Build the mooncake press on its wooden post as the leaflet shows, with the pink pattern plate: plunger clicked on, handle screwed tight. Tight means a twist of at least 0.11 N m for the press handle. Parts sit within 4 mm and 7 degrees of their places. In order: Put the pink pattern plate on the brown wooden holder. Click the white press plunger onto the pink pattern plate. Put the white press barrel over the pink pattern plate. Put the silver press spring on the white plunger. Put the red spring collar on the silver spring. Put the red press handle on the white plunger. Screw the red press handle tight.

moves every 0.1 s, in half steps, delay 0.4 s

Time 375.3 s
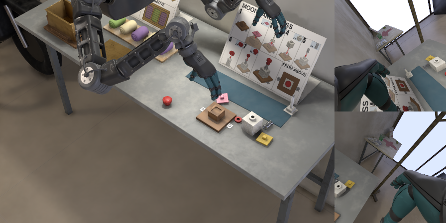C546 R517787555500600500572500431096t515488623i521606624m504606625r487607622e423787571 L585799648500600500427500568096t515512623i521394624m504394625r487393622e543818719

hold
R500496500 L500496500
R500486500e500486500 L500486500e500486500
R500472500e500472500 L500474500e500472502
R500460500e500462500 L500462500e500462500
R500452500e502456498 L500452500e503456494
R500448500e504454499 L500448500e505454495
R500454498e502458500 L500454500e502456498
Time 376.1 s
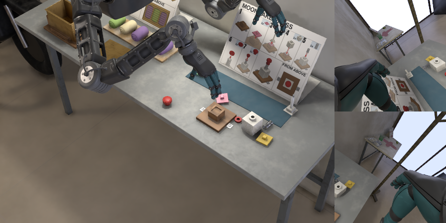C546 R517785555500600500572500431096t515488623i521606624m504606625r487607622e423786570 L585797648500600500427500568096t515512623i521394624m504394625r487393622e543817719

R500460500e500460500 L500460500e500458500
R500462500e498458500 L500460500e500460500
R500460500e500460500 L500460500e500460500
R500460500e500460500 L500460500e500460500
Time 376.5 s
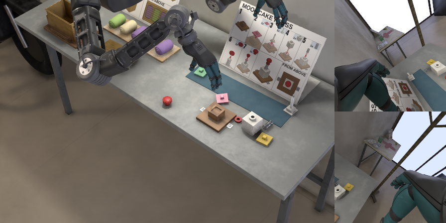C546 R517774555500600500572500431096t515488623i521606624m504606625r487607622e423777570 L585787648500600500427500568096t515512623i521394624m504394625r487393622e543808718

R500462500e500460500 L500460500e500460500
R500462500e498460500 L500462500e498460502
R500460500e500460500 L500460500e500458502
R500460500e500460500 L500460500e500460500
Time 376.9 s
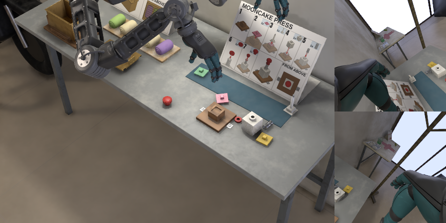C546 R517764555500600500572500431096t515488623i521606624m504606625r487607622e424766570 L585777648500600500427500568096t515512623i521394624m504394625r487393622e544797718

R500460500e500460500 L500460500e500460500
R500466500e498462502 L500468500e495462503
R500478500e496470501 L500478500e493470507
hold
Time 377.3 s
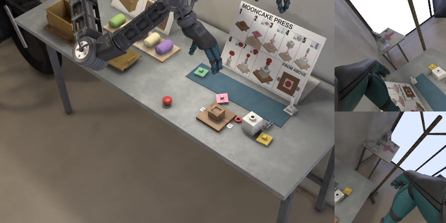C546 R517757555500600500572500431096t515488623i521606624m504606625r487607622e423759570 L585769648500600500427500568096t515512623i521394624m504394625r487393622e544790718

hold
hold
hold
hold
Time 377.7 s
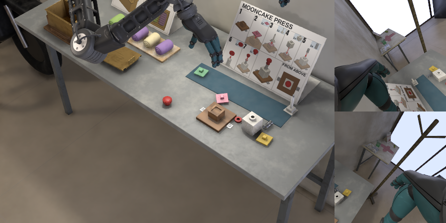C546 R517751555500600500572500431096t515488623i521606624m504606625r487607622e423751571 L585763648500600500427500568096t515512623i521394624m504394625r487393622e543782719

B500500499
B499500492
B497500480
B494500466
B492500454
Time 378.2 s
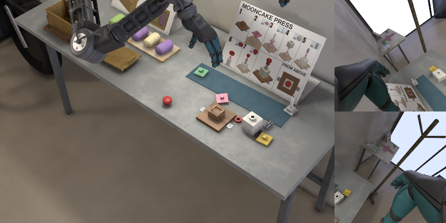C546 R517751555500600500572500431096t515488623i521606624m504606625r487607622e423751571 L585763648500600500427500568096t515512623i521394624m504394625r487393622e543782719

B491500443
L500500500 B490499435
B489498429
B488498426
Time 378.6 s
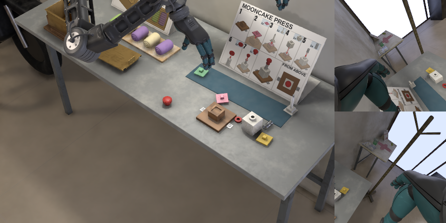C546 R508751552500600500568500427096t515488623i521606624m504606625r487607622e415751573 L581763641500600500431500572096t515512623i521394624m504394625r487393622e543782714

B488497426
B489496428
B490496432
B491496439
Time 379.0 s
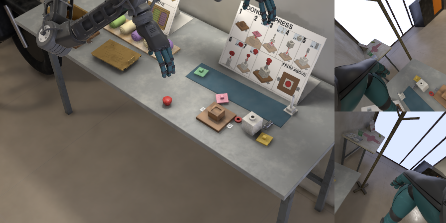C546 R477751546500600500553500415096t515488623i521606624m504606625r487607622e389751584 L565763620500600500446500584096t515512623i521394624m504394625r487393622e542782699

B493496449
B495497460
B496498472
B498499486
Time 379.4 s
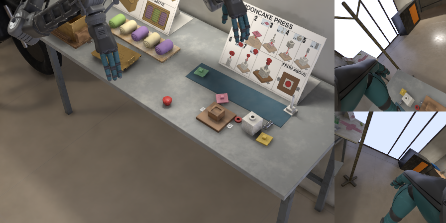C546 R439751546500600500533500406096t515488623i521606624m504606625r487607622e361751603 L541763599500600500466500594096t515512623i521394624m504394625r487393622e535782681

hold
hold
hold
hold
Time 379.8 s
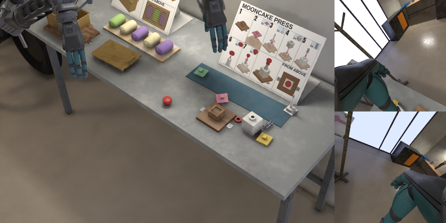C546 R417751550500600500521500402096t515488623i521606624m504606625r487607622e347751616 L525763589500600500478500598096t515512623i521394624m504394625r487393622e530782671

hold
hold
hold
Li501500500r500511501
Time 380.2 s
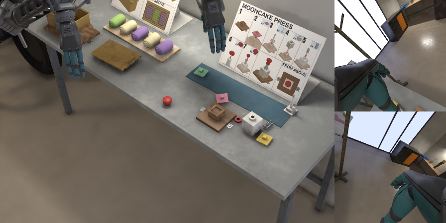C546 R416751550500600500520500402096t515488623i521606624m504606625r487607622e347751616 L524763588500600500478500598096t515512623i521394624m504394625r487393622e530782671

Li502500500m501500500r500542494
Li502500500m502500500r502563467
Lr503551448
Lr503523456
hold
Lr500500492
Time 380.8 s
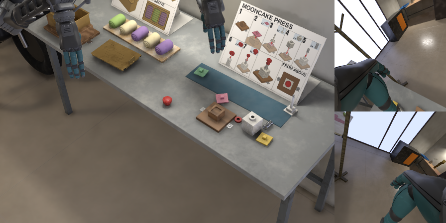C546 R416751550500600500520500402096t515488623i521606624m504606625r487607622e347751616 L524763588500600500479500598096t515512623i522395624m504394625r487410622e530782671

Lt500499500i501501500m500501500
L501508504500496500500t500488501i500515501m500512500
L504522511500488500500i500515501
L509538520502480498500t500486501i500513500m500512500
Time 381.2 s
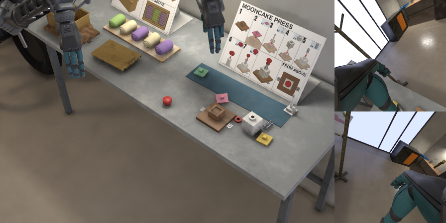C546 R416751550500600500520500402096t515488623i521606624m504606625r487607622e347751616 L524763588500600500479500598096t515512623i523394624m506394625r490460570e530782671

L512550526502472498500t500495500
L513560531502468498500t500494500i500503500m500505500
L513564533503464496500t500496500i500502500m500505500
L513566533503464496500t500495500i500503500m500502500r500499499
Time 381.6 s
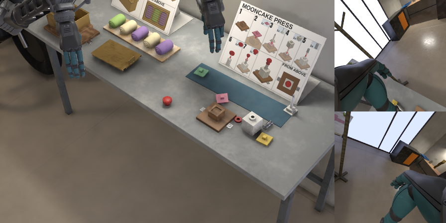C546 R416751550500600500520500402096t515488623i521606624m504606625r487607622e347751616 L525765589500600500475500597083t515503624i523407625m506403625r490460567e529783673

L515566533501464496500t500490500i500506500m500504500r500500497
L515566533501464496500t500499500i500499500m500501500r500500499
L514566535503462496500t500502500i500498500r500500501
L515568533502462498500
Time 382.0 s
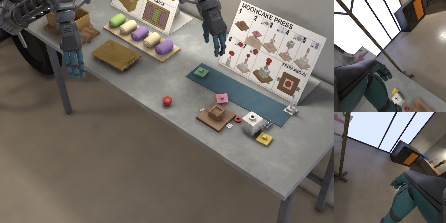C546 R416751550500600500520500402096t515488623i521606624m504606625r487607622e347751616 L527777596502600502453499588068t515495624i524413625m506411625r490460567e527789683

L513566533501464496500r500500501
L515566533501464496500
L514568535501464496500
L513566533501464496500
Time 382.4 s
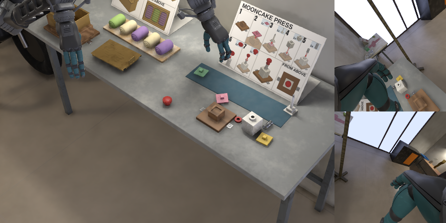C546 R416751550500600500520500402096t515488623i521606624m504606625r487607622e347751616 L531794604503600504428500569063t515492624i524414625m506413625r490460566e522794697

L513566533503464496500e479504527
L515568533503464496500e482504523
L515572533501464494500
L513580533501464494500
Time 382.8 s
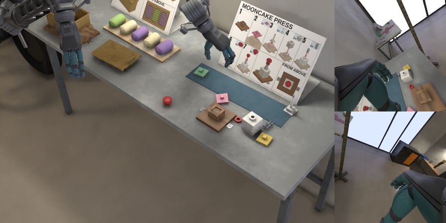C546 R416751550500600500520500402096t515488623i521606624m504606625r487607622e347751616 L534806610504600505413501550065t515493624i524413625m506413625r490460566e517795704

L513590533501464496500e479502517
L511596528499470496500e512498512
L510600522499476496500e535494506
L508600515500484498500e535494498
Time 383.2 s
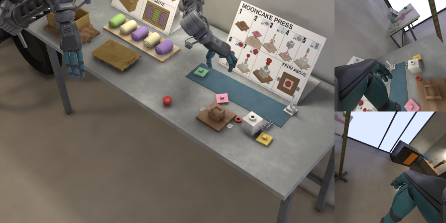C546 R416751550500600500520500402096t515488623i521606624m504606625r487607622e347751616 L537822618506600507403504524065t515493624i524413625m506413625r490460566e512796710

L503594507500492500500e526496490
L500578502500496500500e512498490
L500556502
L498534500
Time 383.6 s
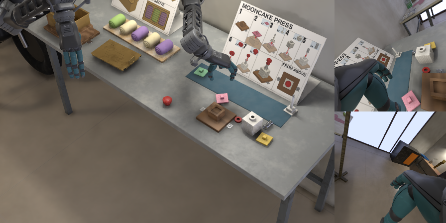C546 R416751550500600500520500402096t515488623i521606624m504606625r487607622e347751616 L540845624508599509400508500065t515493624i524413625m506413625r490460566e515796712

hold
hold
L502498500
hold
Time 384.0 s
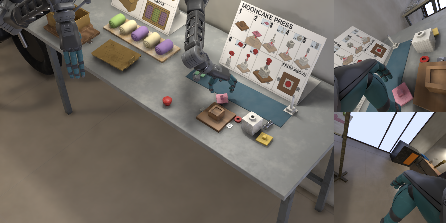C546 R416751550500600500520500402096t515488623i521606624m504606625r487607622e347751616 L540859625507599509400508497065t515493624i524413625m506413625r490460566e516796710

hold
L503520494
L506538491
L503540492
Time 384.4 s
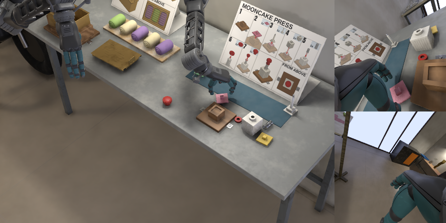C546 R416751550500600500520500402096t515488623i521606624m504606625r487607622e347751616 L540861625507599509400508497065t515493624i524413625m506413625r490460566e516796710

L500534498e510498489
L500520502498500498500e513498494
hold
L497508504500500500500
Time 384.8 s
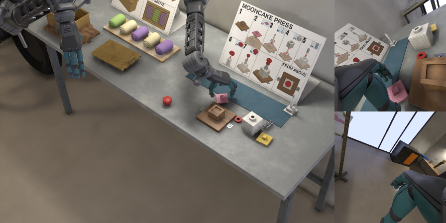C546 R416751550500600500520500402096t515488623i521606624m504606625r487607622e347751616 L541865624507599509400508497065t515493624i524413625m506413625r490460566e515796708

Lt503498500
hold
L499504504
L499502504t503492501i500506500m500506500
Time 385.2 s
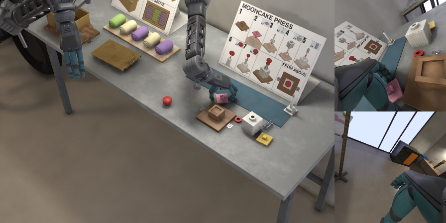C546 R416751550500600500520500402096t515488623i521606624m504606625r487607622e347751616 L542869623508599508400508497067t513495624i524413625m506413625r490460566e517795706

Lt502486501i500512500m500512500
Lt501487500i500512500m501512500
Li500505500m501505500
Lt501501500
Lt501492499i500503499m500504498r500500498
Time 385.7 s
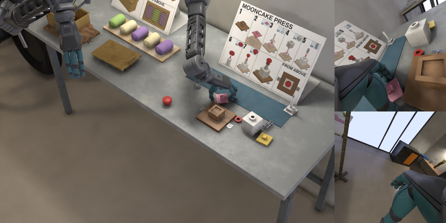C546 R416751550500600500520500402096t515488623i521606624m504606625r487607622e347751616 L541869623507599508400507497064t514494624i524415625m506414625r490460566e517795707

Lt501484498i499508499m499508498r500500497
Lt502478497i499509499m499510498r500500497
Lr500500497
Lt502477496i499511498m500511497r500500497
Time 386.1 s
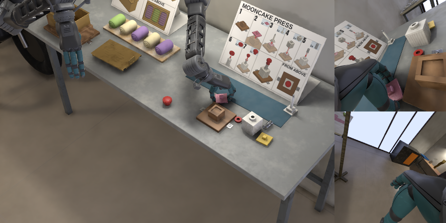C546 R416751550500600500520500402096t515488623i521606624m504606625r487607622e347751616 L541869623507599508400507497049t514487624i524424625m507423626r490460566e517795707

Lr500500497
Lr500500497
Lt503478496r500499497
L500502502t503479497r500499497
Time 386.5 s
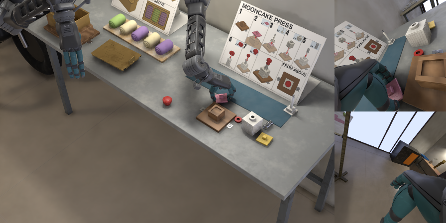C546 R416751550500600500520500402096t515488623i521606624m504606625r487607622e347751616 L541869623507599508400508497045t514486624i523426625m506426625r490460563e517795706

L500484502
L500464500500502500500
L495448491500510502500t501486497i500509499m500509499r500499499
L493438479500520502500t500492499i500506500m500506500
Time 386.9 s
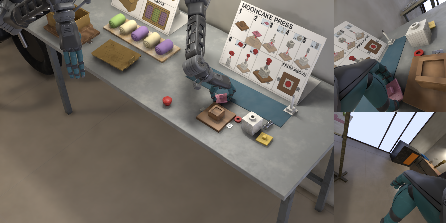C546 R416751550500600500520500402096t515488623i521606624m504606625r487607622e347751616 L541869623508599508400508497044t514485624i523427625m506426625r490460559e517795706

L491448468499528504500t499495499i500504500m500504500r500499499
L488468463499532506500t499497499i500502499m500503499r500499499
L488484462499534506500t499499500i500501500m500502500r500500501
L487494459499536506500t500499500m500501500r500500502e530492493
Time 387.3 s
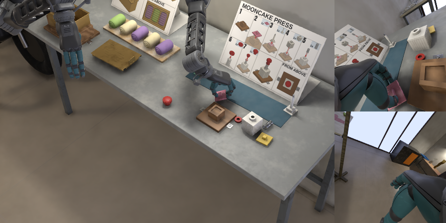C546 R416751550500600500520500402096t515488623i521606624m504606625r487607622e347751616 L541860622507599507400507503031t516477624i523432625m506431624r490458557e519795709

L489498460497536506500t500499500i500500501r500501504
L489498460495536505500t500500499r500501504
L486500461497536506500t500501500r500501504
L488500462497534504500i500500499r500501503
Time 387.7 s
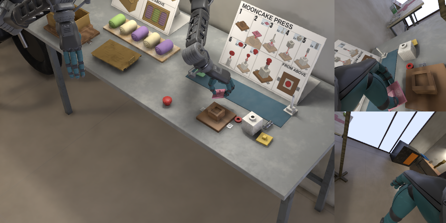C546 R416751550500600500520500402096t515488623i521606624m504606625r487607622e347751616 L538854615505600506403504523032t515479624i524432625m507431625r490457556e523794709

L490500464495532503500t500499500i500501499
L489504468495530503500r500500502
L492510476497522504500m500501500
L495514483497514504500
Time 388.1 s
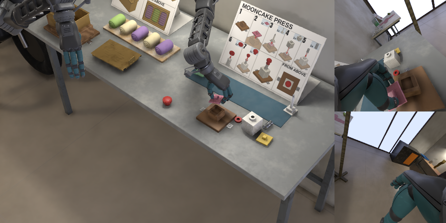C546 R416751550500600500520500402096t515488623i521606624m504606625r487607622e347751616 L535854605503600503414501552034t515481624i524432626m507431625r490459561e529792706

L497512491500508502500r500500501
hold
hold
hold
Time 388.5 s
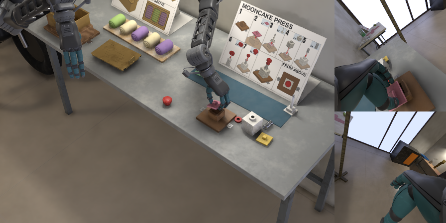C546 R416751550500600500520500402096t515488623i521606624m504606625r487607622e347751616 L533855599501600500425501566034t515481624i524432625m507432625r490459563e532791704

L503502496505498505500
L508502491510496512500
L510500488512494514500
L508500489514494514500
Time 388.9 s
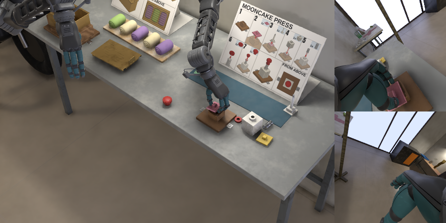C546 R416751550500600500520500402096t515488623i521606624m504606625r487607622e347751616 L533856598500600500428500569034t515481624i524432625m507432625r490459564e532791704

L506500489514496513500
L508500489512496512500r500501501
L505500493509496508500
hold
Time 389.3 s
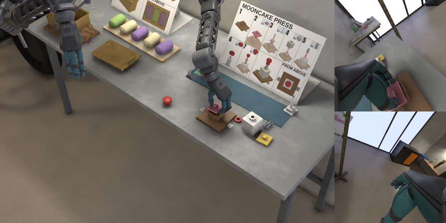C546 R416751550500600500520500402096t515488623i521606624m504606625r487607622e347751616 L534856596490599509426487565034t515481624i524432625m507432625r490459564e532790698

hold
hold
hold
hold
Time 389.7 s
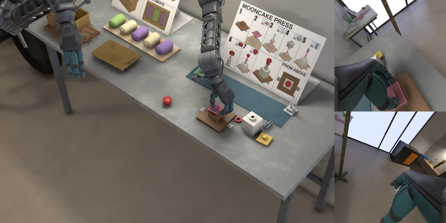C546 R416751550500600500520500402096t515488623i521606624m504606625r487607622e347751616 L535856595484598515425478563034t515481624i524432625m507432625r490460565e532790694

L500504500
L502508500502500498500
L500510500
L500508500t500499500
L500506500t500499500
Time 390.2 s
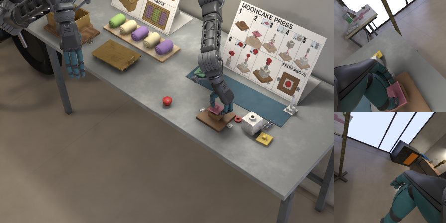C546 R416751550500600500520500402096t515488623i521606624m504606625r487607622e347751616 L535856595485598515425478563034t515481624i524432625m507432625r490460565e532790694

Lt500501500i500499500m500499500
Lt500503500i500496500m500496500
Lt500506500i500494500m500494500
Lt500510500i500488500m500488500
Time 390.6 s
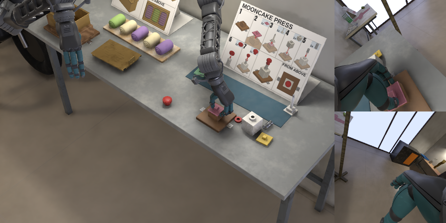C546 R416751550500600500520500402096t515488623i521606624m504606625r487607622e347751616 L535858595485598516425478562034t515481624i524432625m507432625r490460565e531790693

Lt500505500
Lt500501500r500500501
hold
hold
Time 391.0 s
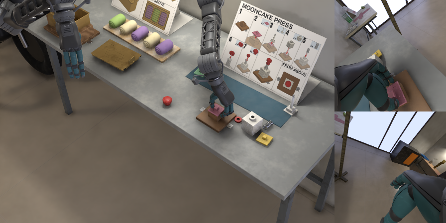C546 R416751550500600500520500402096t515488623i521606624m504606625r487607622e347751616 L535859595485598516425478562043t515485624i524428625m507427625r490460565e531790693

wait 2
L500480500
L502458500t500495500i500504500m500505500
L514436500498502500500t500493500i500503500m500503499r500500499e527490509
L532424503t500496500i500504500m500504500r500499500
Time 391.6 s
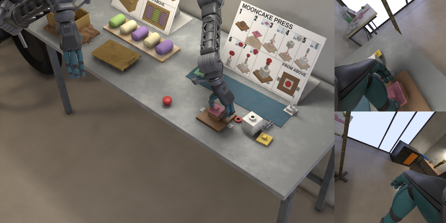C546 R416751550500600500520500402096t515488623i521606624m504606625r487607622e347751616 L535859595485598516425478562054t515488624i524419625m507419625r490460566e531790693

L563436509496502497500t500493499i500503500m500503499r500500499
L587460513495504495500t500501500i500499500m500500501r500500501
L603482515493506495500t500494500i500502500m500503500r500500499
L609494514493506495500t500503500i500500501m500500501r500500501
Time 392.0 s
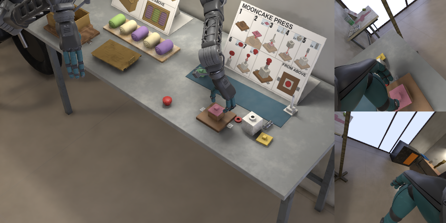C546 R416751550500600500520500402096t515488623i521606624m504606625r487607622e347751616 L538846595486598515425479563045t515482624i524422625m507422625r490460566e536788695

L609500512493506495500t500502500i500501500
L607500512493506495500m500499500
L609500514493504493500e539470519
L609500514493504493500
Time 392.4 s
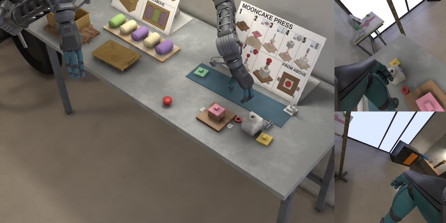C546 R416751550500600500520500402096t515488623i521606624m504606625r487607622e347751616 L557840598489599511427484566040t515479624i524424625m507424625r490460566e543785700

L609500514491506494500
L605500514491506494500
L601500515493504493500
L589502511495504493500
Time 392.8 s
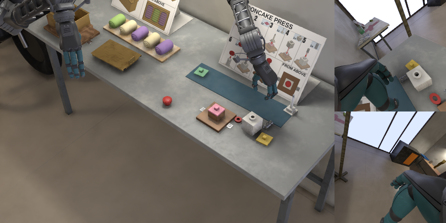C546 R416751550500600500520500402096t515488623i521606624m504606625r487607622e347751616 L584840601495600506429492570043t515482624i524424625m507424625r490460567e554777704

L564510507495504495500
L540516505
L518514503
hold
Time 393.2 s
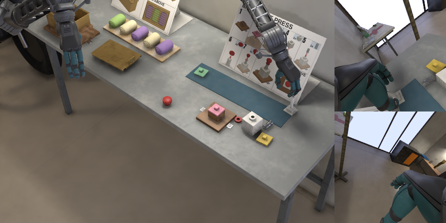C546 R416751550500600500520500402096t515488623i521606624m504606625r487607622e347751616 L603840603499600502432498573043t515482624i524424625m507424625r490460567e558774705

hold
hold
L498516500
L498534500
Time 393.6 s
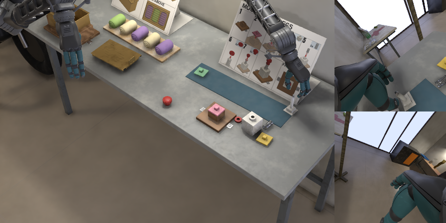C546 R416751550500600500520500402096t515488623i521606624m504606625r487607622e347751616 L611843604500600500433500574043t515482624i524424625m507424625r490460567e559772703

L498548502
L500550500
L500552500500500498500
L500552500
L500552500
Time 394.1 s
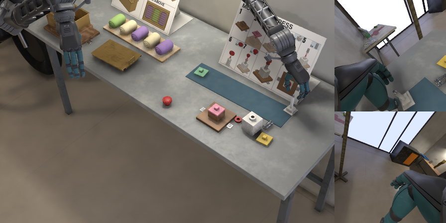C546 R416751550500600500520500402096t515488623i521606624m504606625r487607622e347751616 L611846604500600500433500574043t515482624i524424625m507424625r490460567e558773701

L498552500
L500542500
L500530500
L500516500
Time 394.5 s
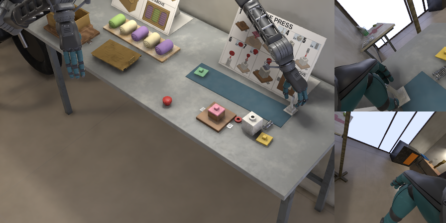C546 R416751550499600500520500402096t515488623i521606624m504606625r487607622e347751616 L611858604501600500433500574043t515482624i524424625m507424625r490460567e555776696

L500506500
hold
Lt500495500i500505500m500506500
Lt500488500i500511500m500512500
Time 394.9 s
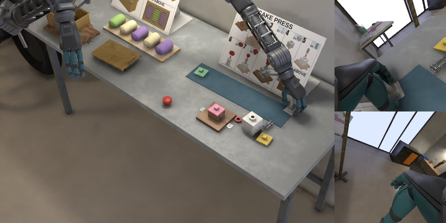C546 R416751550499600500520500402096t515488623i521606624m504606625r487607622e347751616 L611867604501600500433500574043t515482624i524424625m507424625r490460567e552777690

Li500511500m500512500
Lt500492500i500504500m500500499
Lt500501500i500501500m500502499
Lt501489497i499504499m499509497r500500498
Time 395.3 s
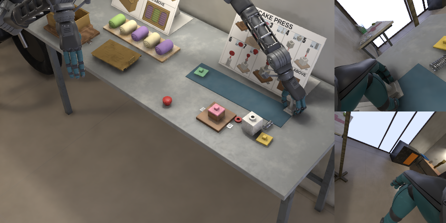C546 R416751550500600500520500402096t515488623i521606624m504606625r487607622e347751616 L611868604501600500433500574041t515481624i524425625m507425625r490460567e551777689

Lt502478493i498511497m499515495r500500497
Lt503469488i498515495m499517493r500500497
Lm499514494r500500497
Li498515495m499514494r500500497
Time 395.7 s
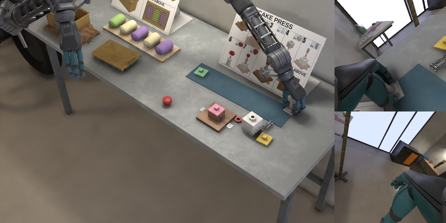C546 R416751550500600500520500402096t515488623i521606624m504606625r487607622e347751616 L611867604501600500433500574028t515475625i524434625m507430626r490460567e551777689

Lt503472489r500500497
Lt503474491m500514495r500500497
Lt502476492i499513496m500513496r500499497
L500498500t502478493i499512497m500511496
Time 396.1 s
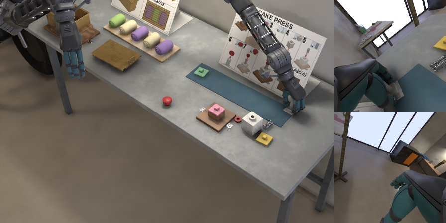C546 R416751550500600500520500402096t515488623i521606624m504606625r487607622e347751616 L611868604501600500433500574022t515472624i523435625m506435625r490460563e551777689

L500480500t502480494i499511497m500510496r500499498
L498458500t501481494i499510497r500499498
L494432501t501483495i499509497m500509496
L484416499m500508497r500499499
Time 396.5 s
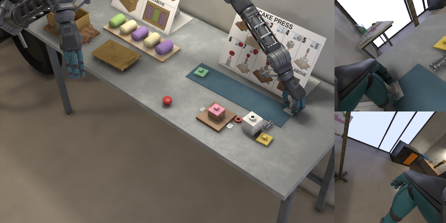C546 R416751550500600500520500402096t515488623i521606624m504606625r487607622e347751616 L611868604501600500433500574022t515472624i523435625m506435625r490459559e551777689

L462412498r500499499
L436418493500498502500t501482495m500509497e514492551
L414440494t501480494i499509497
L400462491500498500500m499509496
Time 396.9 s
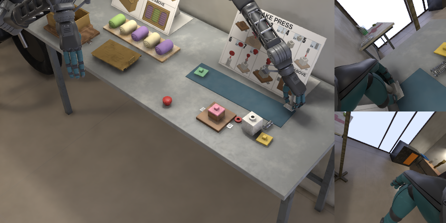C546 R416751550500600500520500402096t515488623i521606624m504606625r487607622e347751616 L610859604501600500433501574023t515473624i523435625m506435625r490458557e554776696

L390484492502496500500
L388496491t502480494
L388500489500498502500
L388500489500496502500
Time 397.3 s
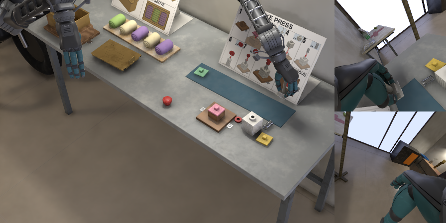C546 R416751550500600500520500402096t515488623i521606624m504606625r487607622e347751616 L598842603501600500432501573023t515473624i523436625m507435625r490457556e556775707

L388500491t502479493i499510497m500510496
L388500491500498500500e459524491
L390502492500498500500e458524487
L392506490500498500500t502478493e452526484
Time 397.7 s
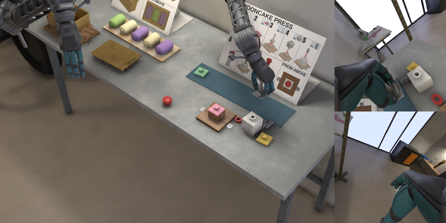C546 R416751550500600500520500402096t515488623i521606624m504606625r487607622e347751616 L570840601501600500430501571023t514473624i523435625m506435625r490457556e546783710

L408526493500498500500e452524484
L430544494500498500500e458518487
L460550497e471512491
L484542499
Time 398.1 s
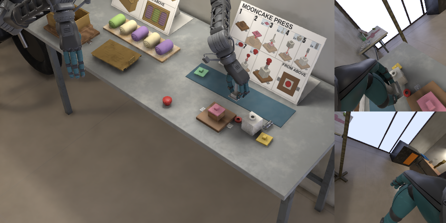C546 R416751550500600500520500402096t515488623i521606624m504606625r487607622e347751616 L549840599501600500429501570023t514473624i523436625m506435625r490457556e539787708

L496526499
hold
L500500500
hold
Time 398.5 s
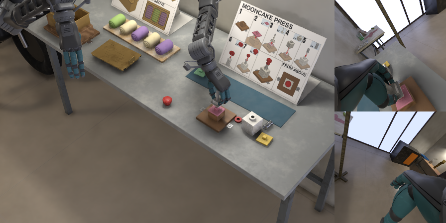C546 R416751550499600500520500402096t515488623i521606624m504606625r487607622e347751616 L533848598501600500428501569023t514473624i523436625m506435625r490457556e530792706

hold
hold
L500506498500498500500
L502512498500496500500
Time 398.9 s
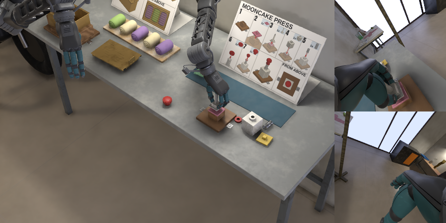C546 R416751550500600500520500402096t515488623i521606624m504606625r487607622e347751616 L533851598501600500428501569023t514473624i523436625m506435625r490457556e529792705

L500514498500496500500
L500514498
L502514498t502479494
L502516500
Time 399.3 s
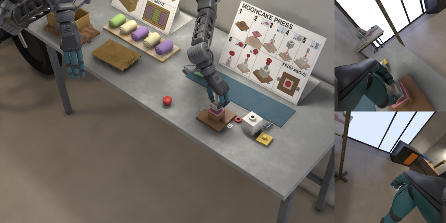C546 R416751550500600500520500402096t515488623i521606624m504606625r487607622e347751616 L533852598501600500427501568023t514473624i523436625m506435625r490457556e529792705

L500516500
L500518500
L500526502
L497530506
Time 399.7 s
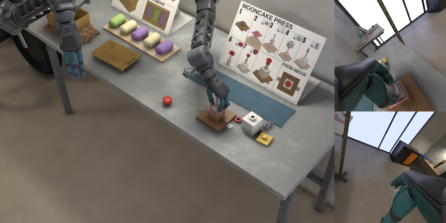C546 R416751550500600500520500402096t515488623i521606624m504606625r487607622e347751616 L533855598501600500426501567023t514473624i523436625m506435625r490457556e528792704

L499530506t504476493m499510497
Lt504482496i500505499m500507498
L497520508t503487498i500502500m500504499r500500501
L497510508t503492499i500500501m500501500r500501503
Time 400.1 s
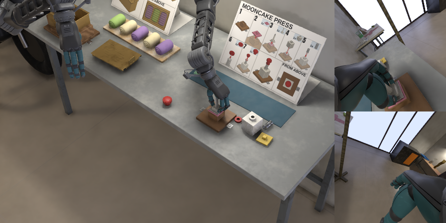C546 R416751550500600500520500402096t515488623i521606624m504606625r487607622e347751616 L534856597500600499426501568023t513475624i523437624m506437624r490457556e527792704

L497504506t502491498r500501504
L497498506t502491498i500502499m500504499
L497496504t502490498i500504499m500505498r500501502
L500496500t501488498i499506498m500507498
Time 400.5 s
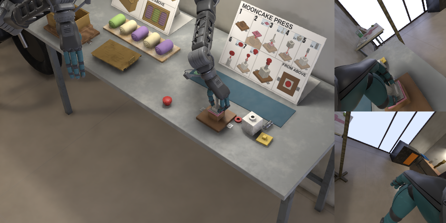C546 R416751550500600500520500402096t515488623i521606624m504606625r487607622e347751616 L534856597500600500426500567023t513475624i523437625m506437625r490457556e527793704

Lt501487497i499507498m500508497
L500498500t501486497r500500499
Lt501485496i499508498m500508497r500499499
Lt501484496m499509497r500499498
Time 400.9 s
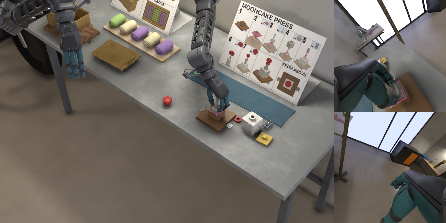C546 R416751550500600500520500402096t515488623i521606624m504606625r487607622e347751616 L533855598501600500426501568024t514474624i524436625m506435625r490459560e528793705

Lt501483495m499509496
L500502500502500498500t501481495i499509497m499510496
L500506498t501486496i499507498m500507497r500500499
Lt500495499i500502499m500502499r499500500
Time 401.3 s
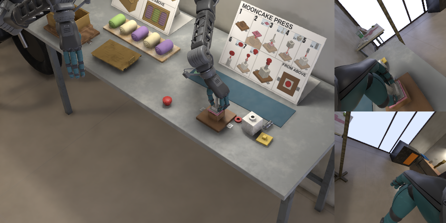C546 R416751550500600500520500402096t515488623i521606624m504606625r487607622e347751616 L533855598501600500426501568023t514474624i523436625m507436625r490458559e528793705

L500502500t500501500i500499500m500499500r500500501
Lt500503500i500496500m500497500r500500501
Lt500505500i500495500m500495500
Lt501508500i500490500m500490500r500501503
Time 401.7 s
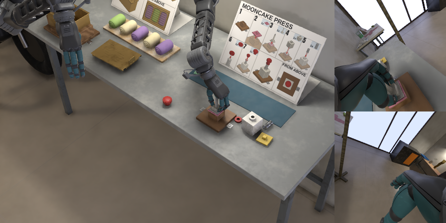C546 R416751550500600500520500402096t515488623i521606624m504606625r487607622e347751616 L533856597502600501426501568023t514475624i523436625m506436625r490458558e527793704

Lt501504500i500493500m500492500r500501505
Lt501501500m500496500r500501505
Lr500501504
hold
hold
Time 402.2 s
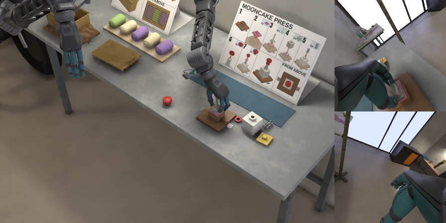C546 R416751550500600500520500402096t515488623i521606624m504606625r487607622e347751616 L533856597502600501426501568035t514480624i523430625m506430625r490458560e527793704

L500480500t500512500i500488500m500488500r500500501
L500458500t500517500i500483500m500483500
L502434498e520492503
L509420497500502500500
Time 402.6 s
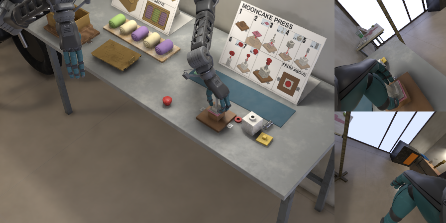C546 R416751550500600500520500402096t515488623i521606624m504606625r487607622e347751616 L533856597502600501426501568040t515481624i523426625m506426625r490460565e527793704

L533422485500504500500
L560438472502504500500
L584464459500506500500
L595488455500508502500
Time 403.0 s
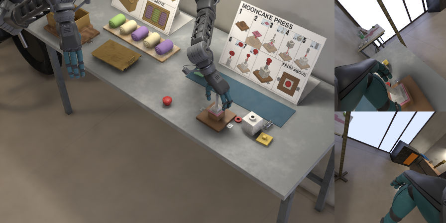C546 R416751550500600500520500402096t515488623i521606624m504606625r487607622e347751616 L533848597501600501426501567070t515495625i523411625m506411625r490460566e529792705

L596508457500508502500
L592522457498508500500
L573544466498506500500
L548562478498504500500
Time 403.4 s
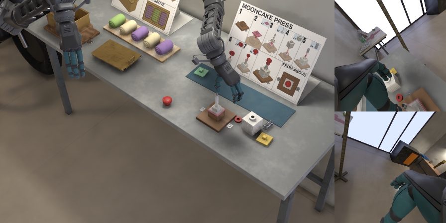C546 R416751550500600500520500402096t515488623i521606624m504606625r487607622e347751616 L545834592502600501429501570074t515498624i523409625m506409625r490460566e536789700

L524562490
L509548497
L500526500
L498510502500500500500
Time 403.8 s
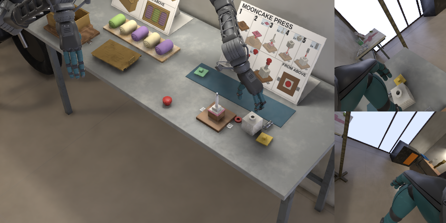C546 R416751550500600500520500402096t515488623i521606624m504606625r487607622e347751616 L564839583501600501433500574074t515498624i523409625m506409625r490460566e542784692

hold
hold
L500520500
L500542500
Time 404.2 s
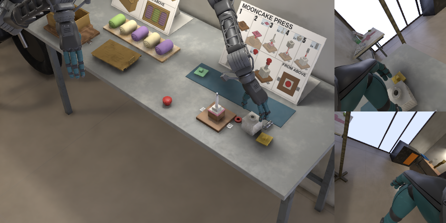C546 R416751550499600500520500402096t515488623i521606624m504606625r487607622e347751616 L568849581501600500433500575074t515498624i523409625m506409625r490460566e540785689

L498546500
L500538500
L500522500
hold
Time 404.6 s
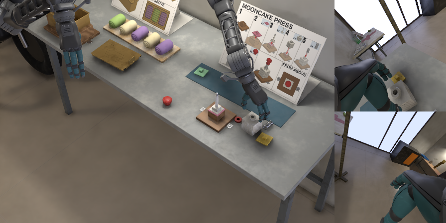C546 R416751550500600500520500402096t515488623i521606624m504606625r487607622e347751616 L568852582500600500433500575074t515498624i523409625m506409625r490460566e539785688

hold
Lt500494500i500507500m500506500
Lt500488500i500513500m500512500
Lt500488500i500507500m500512500
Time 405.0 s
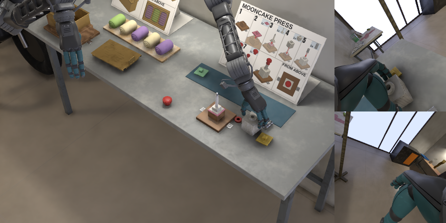C546 R416751550500600500520500402096t515488623i521606624m504606625r487607622e347751616 L567859582500600500433500575074t515498624i523409625m506409625r490460566e537785687

Lt500496500i500505500m500505500
Lt500497500
Lt501485499i500508500m500506499r500500498
Lt501474496i499513499m500511497r500500497
Lt502471495i499514499m500513497
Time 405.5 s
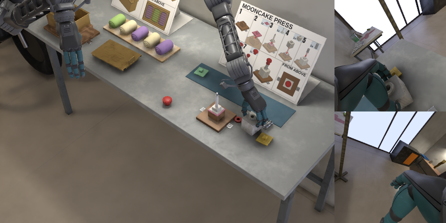C546 R416751550500600500520500402096t515488623i521606624m504606625r487607622e347751616 L567859582501600500433500575056t515490625i523419625m506419625r490460566e537785687

Li499516498m499514497r500500497
Lt502475496i499514498m499513497r500500497
Lt502477496i499513498m499512497
Lt501479497i499511499m500510498r500500497
Lt501481497m500509498
L500496500t501483498i499509499m500508499r500499497
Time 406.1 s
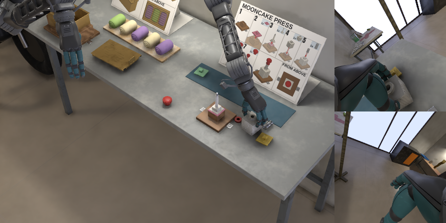C546 R416751550500600500520500402096t515488623i521606624m504606625r487607622e347751616 L568859582501600500433500575053t515488625i524420626m507420625r490460563e537785687

L500480500e511496506
L500458500t501484498r500499498e518494511
L498430500r500499498
L491412503r500499499
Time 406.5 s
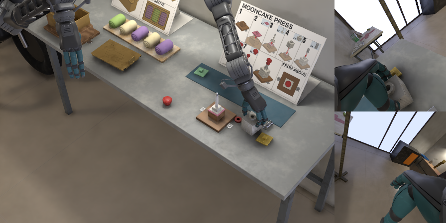C546 R416751550500600500520500402096t515488623i521606624m504606625r487607622e347751616 L567859582501600500433500575053t515488625i524420626m506420625r490460559e537785687

L482402509500498500500t501484498i500508499m500507498r500498499
L469400515
L452404520502496500500
L436416528502496500500
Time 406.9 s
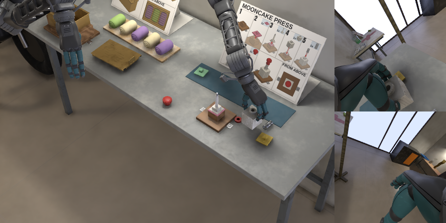C546 R416751550500600500520500402096t515488623i521606624m504606625r487607622e347751616 L567847582501600500433501574054t515489624i523420626m506420626r490458556e540784689

L421436537500494500500e494508523
L412456542500494502500
L410474542502494502500
L416488539502494500500
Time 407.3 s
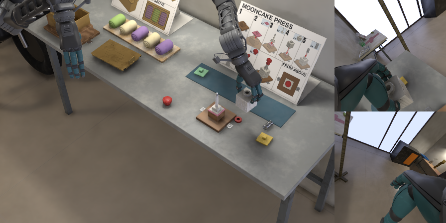C546 R416751550500600500520500402096t515488623i521606624m504606625r487607622e347751616 L557824586501600500431501573054t515489624i524420625m507420625r490456556e543784696

L436506528
L462518518502498500500
L483512507
hold
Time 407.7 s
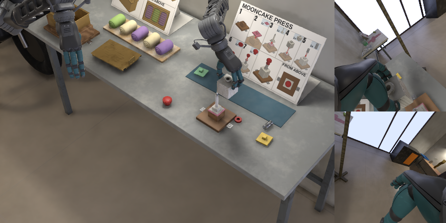C546 R416751550500600500520500402096t515488623i521606624m504606625r487607622e347751616 L540818594500600500428501570054t515489624i524420625m507420625r490456556e540787700

Lt502484498i499508499
L500502500
hold
hold
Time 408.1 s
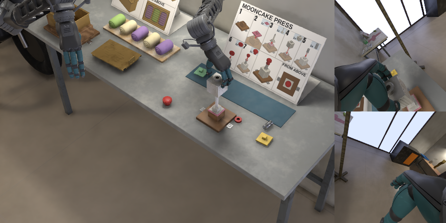C546 R416751550500600500520500402096t515488623i521606624m504606625r487607622e347751616 L533820598501600500427500569054t515489624i524420625m507420625r490456556e536789703

L500514500
L502530500498500500500
L500550500
L500562500
L500560500
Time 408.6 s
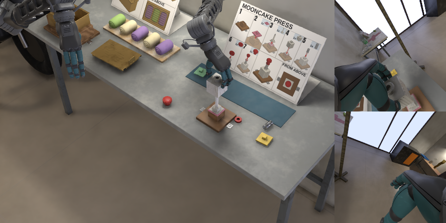C546 R416751550500600500520500402096t515488623i521606624m504606625r487607622e347751616 L533820598501600500428500569054t516489624i524420625m507420625r490456556e536789703

L500550500
L502538498
L500532498
L500530500e502498502
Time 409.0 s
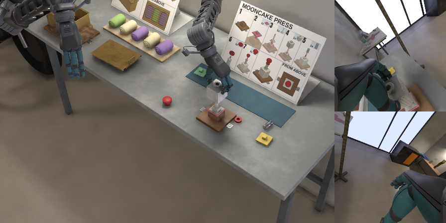C546 R416751550500600500520500402096t515488623i521606624m504606625r487607622e347751616 L533830598501600500427501569054t516489624i524420625m507420625r490456556e534790705

L500530500
L502528500498500500500
L500526500
L500526502
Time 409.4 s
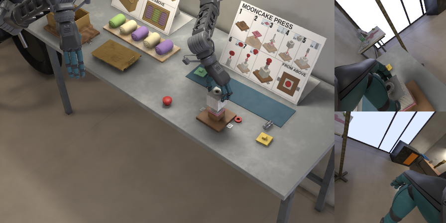C546 R416751550500600500520500402096t515488623i521606624m504606625r487607622e347751616 L533839598501600500427501569054t516489624i524420625m507420625r490456556e532791705

L500526500
L500532500
L500536500
L500532500
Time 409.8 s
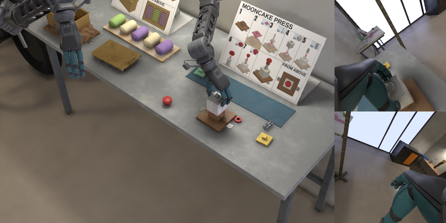C546 R416751550500600500520500402096t515488623i521606624m504606625r487607622e347751616 L533846598501600499428501569054t516489624i524420625m507420625r490456556e532791706

L500522500t500488499i499507499m500505499
L500512498t500496500i500502500m500502500
Lt500501500i500499500m500499500
Lt500503500i500496500m500497500
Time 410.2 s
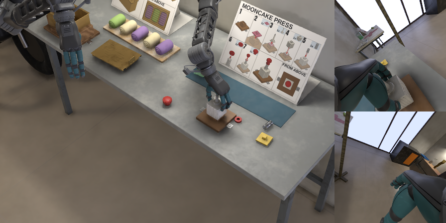C546 R416751550500600500520500402096t515488623i521606624m504606625r487607622e347751616 L533853598501600499428501569054t516489624i524420625m507420625r490456556e530791705

Lt501504500i500495500m500495500
Lt500506500i500492500m500493500r500502504
Lt500503500i500495500r500503506
Lr500502507
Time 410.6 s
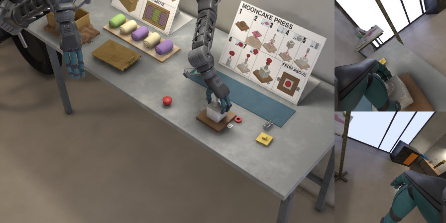C546 R416751550500600500520500402096t515488623i521606624m504606625r487607622e347751616 L534856597501600499428501569056t515490624i524420625m507420625r490456556e530792705

Lr500501506
hold
Lr500500503
hold
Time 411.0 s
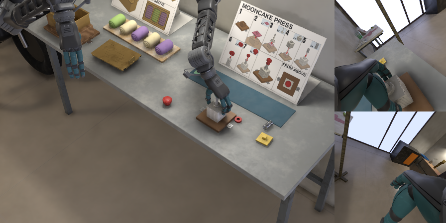C546 R416751550500600500520500402096t515488623i521606624m504606625r487607622e347751616 L534856597501600499428501569068t515495624i524412625m507412625r490459560e530792705

Lr500500501
L500496500
L500480500
L506462499502500500500t500493500i500506500m500506500
L532460489505502497500t500487500i500512500m500512500
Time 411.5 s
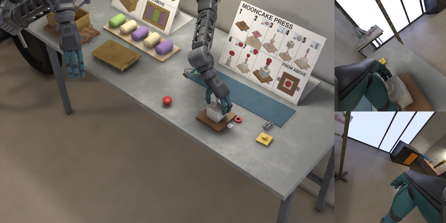C546 R416751550500600500520500402096t515488623i521606624m504606625r487607622e347751616 L534856598501600499428501569068t515495624i524412625m507412625r490459566e530792705

L563466478510504491500i500512500m500512500
L588480470512504488500t500489500i500510500m500510500e538480458
L599494468514504486500t500494499i500503499m500503499r500500499e537478449
L603500467515504484500t500499500i500503500m500503500r500501500e531476446
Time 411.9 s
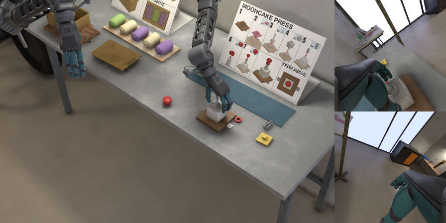C546 R416751550500600500520500402096t515488623i521606624m504606625r487607622e347751616 L534851597501600500428501569062t515492624i524415625m507415625r490459566e532791704

L603500465515504484500t500499500i500502500
L603502465515504484500t500490499i499507500m499507499r500500498
L601510466513504486500t500496500i500502500m500502500r500499500
L584532474510502488500t499501500i500499500m500499500r500500501
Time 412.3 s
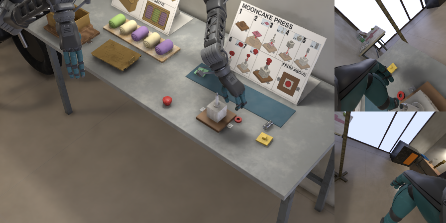C546 R416751550500600500520500402096t515488623i521606624m504606625r487607622e347751616 L554847591510599509430501571038t516479624i524426625m507426625r490460566e539786694

L560552480510502491500
L530554489505502495500
L513544496
L500528500
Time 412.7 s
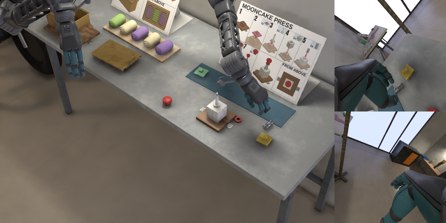C546 R416751550499600500520500402096t515488623i521606624m504606625r487607622e347751616 L574848585520596518432500573028t516474624i523431625m506431624r490460565e542782684

hold
hold
hold
L500522500502502498500
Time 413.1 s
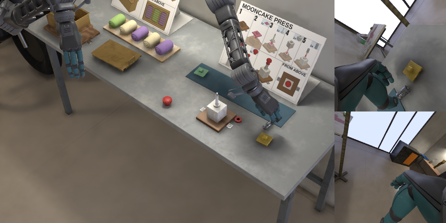C546 R416751550499600500520500402096t515488623i521606624m504606625r487607622e347751616 L584858582524594523432500574036t515478624i524428625m506428625r490460566e539779673

L500540500
L498544500
L500536500
L500522500
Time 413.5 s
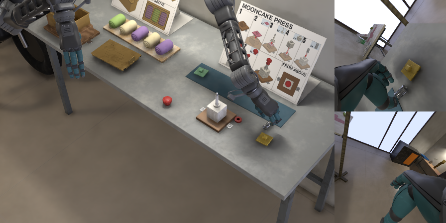C546 R416751550500600500520500402096t515488623i521606624m504606625r487607622e347751616 L583859582525594522432500574036t515478624i524428625m506428625r490460566e538779673

hold
hold
Lt500496500i501504500m500504500
hold
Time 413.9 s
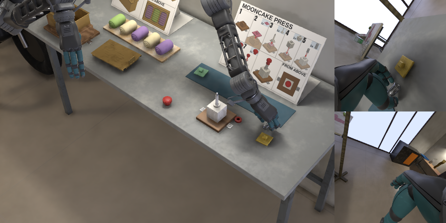C546 R416751550499600500520500402096t515488623i521606624m504606625r487607622e347751616 L583868582525594523433500574036t515479624i524428625m506428625r490460566e534777666

Lt500496500m500504500
Lt500497500i500504500m500504500
Lt500497500i500504500m500504500
Lt500497500i500505500m500504500
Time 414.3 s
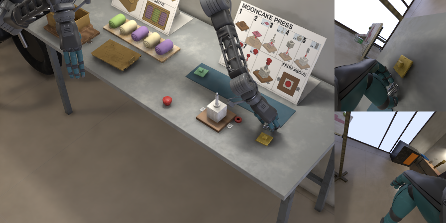C546 R416751550500600500520500402096t515488623i521606624m504606625r487607622e347751616 L584868582526594523433500574032t515477624i524430625m506430625r490460566e534777666

Lt500497500i500505500m500505500
Lt500497500i500505500m500504500
Lt500496500i500505500m500505500
Lt500501500i500506500m500499500
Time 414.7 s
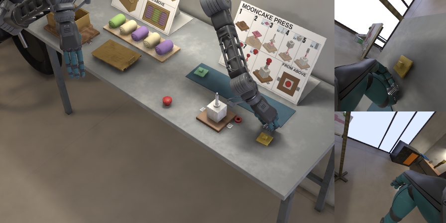C546 R416751550500600500520500402096t515488623i521606624m504606625r487607622e347751616 L583868582526594523433500574024t515473624i524434625m506435625r490460566e534777666

Lt500497499i499502499m500501499
Lt501491498i499504498m500504498r500499498
Lt502485496i499506497m499507497r500500497
Lt502485496i499507498r500500497
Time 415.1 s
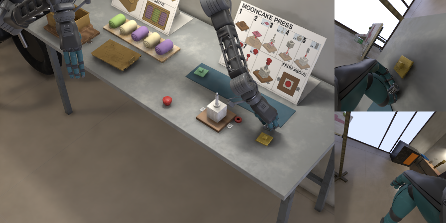C546 R416751550500600500520500402096t515488623i521606624m504606625r487607622e347751616 L584868582526594522433500574019t515471625i524437626m507438626r490460566e534777666

Lr500500497
Lr500500497
Lr500500497
Lr500500497
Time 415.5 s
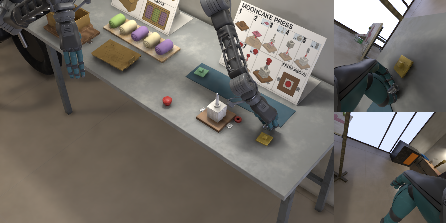C546 R416751550500600500520500402096t515488623i521606624m504606625r487607622e347751616 L583868582526594523433500574017t515470624i524438625m506438625r490460564e534777666

hold
L500500502r500499497
L500484502
L500464502t501489497m500505498r500499498
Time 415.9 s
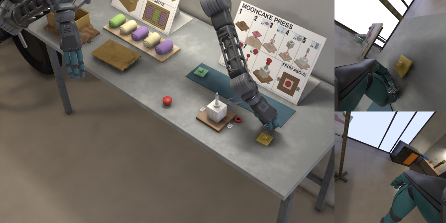C546 R416751550500600500520500402096t515488623i521606624m504606625r487607622e347751616 L583868582526594523433500574017t515470624i524438625m506438625r490460560e534777666

L495442503495502507500t501491498i499506498m500504499r500499499
L487430506491502517500r500499499
L480432511488504524500r500499499e543506570
L476442512483506530500t501488496m500505498r500499499
L475450514483506532500t501486496i499506498m500506498
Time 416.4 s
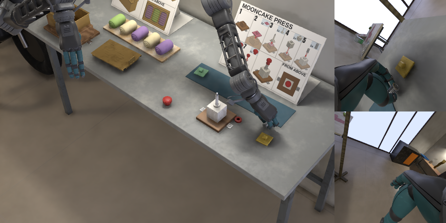C546 R416751550500600500520500402096t515488623i521606624m504606625r487607622e347751616 L583863582525594522433500574017t515470624i524438625m506439625r490459557e538779673

L474452512483504532500i499507498
L474452510481504531500
L474456512481504531500
L473460516481504529500
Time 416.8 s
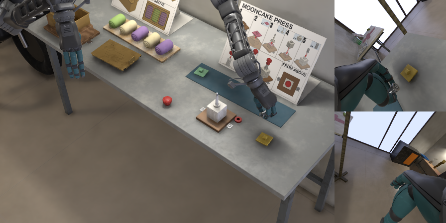C546 R416751550500600500520500402096t515488623i521606624m504606625r487607622e347751616 L578851584510599513436497577017t515470624i524438625m506439625r490457556e544780684

L471462513481506529500
L471466513481506529500
L471470513481506531500
L469476515483506532500
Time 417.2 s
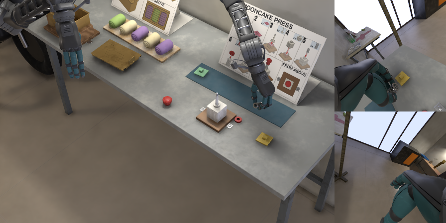C546 R416751550500600500520500402096t515488623i521606624m504606625r487607622e347751616 L572841586488599499440493579016t515470624i524438625m506439625r490457556e549780696

L467480515481504529500
L465484514481504529500
L463488516481506529500t501491498i499505499m500504498
L463490514481506529500m500505498
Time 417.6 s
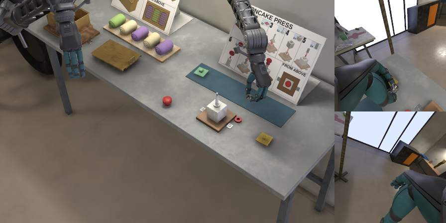C546 R416751550500600500520500402096t515488623i521606624m504606625r487607622e347751616 L563832589463592485446492584016t514470624i524438625m506439625r490457556e551780707

L463492514481504531500
L461496516481504531500m500504498
L461500516481504529500
L459504515481504529500
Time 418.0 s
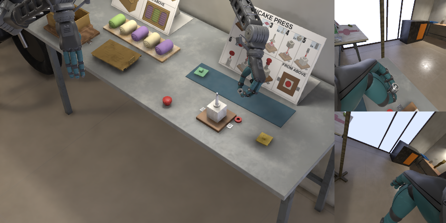C546 R416751550500600500520500402096t515488623i521606624m504606625r487607622e347751616 L555829592444579475451493587017t514470624i524438626m506439625r490457556e549781714

L459506515481504529500
L459506513481504527500
L461508514482504525500
L470508511485502520500
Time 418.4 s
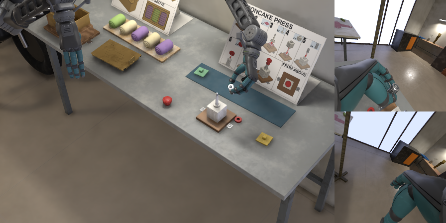C546 R416751550500600500520500402096t515488623i521606624m504606625r487607622e347751616 L546827595427560467455495589017t514470624i524438626m506439625r490457556e542785718

L479506507489502514500
L489500502
hold
hold
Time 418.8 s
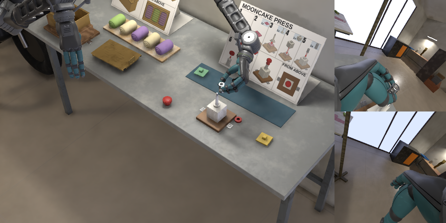C546 R416751550500600500520500402096t515488623i521606624m504606625r487607622e347751616 L538828598417542462458499591017t514470624i524438626m506439625r490457556e534789719

L500502500
hold
L500506500503500496500
L500512500506500491500
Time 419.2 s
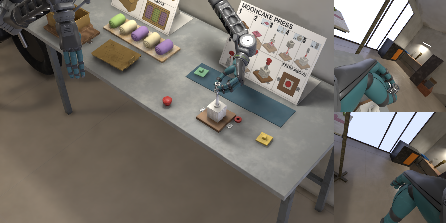C546 R416751550500600500520500402096t515488623i521606624m504606625r487607622e347751616 L535828598414534461459500591017t514470624i524438626m506439625r490457556e530791719

L500518500506500491500
L500522500
L500524498
L500526500
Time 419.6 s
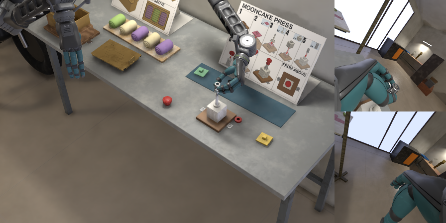C546 R416751550500600500520500402096t515488623i521606624m504606625r487607622e347751616 L535830598416538462459500591017t514470624i524438626m506439625r490457556e531791719

L500532500
L500540500
L500540500
L500538500
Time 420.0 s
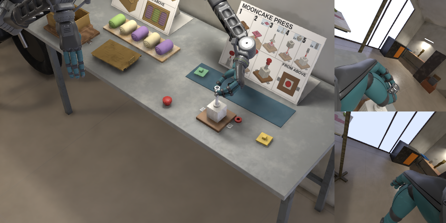C546 R416751550500600500520500402096t515488623i521606624m504606625r487607622e347751616 L535834598416540462459499591017t514470624i524438626m506439625r490457556e530791718

L500530500
L500522500t502493498i499504499m500503499
Lt501498500i500501500m500501500
Lt500501500i500499500m500499500
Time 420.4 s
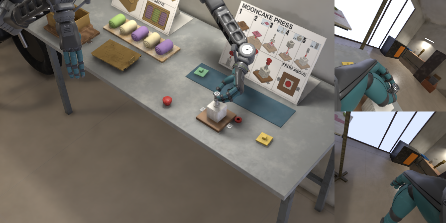C546 R416751550500600500520500402096t515488623i521606624m504606625r487607622e347751616 L535842598416540462459499591017t514470624i524438626m506439625r490457556e528792714

Lt499503500i500497500m500497500
Lt499505500i500495500m500495500
Lt500509500i500490500m500490500r500502504
Lt500505500i500492500m500492500r500501505
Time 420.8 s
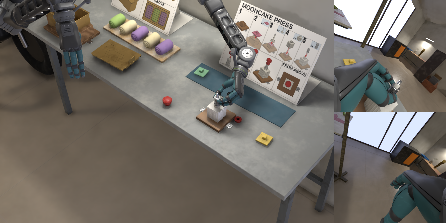C546 R416751550500600500520500402096t515488623i521606624m504606625r487607622e347751616 L535846598416540462459499591019t515471625i524437626m506438625r490457556e527793711

Lr500500506
Li500499499r500501506
hold
Lr500501503
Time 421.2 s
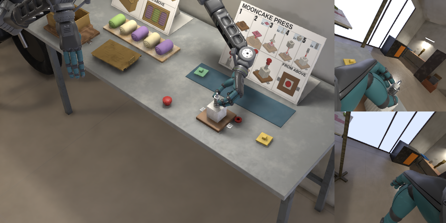C546 R416751550500600500520500402096t515488623i521606624m504606625r487607622e347751616 L535846598416540462459499591035t514479624i524428626m507429625r490459559e527793711

Lr500500502
hold
hold
L515492507501504492500t501502500i500498500m500498500
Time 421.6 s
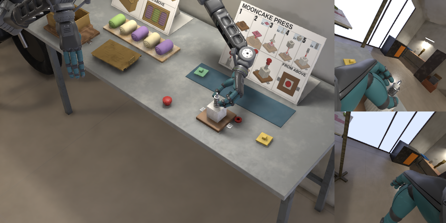C546 R416751550500600500520500402096t515488623i521606624m504606625r487607622e347751616 L535846598416540462459499591036t514479624i524428625m507428625r490459565e527793711

L531484511501510482500
L540482513500514474500
L539486509499516469500t500501500e543480507
L532492503499516467500
L529500497499514467500
L522506491499514467500
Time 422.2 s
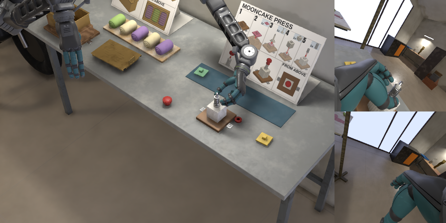C546 R416751550500600500520500402096t515488623i521606624m504606625r487607622e347751616 L539844600419548467463502593039t515480624i524426625m507426625r490459566e532791713

L518508489499516467500
L518510489499518467500
L518510489501518470500
L516512489501518470500
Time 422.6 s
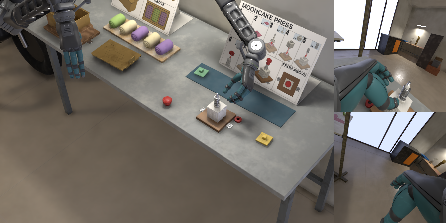C546 R416751550500600500520500402096t515488623i521606624m504606625r487607622e347751616 L546844601428564474474510596040t515481624i524426625m507426625r490459566e538788713

L514512486501518468500
L512516488501518468500
L512516490503518470500
L510518489503518470500
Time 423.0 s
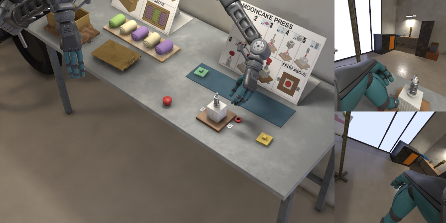C546 R416751550500600500520500402096t515488623i521606624m504606625r487607622e347751616 L550846599442580482489514598040t515481624i524426625m507426625r490459566e542786709

L506520489503518470500
L502524490503520470500
L501528492503520470500
L500530490503518470500
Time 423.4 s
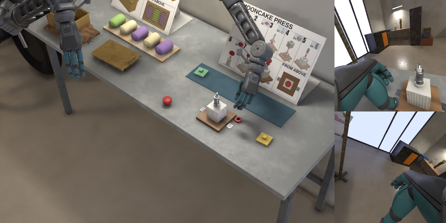C546 R416751550499600500520500402096t515488623i521606624m504606625r487607622e347751616 L554850597460591490506513599040t515481624i524426625m507426625r490459566e546784704

L495530491505518470500
L493528493504514476500
L494522497501510482500
L496512499500506490500
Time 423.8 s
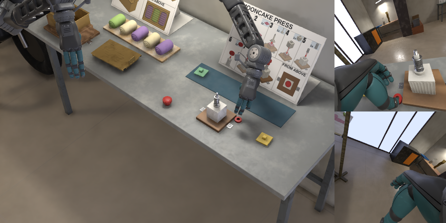C546 R416751550499600500520500402096t515488623i521606624m504606625r487607622e347751616 L556856595481598497523508597040t515481624i524426625m507426625r490459566e547782700

hold
hold
L498520500
L498538500
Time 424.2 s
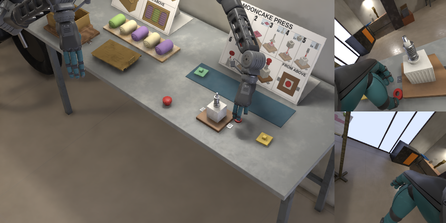C546 R416751550499600500520500402096t515488623i521606624m504606625r487607622e347751616 L556862593499600500534500594040t515481624i524426625m507426625r490459566e546782696

L498540500
L500530498
L500518500
hold
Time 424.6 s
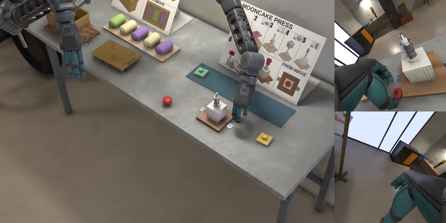C546 R416751550500600500520500402096t515488623i521606624m504606625r487607622e347751616 L556864593501600500535500594040t515481624i524426625m507426625r490459566e545783696

hold
L499506504
L499504504t499494500i500505500m500506500
Lt499488500i500511500m500512500
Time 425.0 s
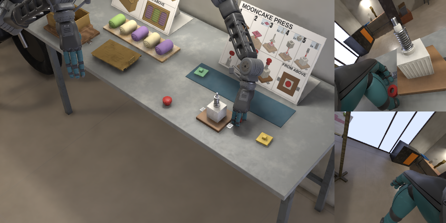C546 R416751550500600500520500402096t515488623i521606624m504606625r487607622e347751616 L555869593500600500535500594041t516482624i524426625m507426625r490459566e543784692

Lt499488500i500511500m500512500
L498504502500500500500t499488499i500504500m500505500
Lt499493499i500504500m500503500
Li500501500
Lt501491497i499503499m499504498r500500498
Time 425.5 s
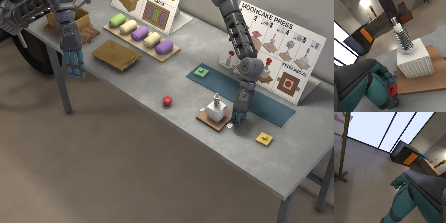C546 R416751550500600500520500402096t515488623i521606624m504606625r487607622e347751616 L556869593501600500535499594031t516479625i524433625m507434625r490459566e543784692

Lt501489497m499504498r500500497
Lt501488497i499504499m500505498
Lr500500497
Lr500500497
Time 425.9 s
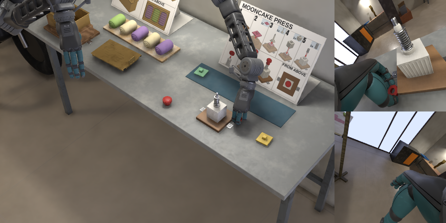C546 R416751550500600500520500402096t515488623i521606624m504606625r487607622e347751616 L556869593501600501535499594024t515476625i524436625m507437626r490459566e543784692

hold
Lr500500497
L498500500
L500488500
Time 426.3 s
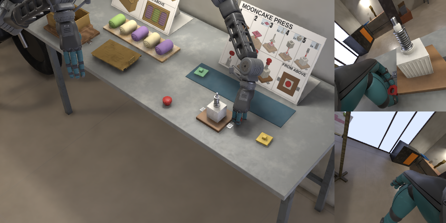C546 R416751550500600500520500402096t515488623i521606624m504606625r487607622e347751616 L556869593501600500535499594023t516475624i523437625m507437625r490459562e543784692

L502468498t500491498i500503499r500499498
L504446499t500492499m499504499
L500430500r500499499
L494416501
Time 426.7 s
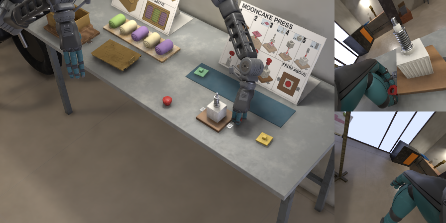C546 R416751550500600500520500402096t515488623i521606624m504606625r487607622e347751616 L555869593501600500535499594023t516475624i523437625m507437625r490459559e543784692

L488410502500502500500r500500501
L477408502500506500500t501491498m500505498
L466412507500508500500t501490498
L450422510502510502500i499504499m500506498r500499499
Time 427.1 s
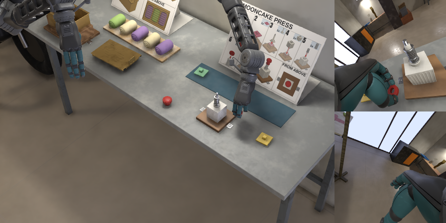C546 R416751550500600500520500402096t515488623i521606624m504606625r487607622e347751616 L555857593501600500535500594023t515475625i524437625m506437626r490458557e547782697

L439436512502512502500r500499498
L433458513500514502500
L433480513500512500500t500490498
L450502510500510500500t500491498i500503499m500505498
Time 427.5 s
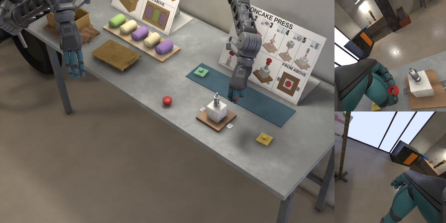C546 R416751550500600500520500402096t515488623i521606624m504606625r487607622e347751616 L549837594501600500539500592023t516475625i524436625m506437625r490458558e553778703

L469514505t500492498m500504498r500500501
L488512502500502502500
hold
Lr500501501
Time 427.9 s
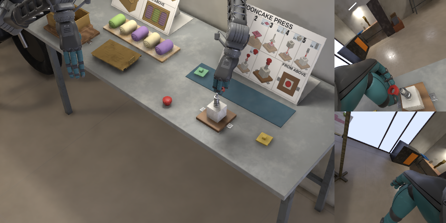C546 R416751550500600500520500402096t515488623i521606624m504606625r487607622e347751616 L534830597501600500548499588023t516475625i523436625m506437626r490457556e554778706

hold
hold
L502506500
L502512500498500500500
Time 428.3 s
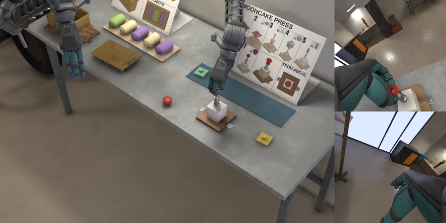C546 R416751550500600500520500402096t515488623i521606624m504606625r487607622e347751616 L533831597500600500549500587023t516475625i524436625m506437625r490458558e553778706

L502518500
L500520500498500500500
L500518500
L500518500
L500518500
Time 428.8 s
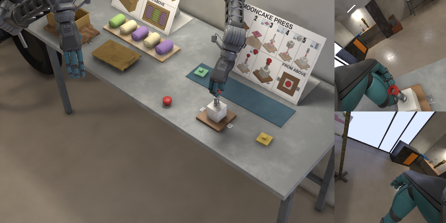C546 R416751550500600500520500402096t515488623i521606624m504606625r487607622e347751616 L533833597501600499549501587023t516475625i524436625m506437625r490458558e553778707

L500514500t499494499i500502500m500503499
L500508500t500498500i500501500m500501500
Lt500501500i500499500m500499500
Lt500503500i500497500m500497500
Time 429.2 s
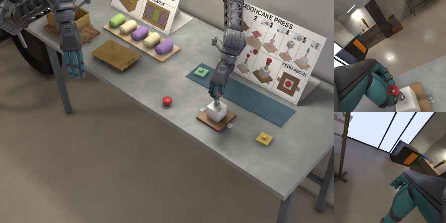C546 R416751550500600500520500402096t515488623i521606624m504606625r487607622e347751616 L533838597501600498549501587023t516475625i524436625m506437625r490458558e551780707

Lt500505500i500495500m500495500
Lt500507500i500491500m500489500r500501504
Lt500504500m500491500r500501505
Lt500501500m500495500r500501506
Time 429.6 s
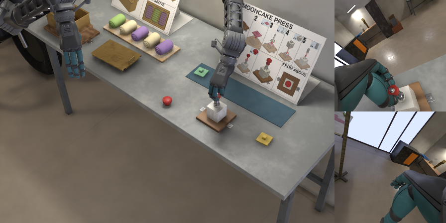C546 R416751550500600500520500402096t515488623i521606624m504606625r487607622e347751616 L533839597501600498549501587025t516476625i524436625m506436625r490458558e551780707

Lr500501504
Lr500500503
hold
Lr500500501
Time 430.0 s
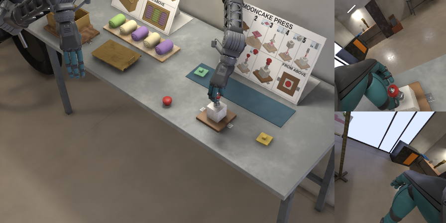C546 R416751550500600500520500402096t515488623i521606624m504606625r487607622e347751616 L533839597501600498549501587041t516482625i524427625m506426625r490459562e551780707

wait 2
L500480500t499506500i500493500m500493500
L493464503
L465468516
L432482533
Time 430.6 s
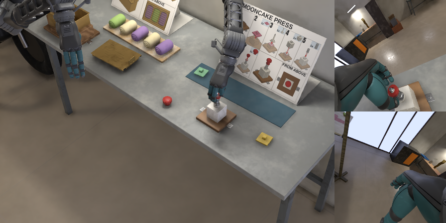C546 R416751550500600500520500402096t515488623i521606624m504606625r487607622e347751616 L533839597501600498549501587040t516481625i524426625m506426625r490460566e551780707

L409494544502500500500
L401498546
L399500546
L401504546500498500500
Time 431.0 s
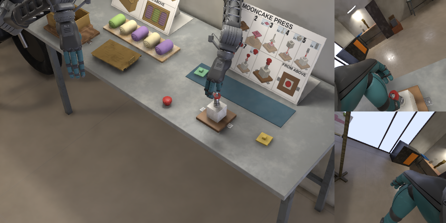C546 R416751550500600500520500402096t515488623i521606624m504606625r487607622e347751616 L528833600501600498549501587052t515487625i524419625m506419626r490460566e552779708

L403514545502498500500
L408528543
L419550537
L434568531e445522523
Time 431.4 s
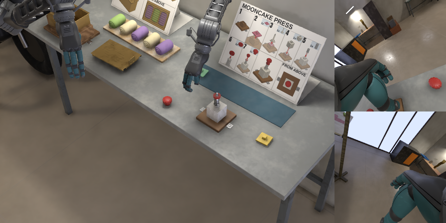C546 R416751550500600500520500402096t515488623i521606624m504606625r487607622e347751616 L507833610501600499549501587053t515487625i524419625m506419626r490460566e547782716

L456580521
L471582513
L487568506
L495548503
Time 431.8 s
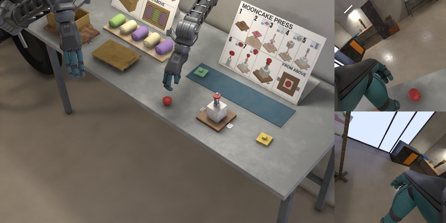C546 R416751550500600500520500402096t515488623i521606624m504606625r487607622e347751616 L488841619501600500548500588053t515487625i524419625m506419626r490460566e537787721

L500524502
hold
hold
hold
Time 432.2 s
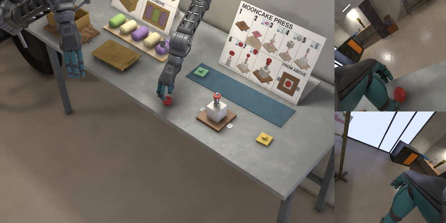C546 R416751550499600500520500402096t515488623i521606624m504606625r487607622e347751616 L483857621501600500548500588053t515487625i524419625m506419626r490460566e529790723

L500518500
L500536500
L498538500
L500530498500498500500
L500516498
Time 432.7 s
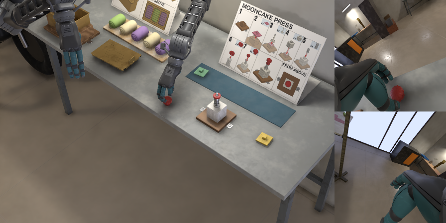C546 R416751550500600500520500402096t515488623i521606624m504606625r487607622e347751616 L483859621501600500548500588053t515487625i524419625m506419626r490460566e529791723

hold
L500500500
Lt500493500i500506500m500506500
Li500511500m500512500
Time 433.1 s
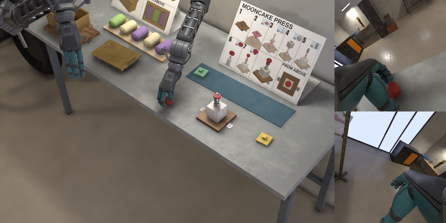C546 R416751550500600500520500402096t515488623i521606624m504606625r487607622e347751616 L483866621501600500548499588053t515487625i524419625m506419626r490460566e527791722

Lt500493500
Lt500495500i500505500m500506500
Lt500500499i499500500m500501499
Lt501492498i499503499m500504498r500500499
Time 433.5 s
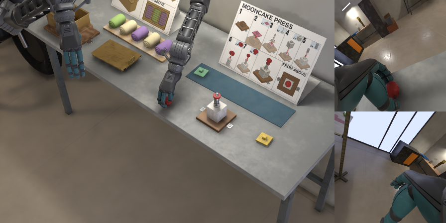C546 R416751550500600500520500402096t515488623i521606624m504606625r487607622e347751616 L483867621501600500547500588047t515484625i524422625m506422626r490460566e527792722

Lt501484496i499507498m500508497r500500497
Lt502479495i499510498m500510497
Lr500500497
Lt501480495i499510498m500510497r500500497
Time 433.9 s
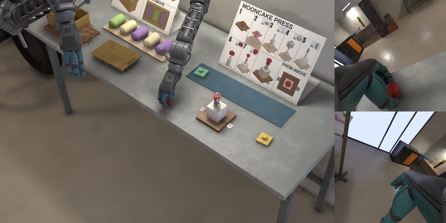C546 R416751550500600500520500402096t515488623i521606624m504606625r487607622e347751616 L483867621501600500547500588036t515480624i523429625m506429625r490460566e527792722

hold
Lt501481496i499509498r500500497
Lt501482496m500509497
L500496500t501484497i499508499r500499497
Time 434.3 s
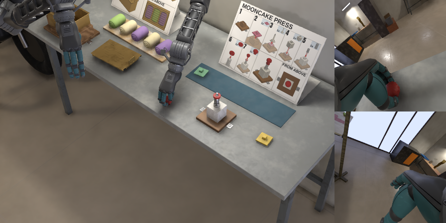C546 R416751550500600500520500402096t515488623i521606624m504606625r487607622e347751616 L483867621501600500547500588033t515478624i524430625m506430625r490460562e527792722

L500482500t501485497i499507499m499508498
L502462500r500499498
L504440499t501486497i499506498m500507498r500499498
L509422495t501487497m500506498
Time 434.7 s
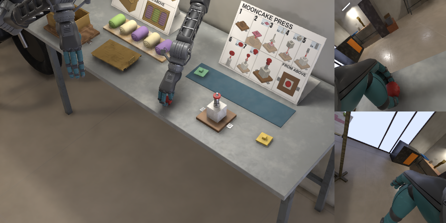C546 R416751550500600500520500402096t515488623i521606624m504606625r487607622e347751616 L483867621501600500547500588033t515478624i524430625m507430625r490460559e527792722

L515412492t500488498r500499499
L526408488r500499500
L542410481t501487498
L555418473t501486497
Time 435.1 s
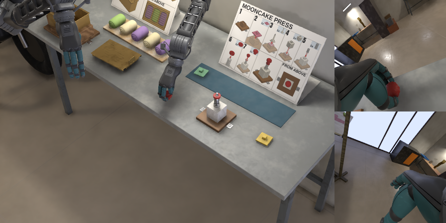C546 R416751550500600500520500402096t515488623i521606624m504606625r487607622e347751616 L483857621501600500547500588033t515479624i524430625m506430625r490458556e529791723

L568434467
L579450463e543480473
L586464460m500507498e539478472
L590478458e539478472
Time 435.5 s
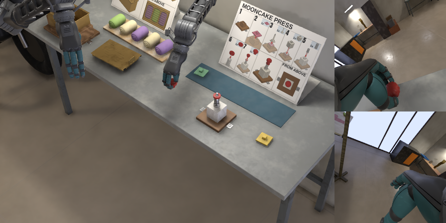C546 R416751550500600500520500402096t515488623i521606624m504606625r487607622e347751616 L490837618501600500547500588034t515479624i524430625m506431625r490457556e536788722

L594490457e535478471
L594496457e529480470
L586500460e523484469
L575504466
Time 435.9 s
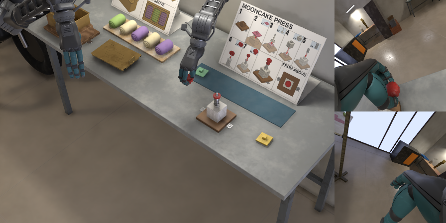C546 R416751550500600500520500402096t515488623i521606624m504606625r487607622e347751616 L508827610501600500547500588033t515479624i524430625m506430625r490457556e545783717

L553510476
L531516485
L513514492
hold
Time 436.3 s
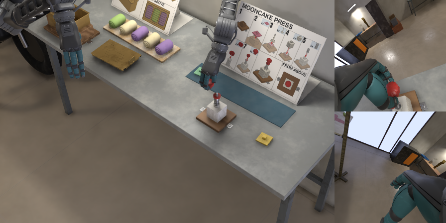C546 R416751550500600500520500402096t515488623i521606624m504606625r487607622e347751616 L527826601501600500547500588033t515479624i524430625m506430625r490457556e552779710

hold
hold
L500506502500500502500
L500512502
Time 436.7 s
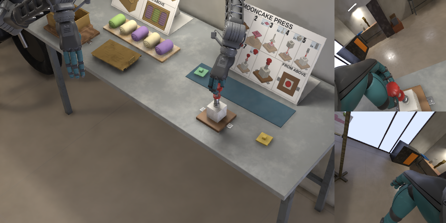C546 R416751550500600500520500402096t515488623i521606624m504606625r487607622e347751616 L533829598501600500547500588033t515479624i524430625m506430625r490457556e553778707

L500514500502500502500
L500514500
L500512500
L500512500
L500508500
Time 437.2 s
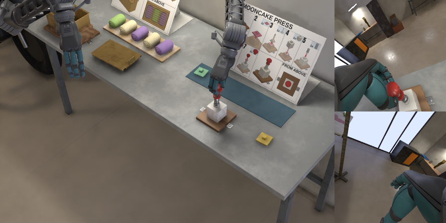C546 R416751550500600500520500402096t515488623i521606624m504606625r487607622e347751616 L533830598500600500547500588033t515479624i524430625m506430625r490457556e553778707

hold
hold
L500504502500542500500
L500502502500584500500e518480442
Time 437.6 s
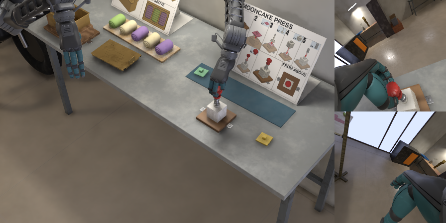C546 R416751550500600500520500402096t515488623i521606624m504606625r487607622e347751616 L533832598499600501547500588033t515479624i524430625m506430625r490457556e552779707

L502502500498600500500t500485497i499507499
L498504502498604500500
L500502500500604500500
L500502500500602500500
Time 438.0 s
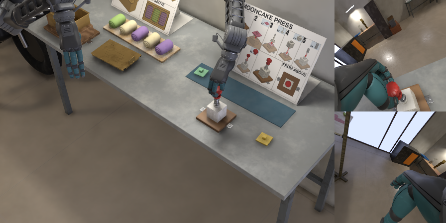C546 R416751550499600500520500402096t515488623i521606624m504606625r487607622e347751616 L533833598499600501557500582033t515479624i524430625m506431625r490457556e554778705

L500502502500602498500
L500502502500604498500
L500502500500604498500t500486498
L500502502500602498500
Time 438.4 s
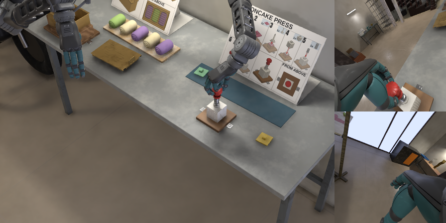C546 R416751550499600500520500402096t515488623i521606624m504606625r487607622e347751616 L533833598500600500598500520033t515479624i524430625m506431625r490457556e554774687

L500502502502602498500t500487497
L500502500502602498500t500487497i499506498m500506498e481464444
L498502500500602500500t500488498i499505499e500450451
L502502500500596500500t500491499i499504499m500504499e511444461
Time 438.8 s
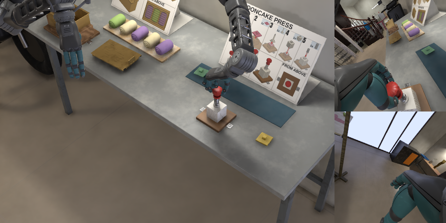C546 R416751550499600500520500402096t515488623i521606624m504606625r487607622e347751616 L533832598500600499580499439033t515479624i524430625m506431625r490457556e547767665

L502500502502560498500t500497500i500501500m500501500e508460475
Lt500501500i500499500m500499500
L500500500500502500500t500503500i500497500m500497500
L500500500t500505500i500495500m500495500
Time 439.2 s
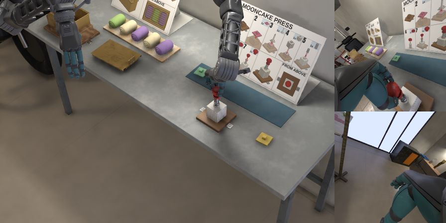C546 R416751550499600500520500402096t515488623i521606624m504606625r487607622e347751616 L533832598500600499525499403033t515479624i523430625m506431625r490457556e546760656

Lt500508500i500492500m500490500r500502504
Lt500504500m500493500r500503506
Lr500502507
L500500500500492500500r500501506
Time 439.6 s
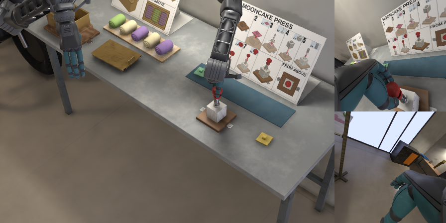C546 R416751550500600500520500402096t515488623i521606624m504606625r487607622e347751616 L533832598501600500499500400037t515481625i523429625m506429625r490457556e547755653

L500500498500456500500r500500504
L502500498500416500500e512504514
L504500501500398500500
L504500501500396500500
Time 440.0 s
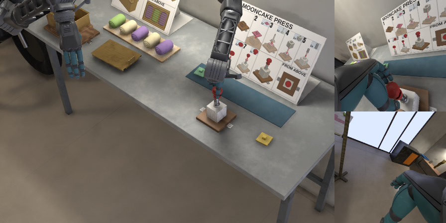C546 R416751550500600500520500402096t515488623i521606624m504606625r487607622e347751616 L533832598501600500499500400051t515487625i524421625m506420625r490460563e547755653

L500500502500396500500
L500500500500394500500
L502500500498394502500e555508584
L502500502498396502500
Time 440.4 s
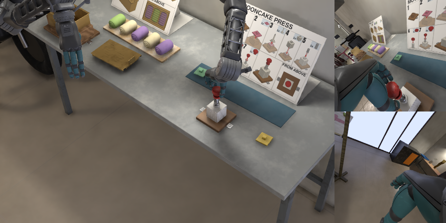C546 R416751550500600500520500402096t515488623i521606624m504606625r487607622e347751616 L533832598501600500549499413051t515486625i523421625m506420625r490460566e550756657

L500498502498396500500
L498498502498396500500
L498500502498404502500
L500500502498414502500
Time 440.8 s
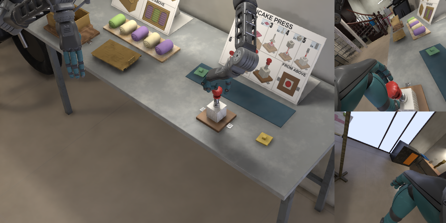C546 R416751550500600500520500402096t515488623i521606624m504606625r487607622e347751616 L533833598501600500596499473051t515486625i523421625m506420625r490460566e559759672

L498500500498420500500
L496500499498424500500e511494542
L496498501498428502500e492522545
L496498501498426502500e471554552
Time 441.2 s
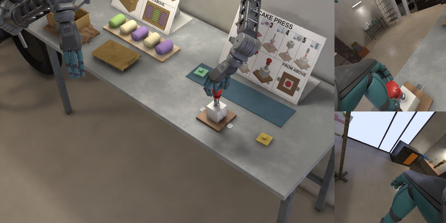C546 R416751550500600500520500402096t515488623i521606624m504606625r487607622e347751616 L534833598501600501588498547051t515486625i523421625m506420625r490460566e568758690

L496500501500420500500e449576550
L498502500500414500500
L502500500500406498500
L502500498500398498500
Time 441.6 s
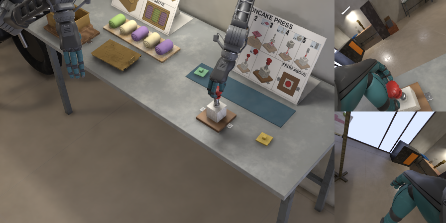C546 R416751550500600500520500402096t515488623i521606624m504606625r487607622e347751616 L533832598501600500542499591051t515486625i523421625m506420625r490460566e568761703

L498500498500394498500
L496502499500394498500
L498500500500394498500
L498500498500394498500
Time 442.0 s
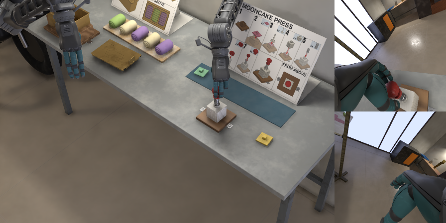C546 R416751550500600500520500402096t515488623i521606624m504606625r487607622e347751616 L533832598500600501487500599051t515486625i523421625m506420625r490460566e558773708

L496500497502394498500
L494500499502394498500e418510411
L496500499502396498500
L498498498502398500500
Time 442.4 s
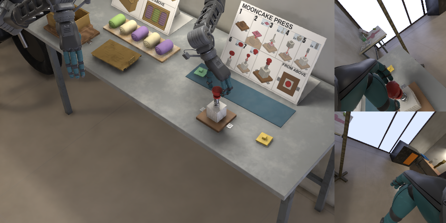C546 R416751550499600500520500402096t515488623i521606624m504606625r487607622e347751616 L533832598500600499420500560051t515486625i523421625m506420625r490460566e536789703

L497498495502406500500e401484414
L496498497502416500500e378474417
L490502500504434501500t500490500i500509500m500510500e398468432
L489504502504466501500t500495499i500502500m500502499e450476461
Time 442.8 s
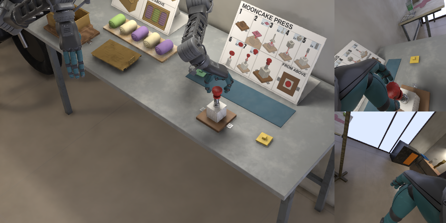C546 R416751550499600500520500402096t515488623i521606624m504606625r487607622e347751616 L534832598501600499401501485051t515486625i523421625m506420625r490460566e517792686

L496504499t500498500i500501500m501502500e488492488
Lt500496500i500504500m501505500
Lt500497500i500504500m500504500
Lt500496500i500504500m500505500
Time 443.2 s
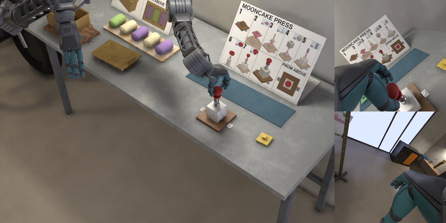C546 R416751550499600500520500402096t515488623i521606624m504606625r487607622e347751616 L534832598500600500429500430047t515485625i524422625m506422625r490460566e496788670

Lt500496499i500501500
L500498500500516500500t501488497i500504499m500506498r500500498e513510516
L502498498498556500500t501480495i499508498m499509497r500500497e559530557
L502500502500590500500t501480495i499509498m499510496e595538587
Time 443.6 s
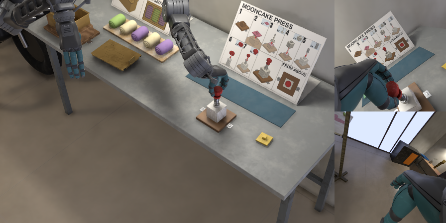C546 R416751550500600500520500402096t515488623i521606624m504606625r487607622e347751616 L533833598501600500432501427037t515480624i524428625m507428625r490460566e494787668

L499502506502604500500t501480495i499510498m500511497r500500497
L497502504502606502500r500500497e579518595
L498502502500606502500
L502502502500606502500t500481496m500510497r500500497e574498590
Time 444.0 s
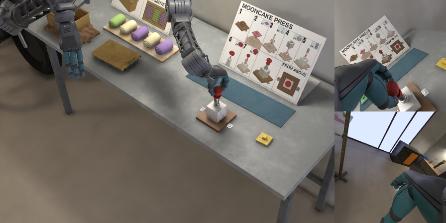C546 R416750550500600500520500402096t515488623i521606624m504606625r487607622e347751616 L533833597501600500419501441033t516477624i524428625m506429625r490460564e500790673

L500500500500606502500t500482496i499508499m499509497
L500500500500606500500t500484496r500499497
L500500500500608500500t500485497i499507499m500508498
L500500500500608502500t499487497i499506499m500507498e614442544
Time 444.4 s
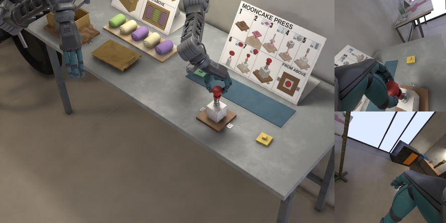C546 R416751550500600500520500402096t515488623i521606624m504606625r487607622e347751616 L533833598501600500401501515033t516477624i524429625m507430625r490460560e518794693

L500500502499606504500t499488498r500499499
L502500502499602504500t499489498i499505499m500506498
L502500500500594502500r500499499
L504500499500588502500t500490498i500504499m500505498r500499499
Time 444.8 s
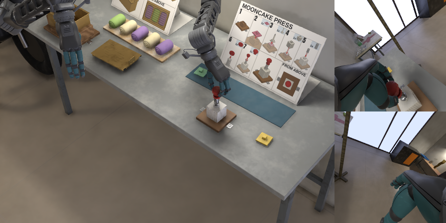C546 R416751550500600500520500402096t515488623i521606624m504606625r487607622e347751616 L533833598502600501442500581033t516477624i524429625m506430625r490459557e537789708

L502500498500584502500
L502500498500582502500e544440446
L502500498502582502500t500488497i499505499m500506498e531450438
L507500497502584500500t500487497m500507498
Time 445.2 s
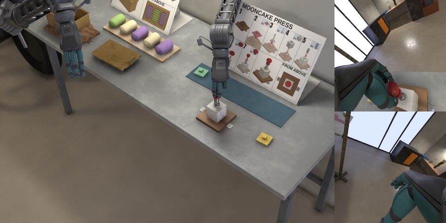C546 R416751550500600500520500402096t515488623i521606624m504606625r487607622e347751616 L533833598502600500513499599034t515478624i523429625m506429625r490458556e559773709

L500500498500586502500t500486497i499506499
L500498500500594502500
L502498500500602500500t500486497
L500500498500604500500
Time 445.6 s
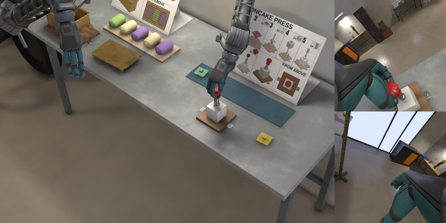C546 R416751550500600500520500402096t515488623i521606624m504606625r487607622e347751616 L533833598502600500568499573034t515478624i524429625m506429625r490457555e568761698

L498500498500604500500
L498500498500606498500
L500500498500606498500e454478411
L500500498502606498500
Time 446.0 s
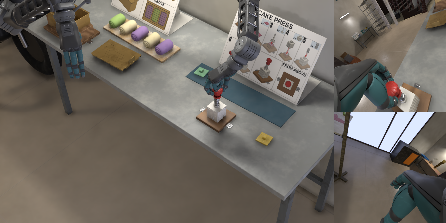C546 R416751550499600500520500402096t515488623i521606624m504606625r487607622e347751616 L533833598501600500599499511033t515477624i523429625m506429625r490457555e562763683

L500500498501606496500
L498500500500606498500
L500498500500602498500t500489497i500505499m500506498e486472465
L500498498500570498500t500495499i500502499m500503499
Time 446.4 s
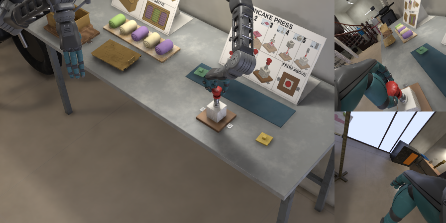C546 R416751550499600500520500402096t515488623i521606624m504606625r487607622e347751616 L533833598500600499578500438033t515477624i523429625m506429625r490457555e553761664

L502498498500528498500t500501500i500499500m500499500e502482488
L500498502t500503500i500497500m500497500
Lt500504500i500495500m500495500
L500500500500500500500t500508500i500492500m500492500r500501504
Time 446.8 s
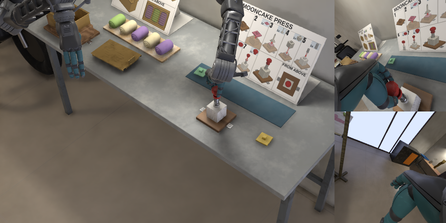C546 R416751550499600500520500402096t515488623i521606624m504606625r487607622e347751616 L533833598500600500505500400034t515478624i524429625m506429625r490457555e547755653

Lt500506500i500495500m500494500r500503506
L500500500r500503507
L500500500500496500500r500501506
L502500498500460500500r500500504
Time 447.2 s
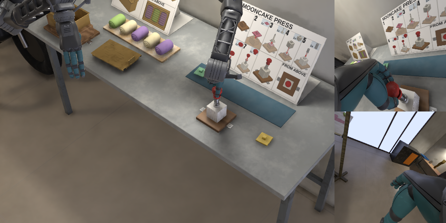C546 R416751550500600500520500402096t515488623i521606624m504606625r487607622e347751616 L533833598500600500499500400040t515481624i524426625m506426625r490457555e547754653

L502500498500418500500
L504500501500398500500r500500502
L502500502500396500500i500499500e539510545
L500500502500396500500
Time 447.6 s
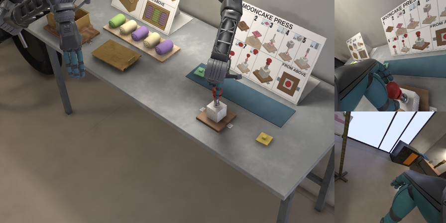C546 R416751550500600500520500402096t515488623i521606624m504606625r487607622e347751616 L533833598500600500500500400051t515486624i524421625m506420625r490460563e547754653

L500500500500394500500
L500500500498394500500
L502500502498394500500
L502498502498394502500e551492594
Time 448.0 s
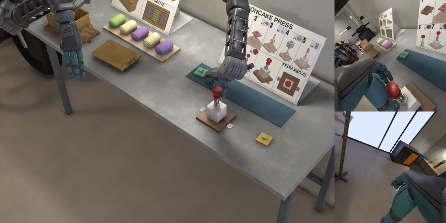C546 R416751550500600500520500402096t515488623i521606624m504606625r487607622e347751616 L533833598501600500563500423051t515487624i524421625m506420625r490460566e552756659

L500500500498396502500
L498500500498404502500
L496500501498414500500
L498498502498420500500
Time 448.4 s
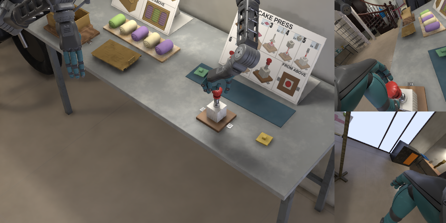C546 R416751550500600500520500402096t515488623i521606624m504606625r487607622e347751616 L534833598502600501600498491052t515487624i524420625m506420625r490460566e562759676

L498500502498426502500e513492545
L496500501498428502500e497518544
L494500501498428500500e478546547
L494500499500424500500e457572550
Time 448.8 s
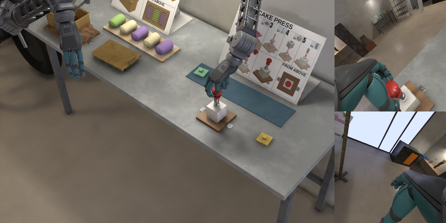C546 R416751550500600500520500402096t515488623i521606624m504606625r487607622e347751616 L534833598502600501580498559052t515487624i524420625m506420625r490460566e570755692

L500500500500420500500e444578541
L502500500500410500500
L502500500500400498500
L498500498500394498500
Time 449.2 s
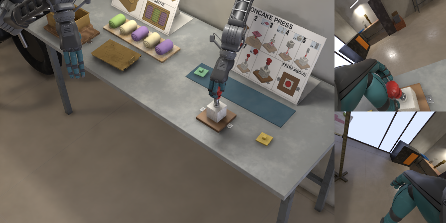C546 R416751550500600500520500402096t515488623i521606624m504606625r487607622e347751616 L533833598501600500538499593052t515487624i524420625m506420625r490460566e570759702

L498500498500394498500
L498500500500394498500
L498500500500394498500e399548436
L496502499502394498500
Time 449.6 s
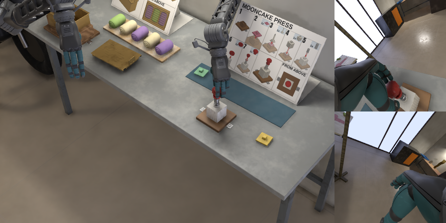C546 R416751550500600500520500402096t515488623i521606624m504606625r487607622e347751616 L533833598500600500473500596052t515487624i524420625m506420625r490460566e556775708

L496500497502394498500
L496500499502394500500e424504410
L496500499502394500500
L501496496502400498500e391488413
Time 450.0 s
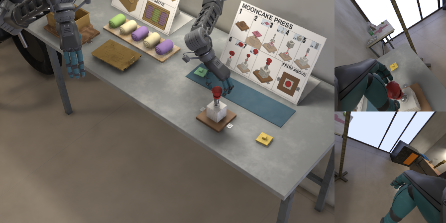C546 R416751550499600500520500402096t515488623i521606624m504606625r487607622e347751616 L533833598500600499412500548052t515487624i524420625m506420625r490460566e534789700

L496498497502410500500e360480416
L489504502504426503500t500493500i500507500m500507500e379468425
L491506503504458501500t501497500i500501500m500501500e437474453
Lt501490499i500504500m500504499r500500498
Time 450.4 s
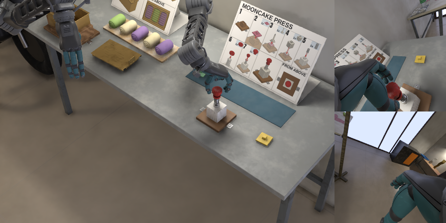C546 R416751550499600500520500402096t515488623i521606624m504606625r487607622e347751616 L534833598500600498405500470052t515487624i524420625m506420625r490460566e517791682

L496502501t500496500i500504500m500505500r500499500
Li500504500m500504500r500499500
Lt500498501i500504501m500504501r500500501
Lt500501500i500501500m500501500
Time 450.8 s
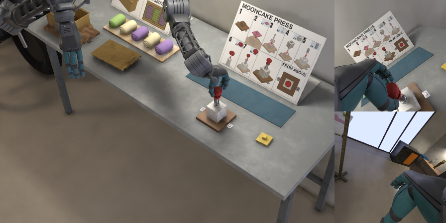C546 R416751550500600500520500402096t515488623i521606624m504606625r487607622e347751616 L534833598501600499433500426044t515483624i524423625m506423625r490460566e494786668

L500500500500510500500t500492499i500503500m500504499r500500499e509506508
L500498498500548500500t501484496i499506498m500507497r500500497e549526545
L502500500500586500500t501479495i499509498m500509497e592538580
L501502504502602500500r500500497e594532593
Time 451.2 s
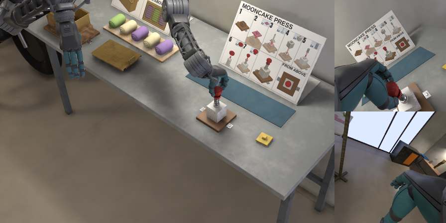C546 R416751550500600500520500402096t515488623i521606624m504606625r487607622e347751616 L533833598501600500433500426037t515479624i524427625m506427625r490459566e494786668

L498502502502606502500t500481495i499510498m500511497r500500497
L496502499500608502500
L500500502500608500500i499509498r500500497
L500500502500606500500t500482495m500510497
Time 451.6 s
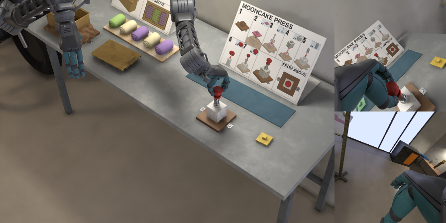C546 R416751550500600500520500402096t515488623i521606624m504606625r487607622e347751616 L534833598501600500412501452033t516477624i524429625m506428625r490460564e504791677

L500500502500606502500t500483496m500509498r500499497
L500500502500606502500t500484496i499508498r500499497
L502500502500606502500i499507499
L500500502500608502500t500485497r500499498e615430529
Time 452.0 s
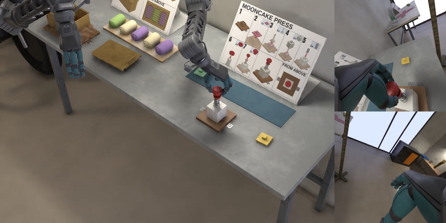C546 R416751550500600500520500402096t515488623i521606624m504606625r487607622e347751616 L533833598501600501408501539033t516477624i524429625m506429625r490459560e525793700

L500500502500606502500m500508498
L502500500500596502500t500486497r500499499
L502502500500588502500t500487497i499506499
L502500500500584502500t500488497i499505499m500507498
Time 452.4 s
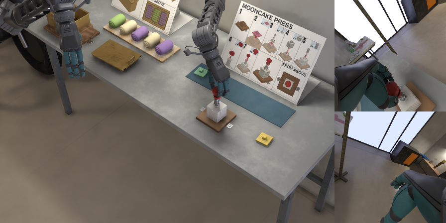C546 R416751550500600500520500402096t515488623i521606624m504606625r487607622e347751616 L533833598502600501463500593033t516477624i524429625m506429625r490458557e548782710

L504500501502582502500e547438449
L504502499502582502500t499489498m500506498e535446439
L506500499502584502500
L504500501502588502500t500487497m500507498
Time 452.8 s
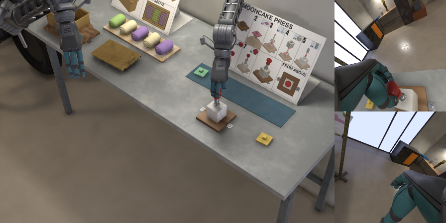C546 R416751550500600500520500402096t515488623i521606624m504606625r487607622e347751616 L533833598502600500525500597033t516477624i524429625m506429625r490457556e561770707

L500502500500594502500
L500500498500600500500
L500500498502604500500
L500500498502606500500i499506499
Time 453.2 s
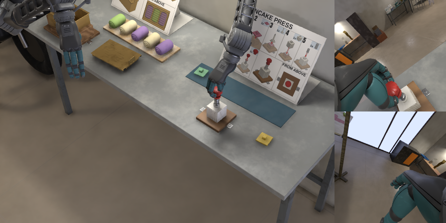C546 R416751550500600500520500402096t515488623i521606624m504606625r487607622e347751616 L533833598502600500576499565034t515478624i524429625m506429625r490457556e568761696

L500500498500606498500
L500500498500606498500e456480413
L500500498500606498500
L500500498500606498500
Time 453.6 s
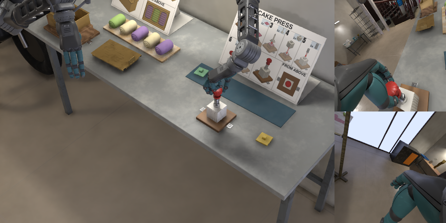C546 R416751550499600500520500402096t515488623i521606624m504606625r487607622e347751616 L533833598500600499600500496033t515477624i524429625m506429625r490457556e561763679

L500500500500606498500
L500500498500604498500e480474462
L498498498500578498500t500494499i500503499m500503499
L500498498500536498500t500501500i500499500m500499500e498484488
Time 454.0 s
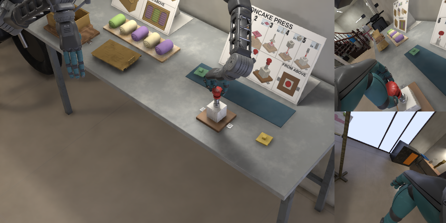C546 R416751550499600500520500402096t515488623i521606624m504606625r487607622e347751616 L534833598500600499567499426033t515478624i524430625m506429625r490457556e551760661

L500498500t500502500i500498500m500498500
Lt500504500i500496500m500496500
Lt500507500i500492500m500492500r500501503
Lm500494500r500502506
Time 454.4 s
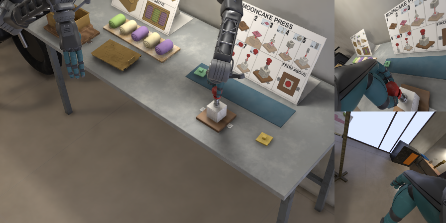C546 R416751550499600500520500402096t515488623i521606624m504606625r487607622e347751616 L533833598500600500503500400034t515478624i524429625m506429625r490457556e547756654

Lr500502508
hold
L500500500500472500500r500500504
L500500500500430500500
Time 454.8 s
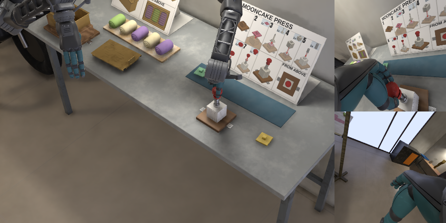C546 R416751550500600500520500402096t515488623i521606624m504606625r487607622e347751616 L533833598500600500499500400043t515482624i524425625m506424625r490458556e547755653

L502500500500402500500r500500502
L502500500500394500500
L500500500500394500500e544512554
L500500502500394500500
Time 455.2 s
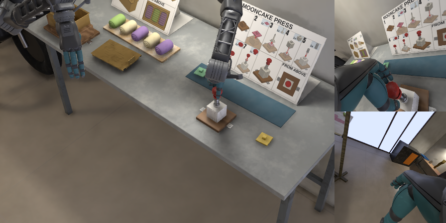C546 R416751550500600500520500402096t515488623i521606624m504606625r487607622e347751616 L533833598500600499514499401051t515486624i524420625m506420625r490459565e547756654

L502500502500394500500
L500500502498394502500
L500500500498394502500e549498593
L500500500498394502500
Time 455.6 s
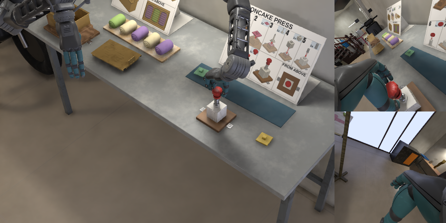C546 R416751550500600500520500402096t515488623i521606624m504606625r487607622e347751616 L533833598501600500574499433051t515486624i524420625m506420625r490460566e553758662

L498500500498402502500
L498500502498412500500
L498500502498418500500
L498498502498422500500
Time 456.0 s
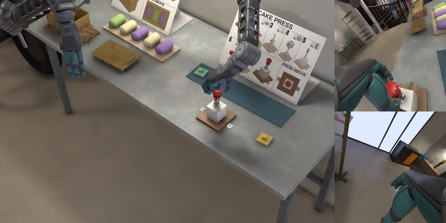C546 R416751550500600500520500402096t515488623i521606624m504606625r487607622e347751616 L534833598501600501600498506051t515486624i524420625m506420625r490460566e564760680

L495500503498426502500e498514546
L494500501498426502500e475550553
L494502501500422500500e449578552
L498500500500416500500e436584544
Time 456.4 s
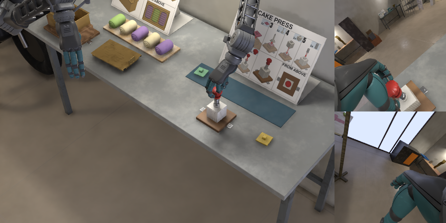C546 R416751550500600500520500402096t515488623i521606624m504606625r487607622e347751616 L534833598502600501573498568051t515486624i524420625m506420625r490460566e570756695

L502500500500408500500
L502500500498400498500
L500500498498394498500
L498502498500392498500
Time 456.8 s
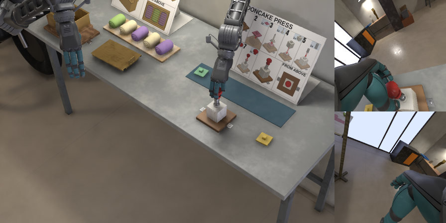C546 R416751550500600500520500402096t515488623i521606624m504606625r487607622e347751616 L533833598501600500525499597051t515486624i524420625m506420625r490460566e566765705

L498500500502392498500
L498500500502394498500e398544434
L498500500502394498500
L498500500502394498500e415512413
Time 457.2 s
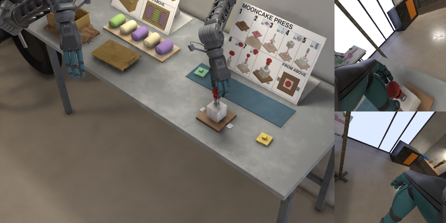C546 R416751550500600500520500402096t515488623i521606624m504606625r487607622e347751616 L533833598500600499454501589051t515486624i524420625m506420625r490460566e548782708

L494500499502394500500e426498408
L496500497502394500500
L498498498502400500500e410484410
L496498497502410500500e385474414
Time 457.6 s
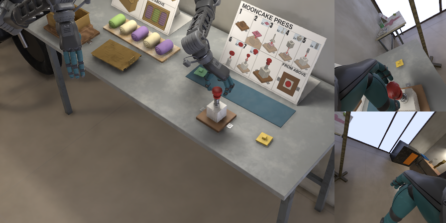C546 R416751550499600500520500402096t515488623i521606624m504606625r487607622e347751616 L534833598500600499404500529051t515486624i524420625m506420625r490460566e526792696

L494502501504422501500t500494500i500506500m500506500e388464420
L489504502504452501500t500497500i500501500m500501500
L492504501t500490499i499504500m500504499r500500498
Lt500496500i500505500m500505500r500501500
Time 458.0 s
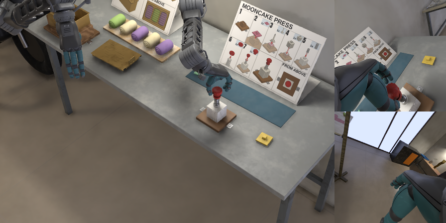C546 R416751550499600500520500402096t515488623i521606624m504606625r487607622e347751616 L534833598501600498412500453051t515486624i524420625m506420625r490460566e508791678

Lt500496500i500505500m500504500
Lt499498500i500505500m500504500r500500501
Lt500497500i500501500m500501500
L500500500500508500500t500489498i499504499m500504499r500499498
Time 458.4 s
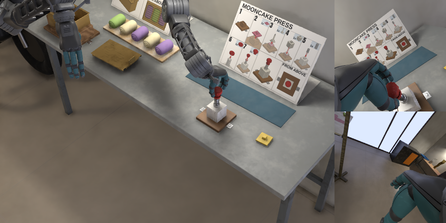C546 R416751550500600500520500402096t515488623i521606624m504606625r487607622e347751616 L534833598501600500435500424041t515480624i523424625m506424625r490460565e494786667

L502498498500544500500t501481495i499508498m500508497r500500497e537524543
L502498500500584500500t501480495i499510498m500509497r500500497e586538579
L501502506500602500500t501480495i499511498m500511497r500500497e593536597
L497502504500606500500r500500497
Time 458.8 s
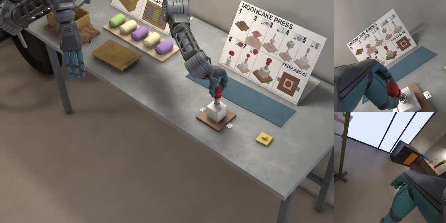C546 R416751550500600500520500402096t515488623i521606624m504606625r487607622e347751616 L533833598501600500435500424036t515479624i524428625m506428625r490460566e494786667

L496502501502608500500t501481495m500510497r500500497
L498502502502608500500t501482496r500500497
L502500502500608502500t500483496i499509498m500508498r500499497
L502500502500606502500t500484496
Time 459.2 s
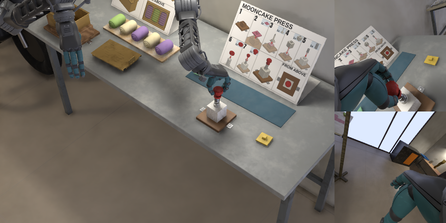C546 R416751550500600500520500402096t515488623i521606624m504606625r487607622e347751616 L534833598501600500406501466033t516476624i523428625m506428625r490460562e508792681

L500500502500606500500t500485496i499508498m500507498r500499498
L500500500500608502500t500486497r500499498
L500500502500608502500i500507499m500506498
L502500502500606502500t499486497r500499499
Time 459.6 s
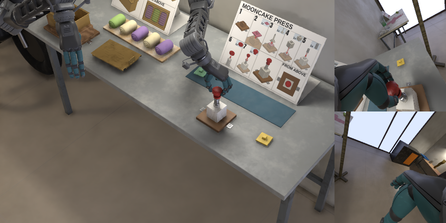C546 R416751550500600500520500402096t515488623i521606624m504606625r487607622e347751616 L533834598501600500410501544033t516477624i523429625m506429625r490459559e524793700

L502500500500598502500
L502500500500590502500
L502500500502586502500
L502500498502584502500e553432448
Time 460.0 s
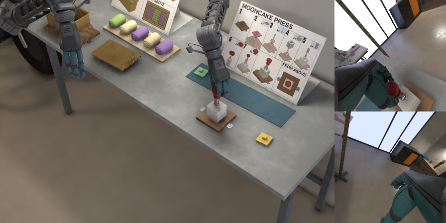C546 R416751550500600500520500402096t515488623i521606624m504606625r487607622e347751616 L533834598502600501469500595033t516477624i524429625m506429625r490458556e546784710

L504502499502584502500t501487497e541440438
L506500499502586502500
L502500500500588502500
L500500500500594502500
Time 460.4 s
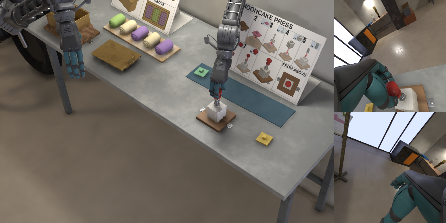C546 R416751550500600500520500402096t515488623i521606624m504606625r487607622e347751616 L533834598502600500537499593033t515477624i524429625m506428625r490457556e563768706

L502500498502600500500
L500500498502606500500
L500500500500606500500
L500500500500606498500
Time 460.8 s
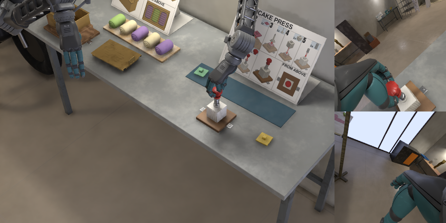C546 R416751550499600500520500402096t515488623i521606624m504606625r487607622e347751616 L533834598501600499590499544033t516477624i524429625m506429625r490457556e565763689

L500500498500606498500e454478409
L498500498502606498500
L500500498500606498500
L500500500500608498500
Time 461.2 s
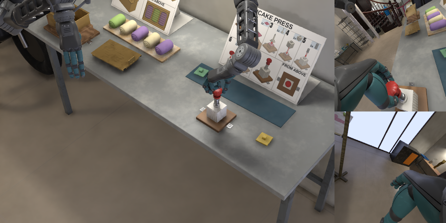C546 R416751550499600500520500402096t515488623i521606624m504606625r487607622e347751616 L533834598500600499598500478033t516477624i524429625m506429625r490457556e558763675

L500500498501608496500e480476462
L498500498500580498500t496487497m500504499
L500500500500536498500e500484488
Lt491487497m501504499
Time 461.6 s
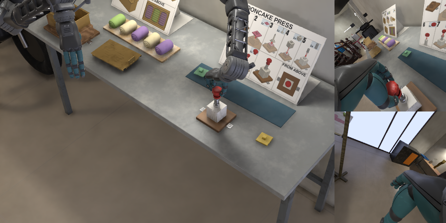C546 R416751550499600500520500402096t515488623i521606624m504606625r487607622e347751616 L533834598499600499544500410033t518477624i524429625m506429625r490457556e547758656

hold
L500500500t494489497
Lt495495499i500503499m500502500
Lt500501500i500499500m499500500
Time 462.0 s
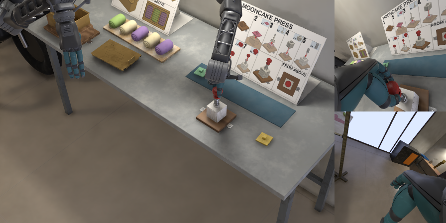C546 R416751550500600500520500402096t515488623i521606624m504606625r487607622e347751616 L533834598501600500500500400032t522477624i524429626m505430625r490457556e546755653

Lt500502500i500497500m500498500
Lt500504500i500496500m500495500
Lt497511500i500490500m501488500r500501503
Lt495510500r500502506
Lt495507500m501494500r500503506
Lt496502500r500501506
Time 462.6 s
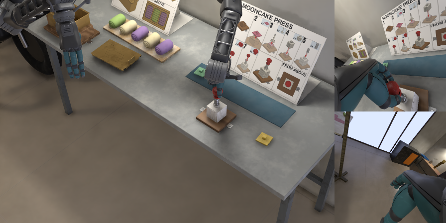C546 R416751550500600500520500402096t515488623i521606624m504606625r487607622e347751616 L533834598501600500500500400036t522479624i524427626m505428625r490457556e546755653

Lr500500504
Lt498500500r500500503
L500488500500496500500t499507500i500493500m500493500r500500502
L500468500500490500500e518480501
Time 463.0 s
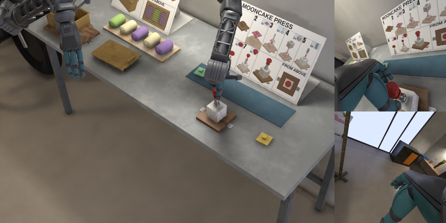C546 R416751550500600500520500402096t515488623i521606624m504606625r487607622e347751616 L533834598501600500499500400056t517488624i524417626m506418625r490460562e546755653

L501446506500482500500e535462506
L497430518500474500500e548458518
L489432539502468500500e555470538
L482444558502464502500e558482554
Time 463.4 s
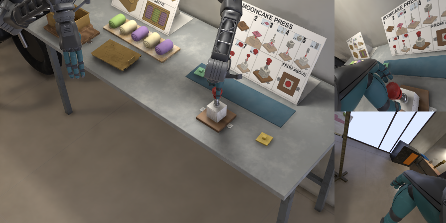C546 R416751550500600500520500402096t515488623i521606624m504606625r487607622e347751616 L533830598501600500503500400066t515493624i524412626m506413625r490460566e548753653

L480456570502464502500
L480460570502466500500
L482466558502470500500
L486476544500478502500
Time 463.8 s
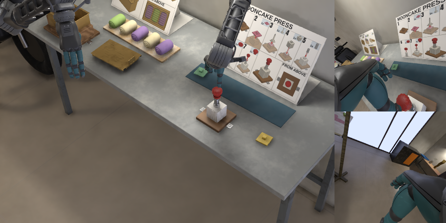C546 R416751550500600500520500402096t515488623i521606624m504606625r487607622e347751616 L532818604501600500521499402070t515495624i524411626m506411625r490460566e557747657

L491486527500486502500
hold
hold
hold
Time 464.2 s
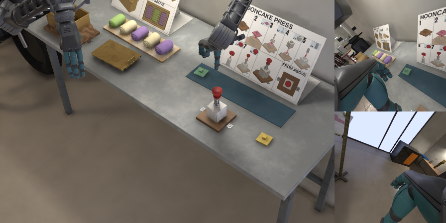C546 R416751550500600500520500402096t515488623i521606624m504606625r487607622e347751616 L528810617501600500544499410070t515495624i524411626m506411625r490460566e567744671

hold
hold
hold
hold
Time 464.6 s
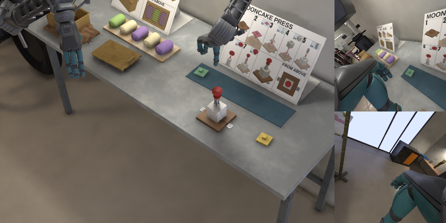C546 R416751550500600500520500402096t515488623i521606624m504606625r487607622e347751616 L527809619501600500547499412070t515495624i524411626m506411625r490460566e570743674

hold
hold
hold
hold
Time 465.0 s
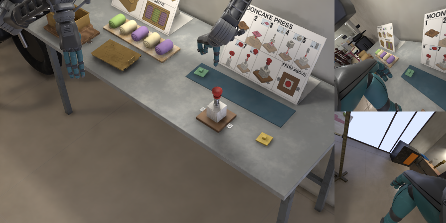C546 R416751550500600500520500402096t515488623i521606624m504606625r487607622e347751616 L527809619500600500547500412070t515495624i524411626m506411625r490460566e570743674

hold
hold
hold
hold
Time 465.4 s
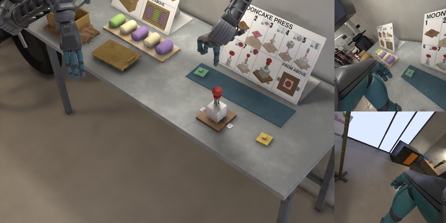C546 R416751550500600500520500402096t515488623i521606624m504606625r487607622e347751616 L527809619500600500547500412070t515495624i524411626m506411625r490460566e570743674

done
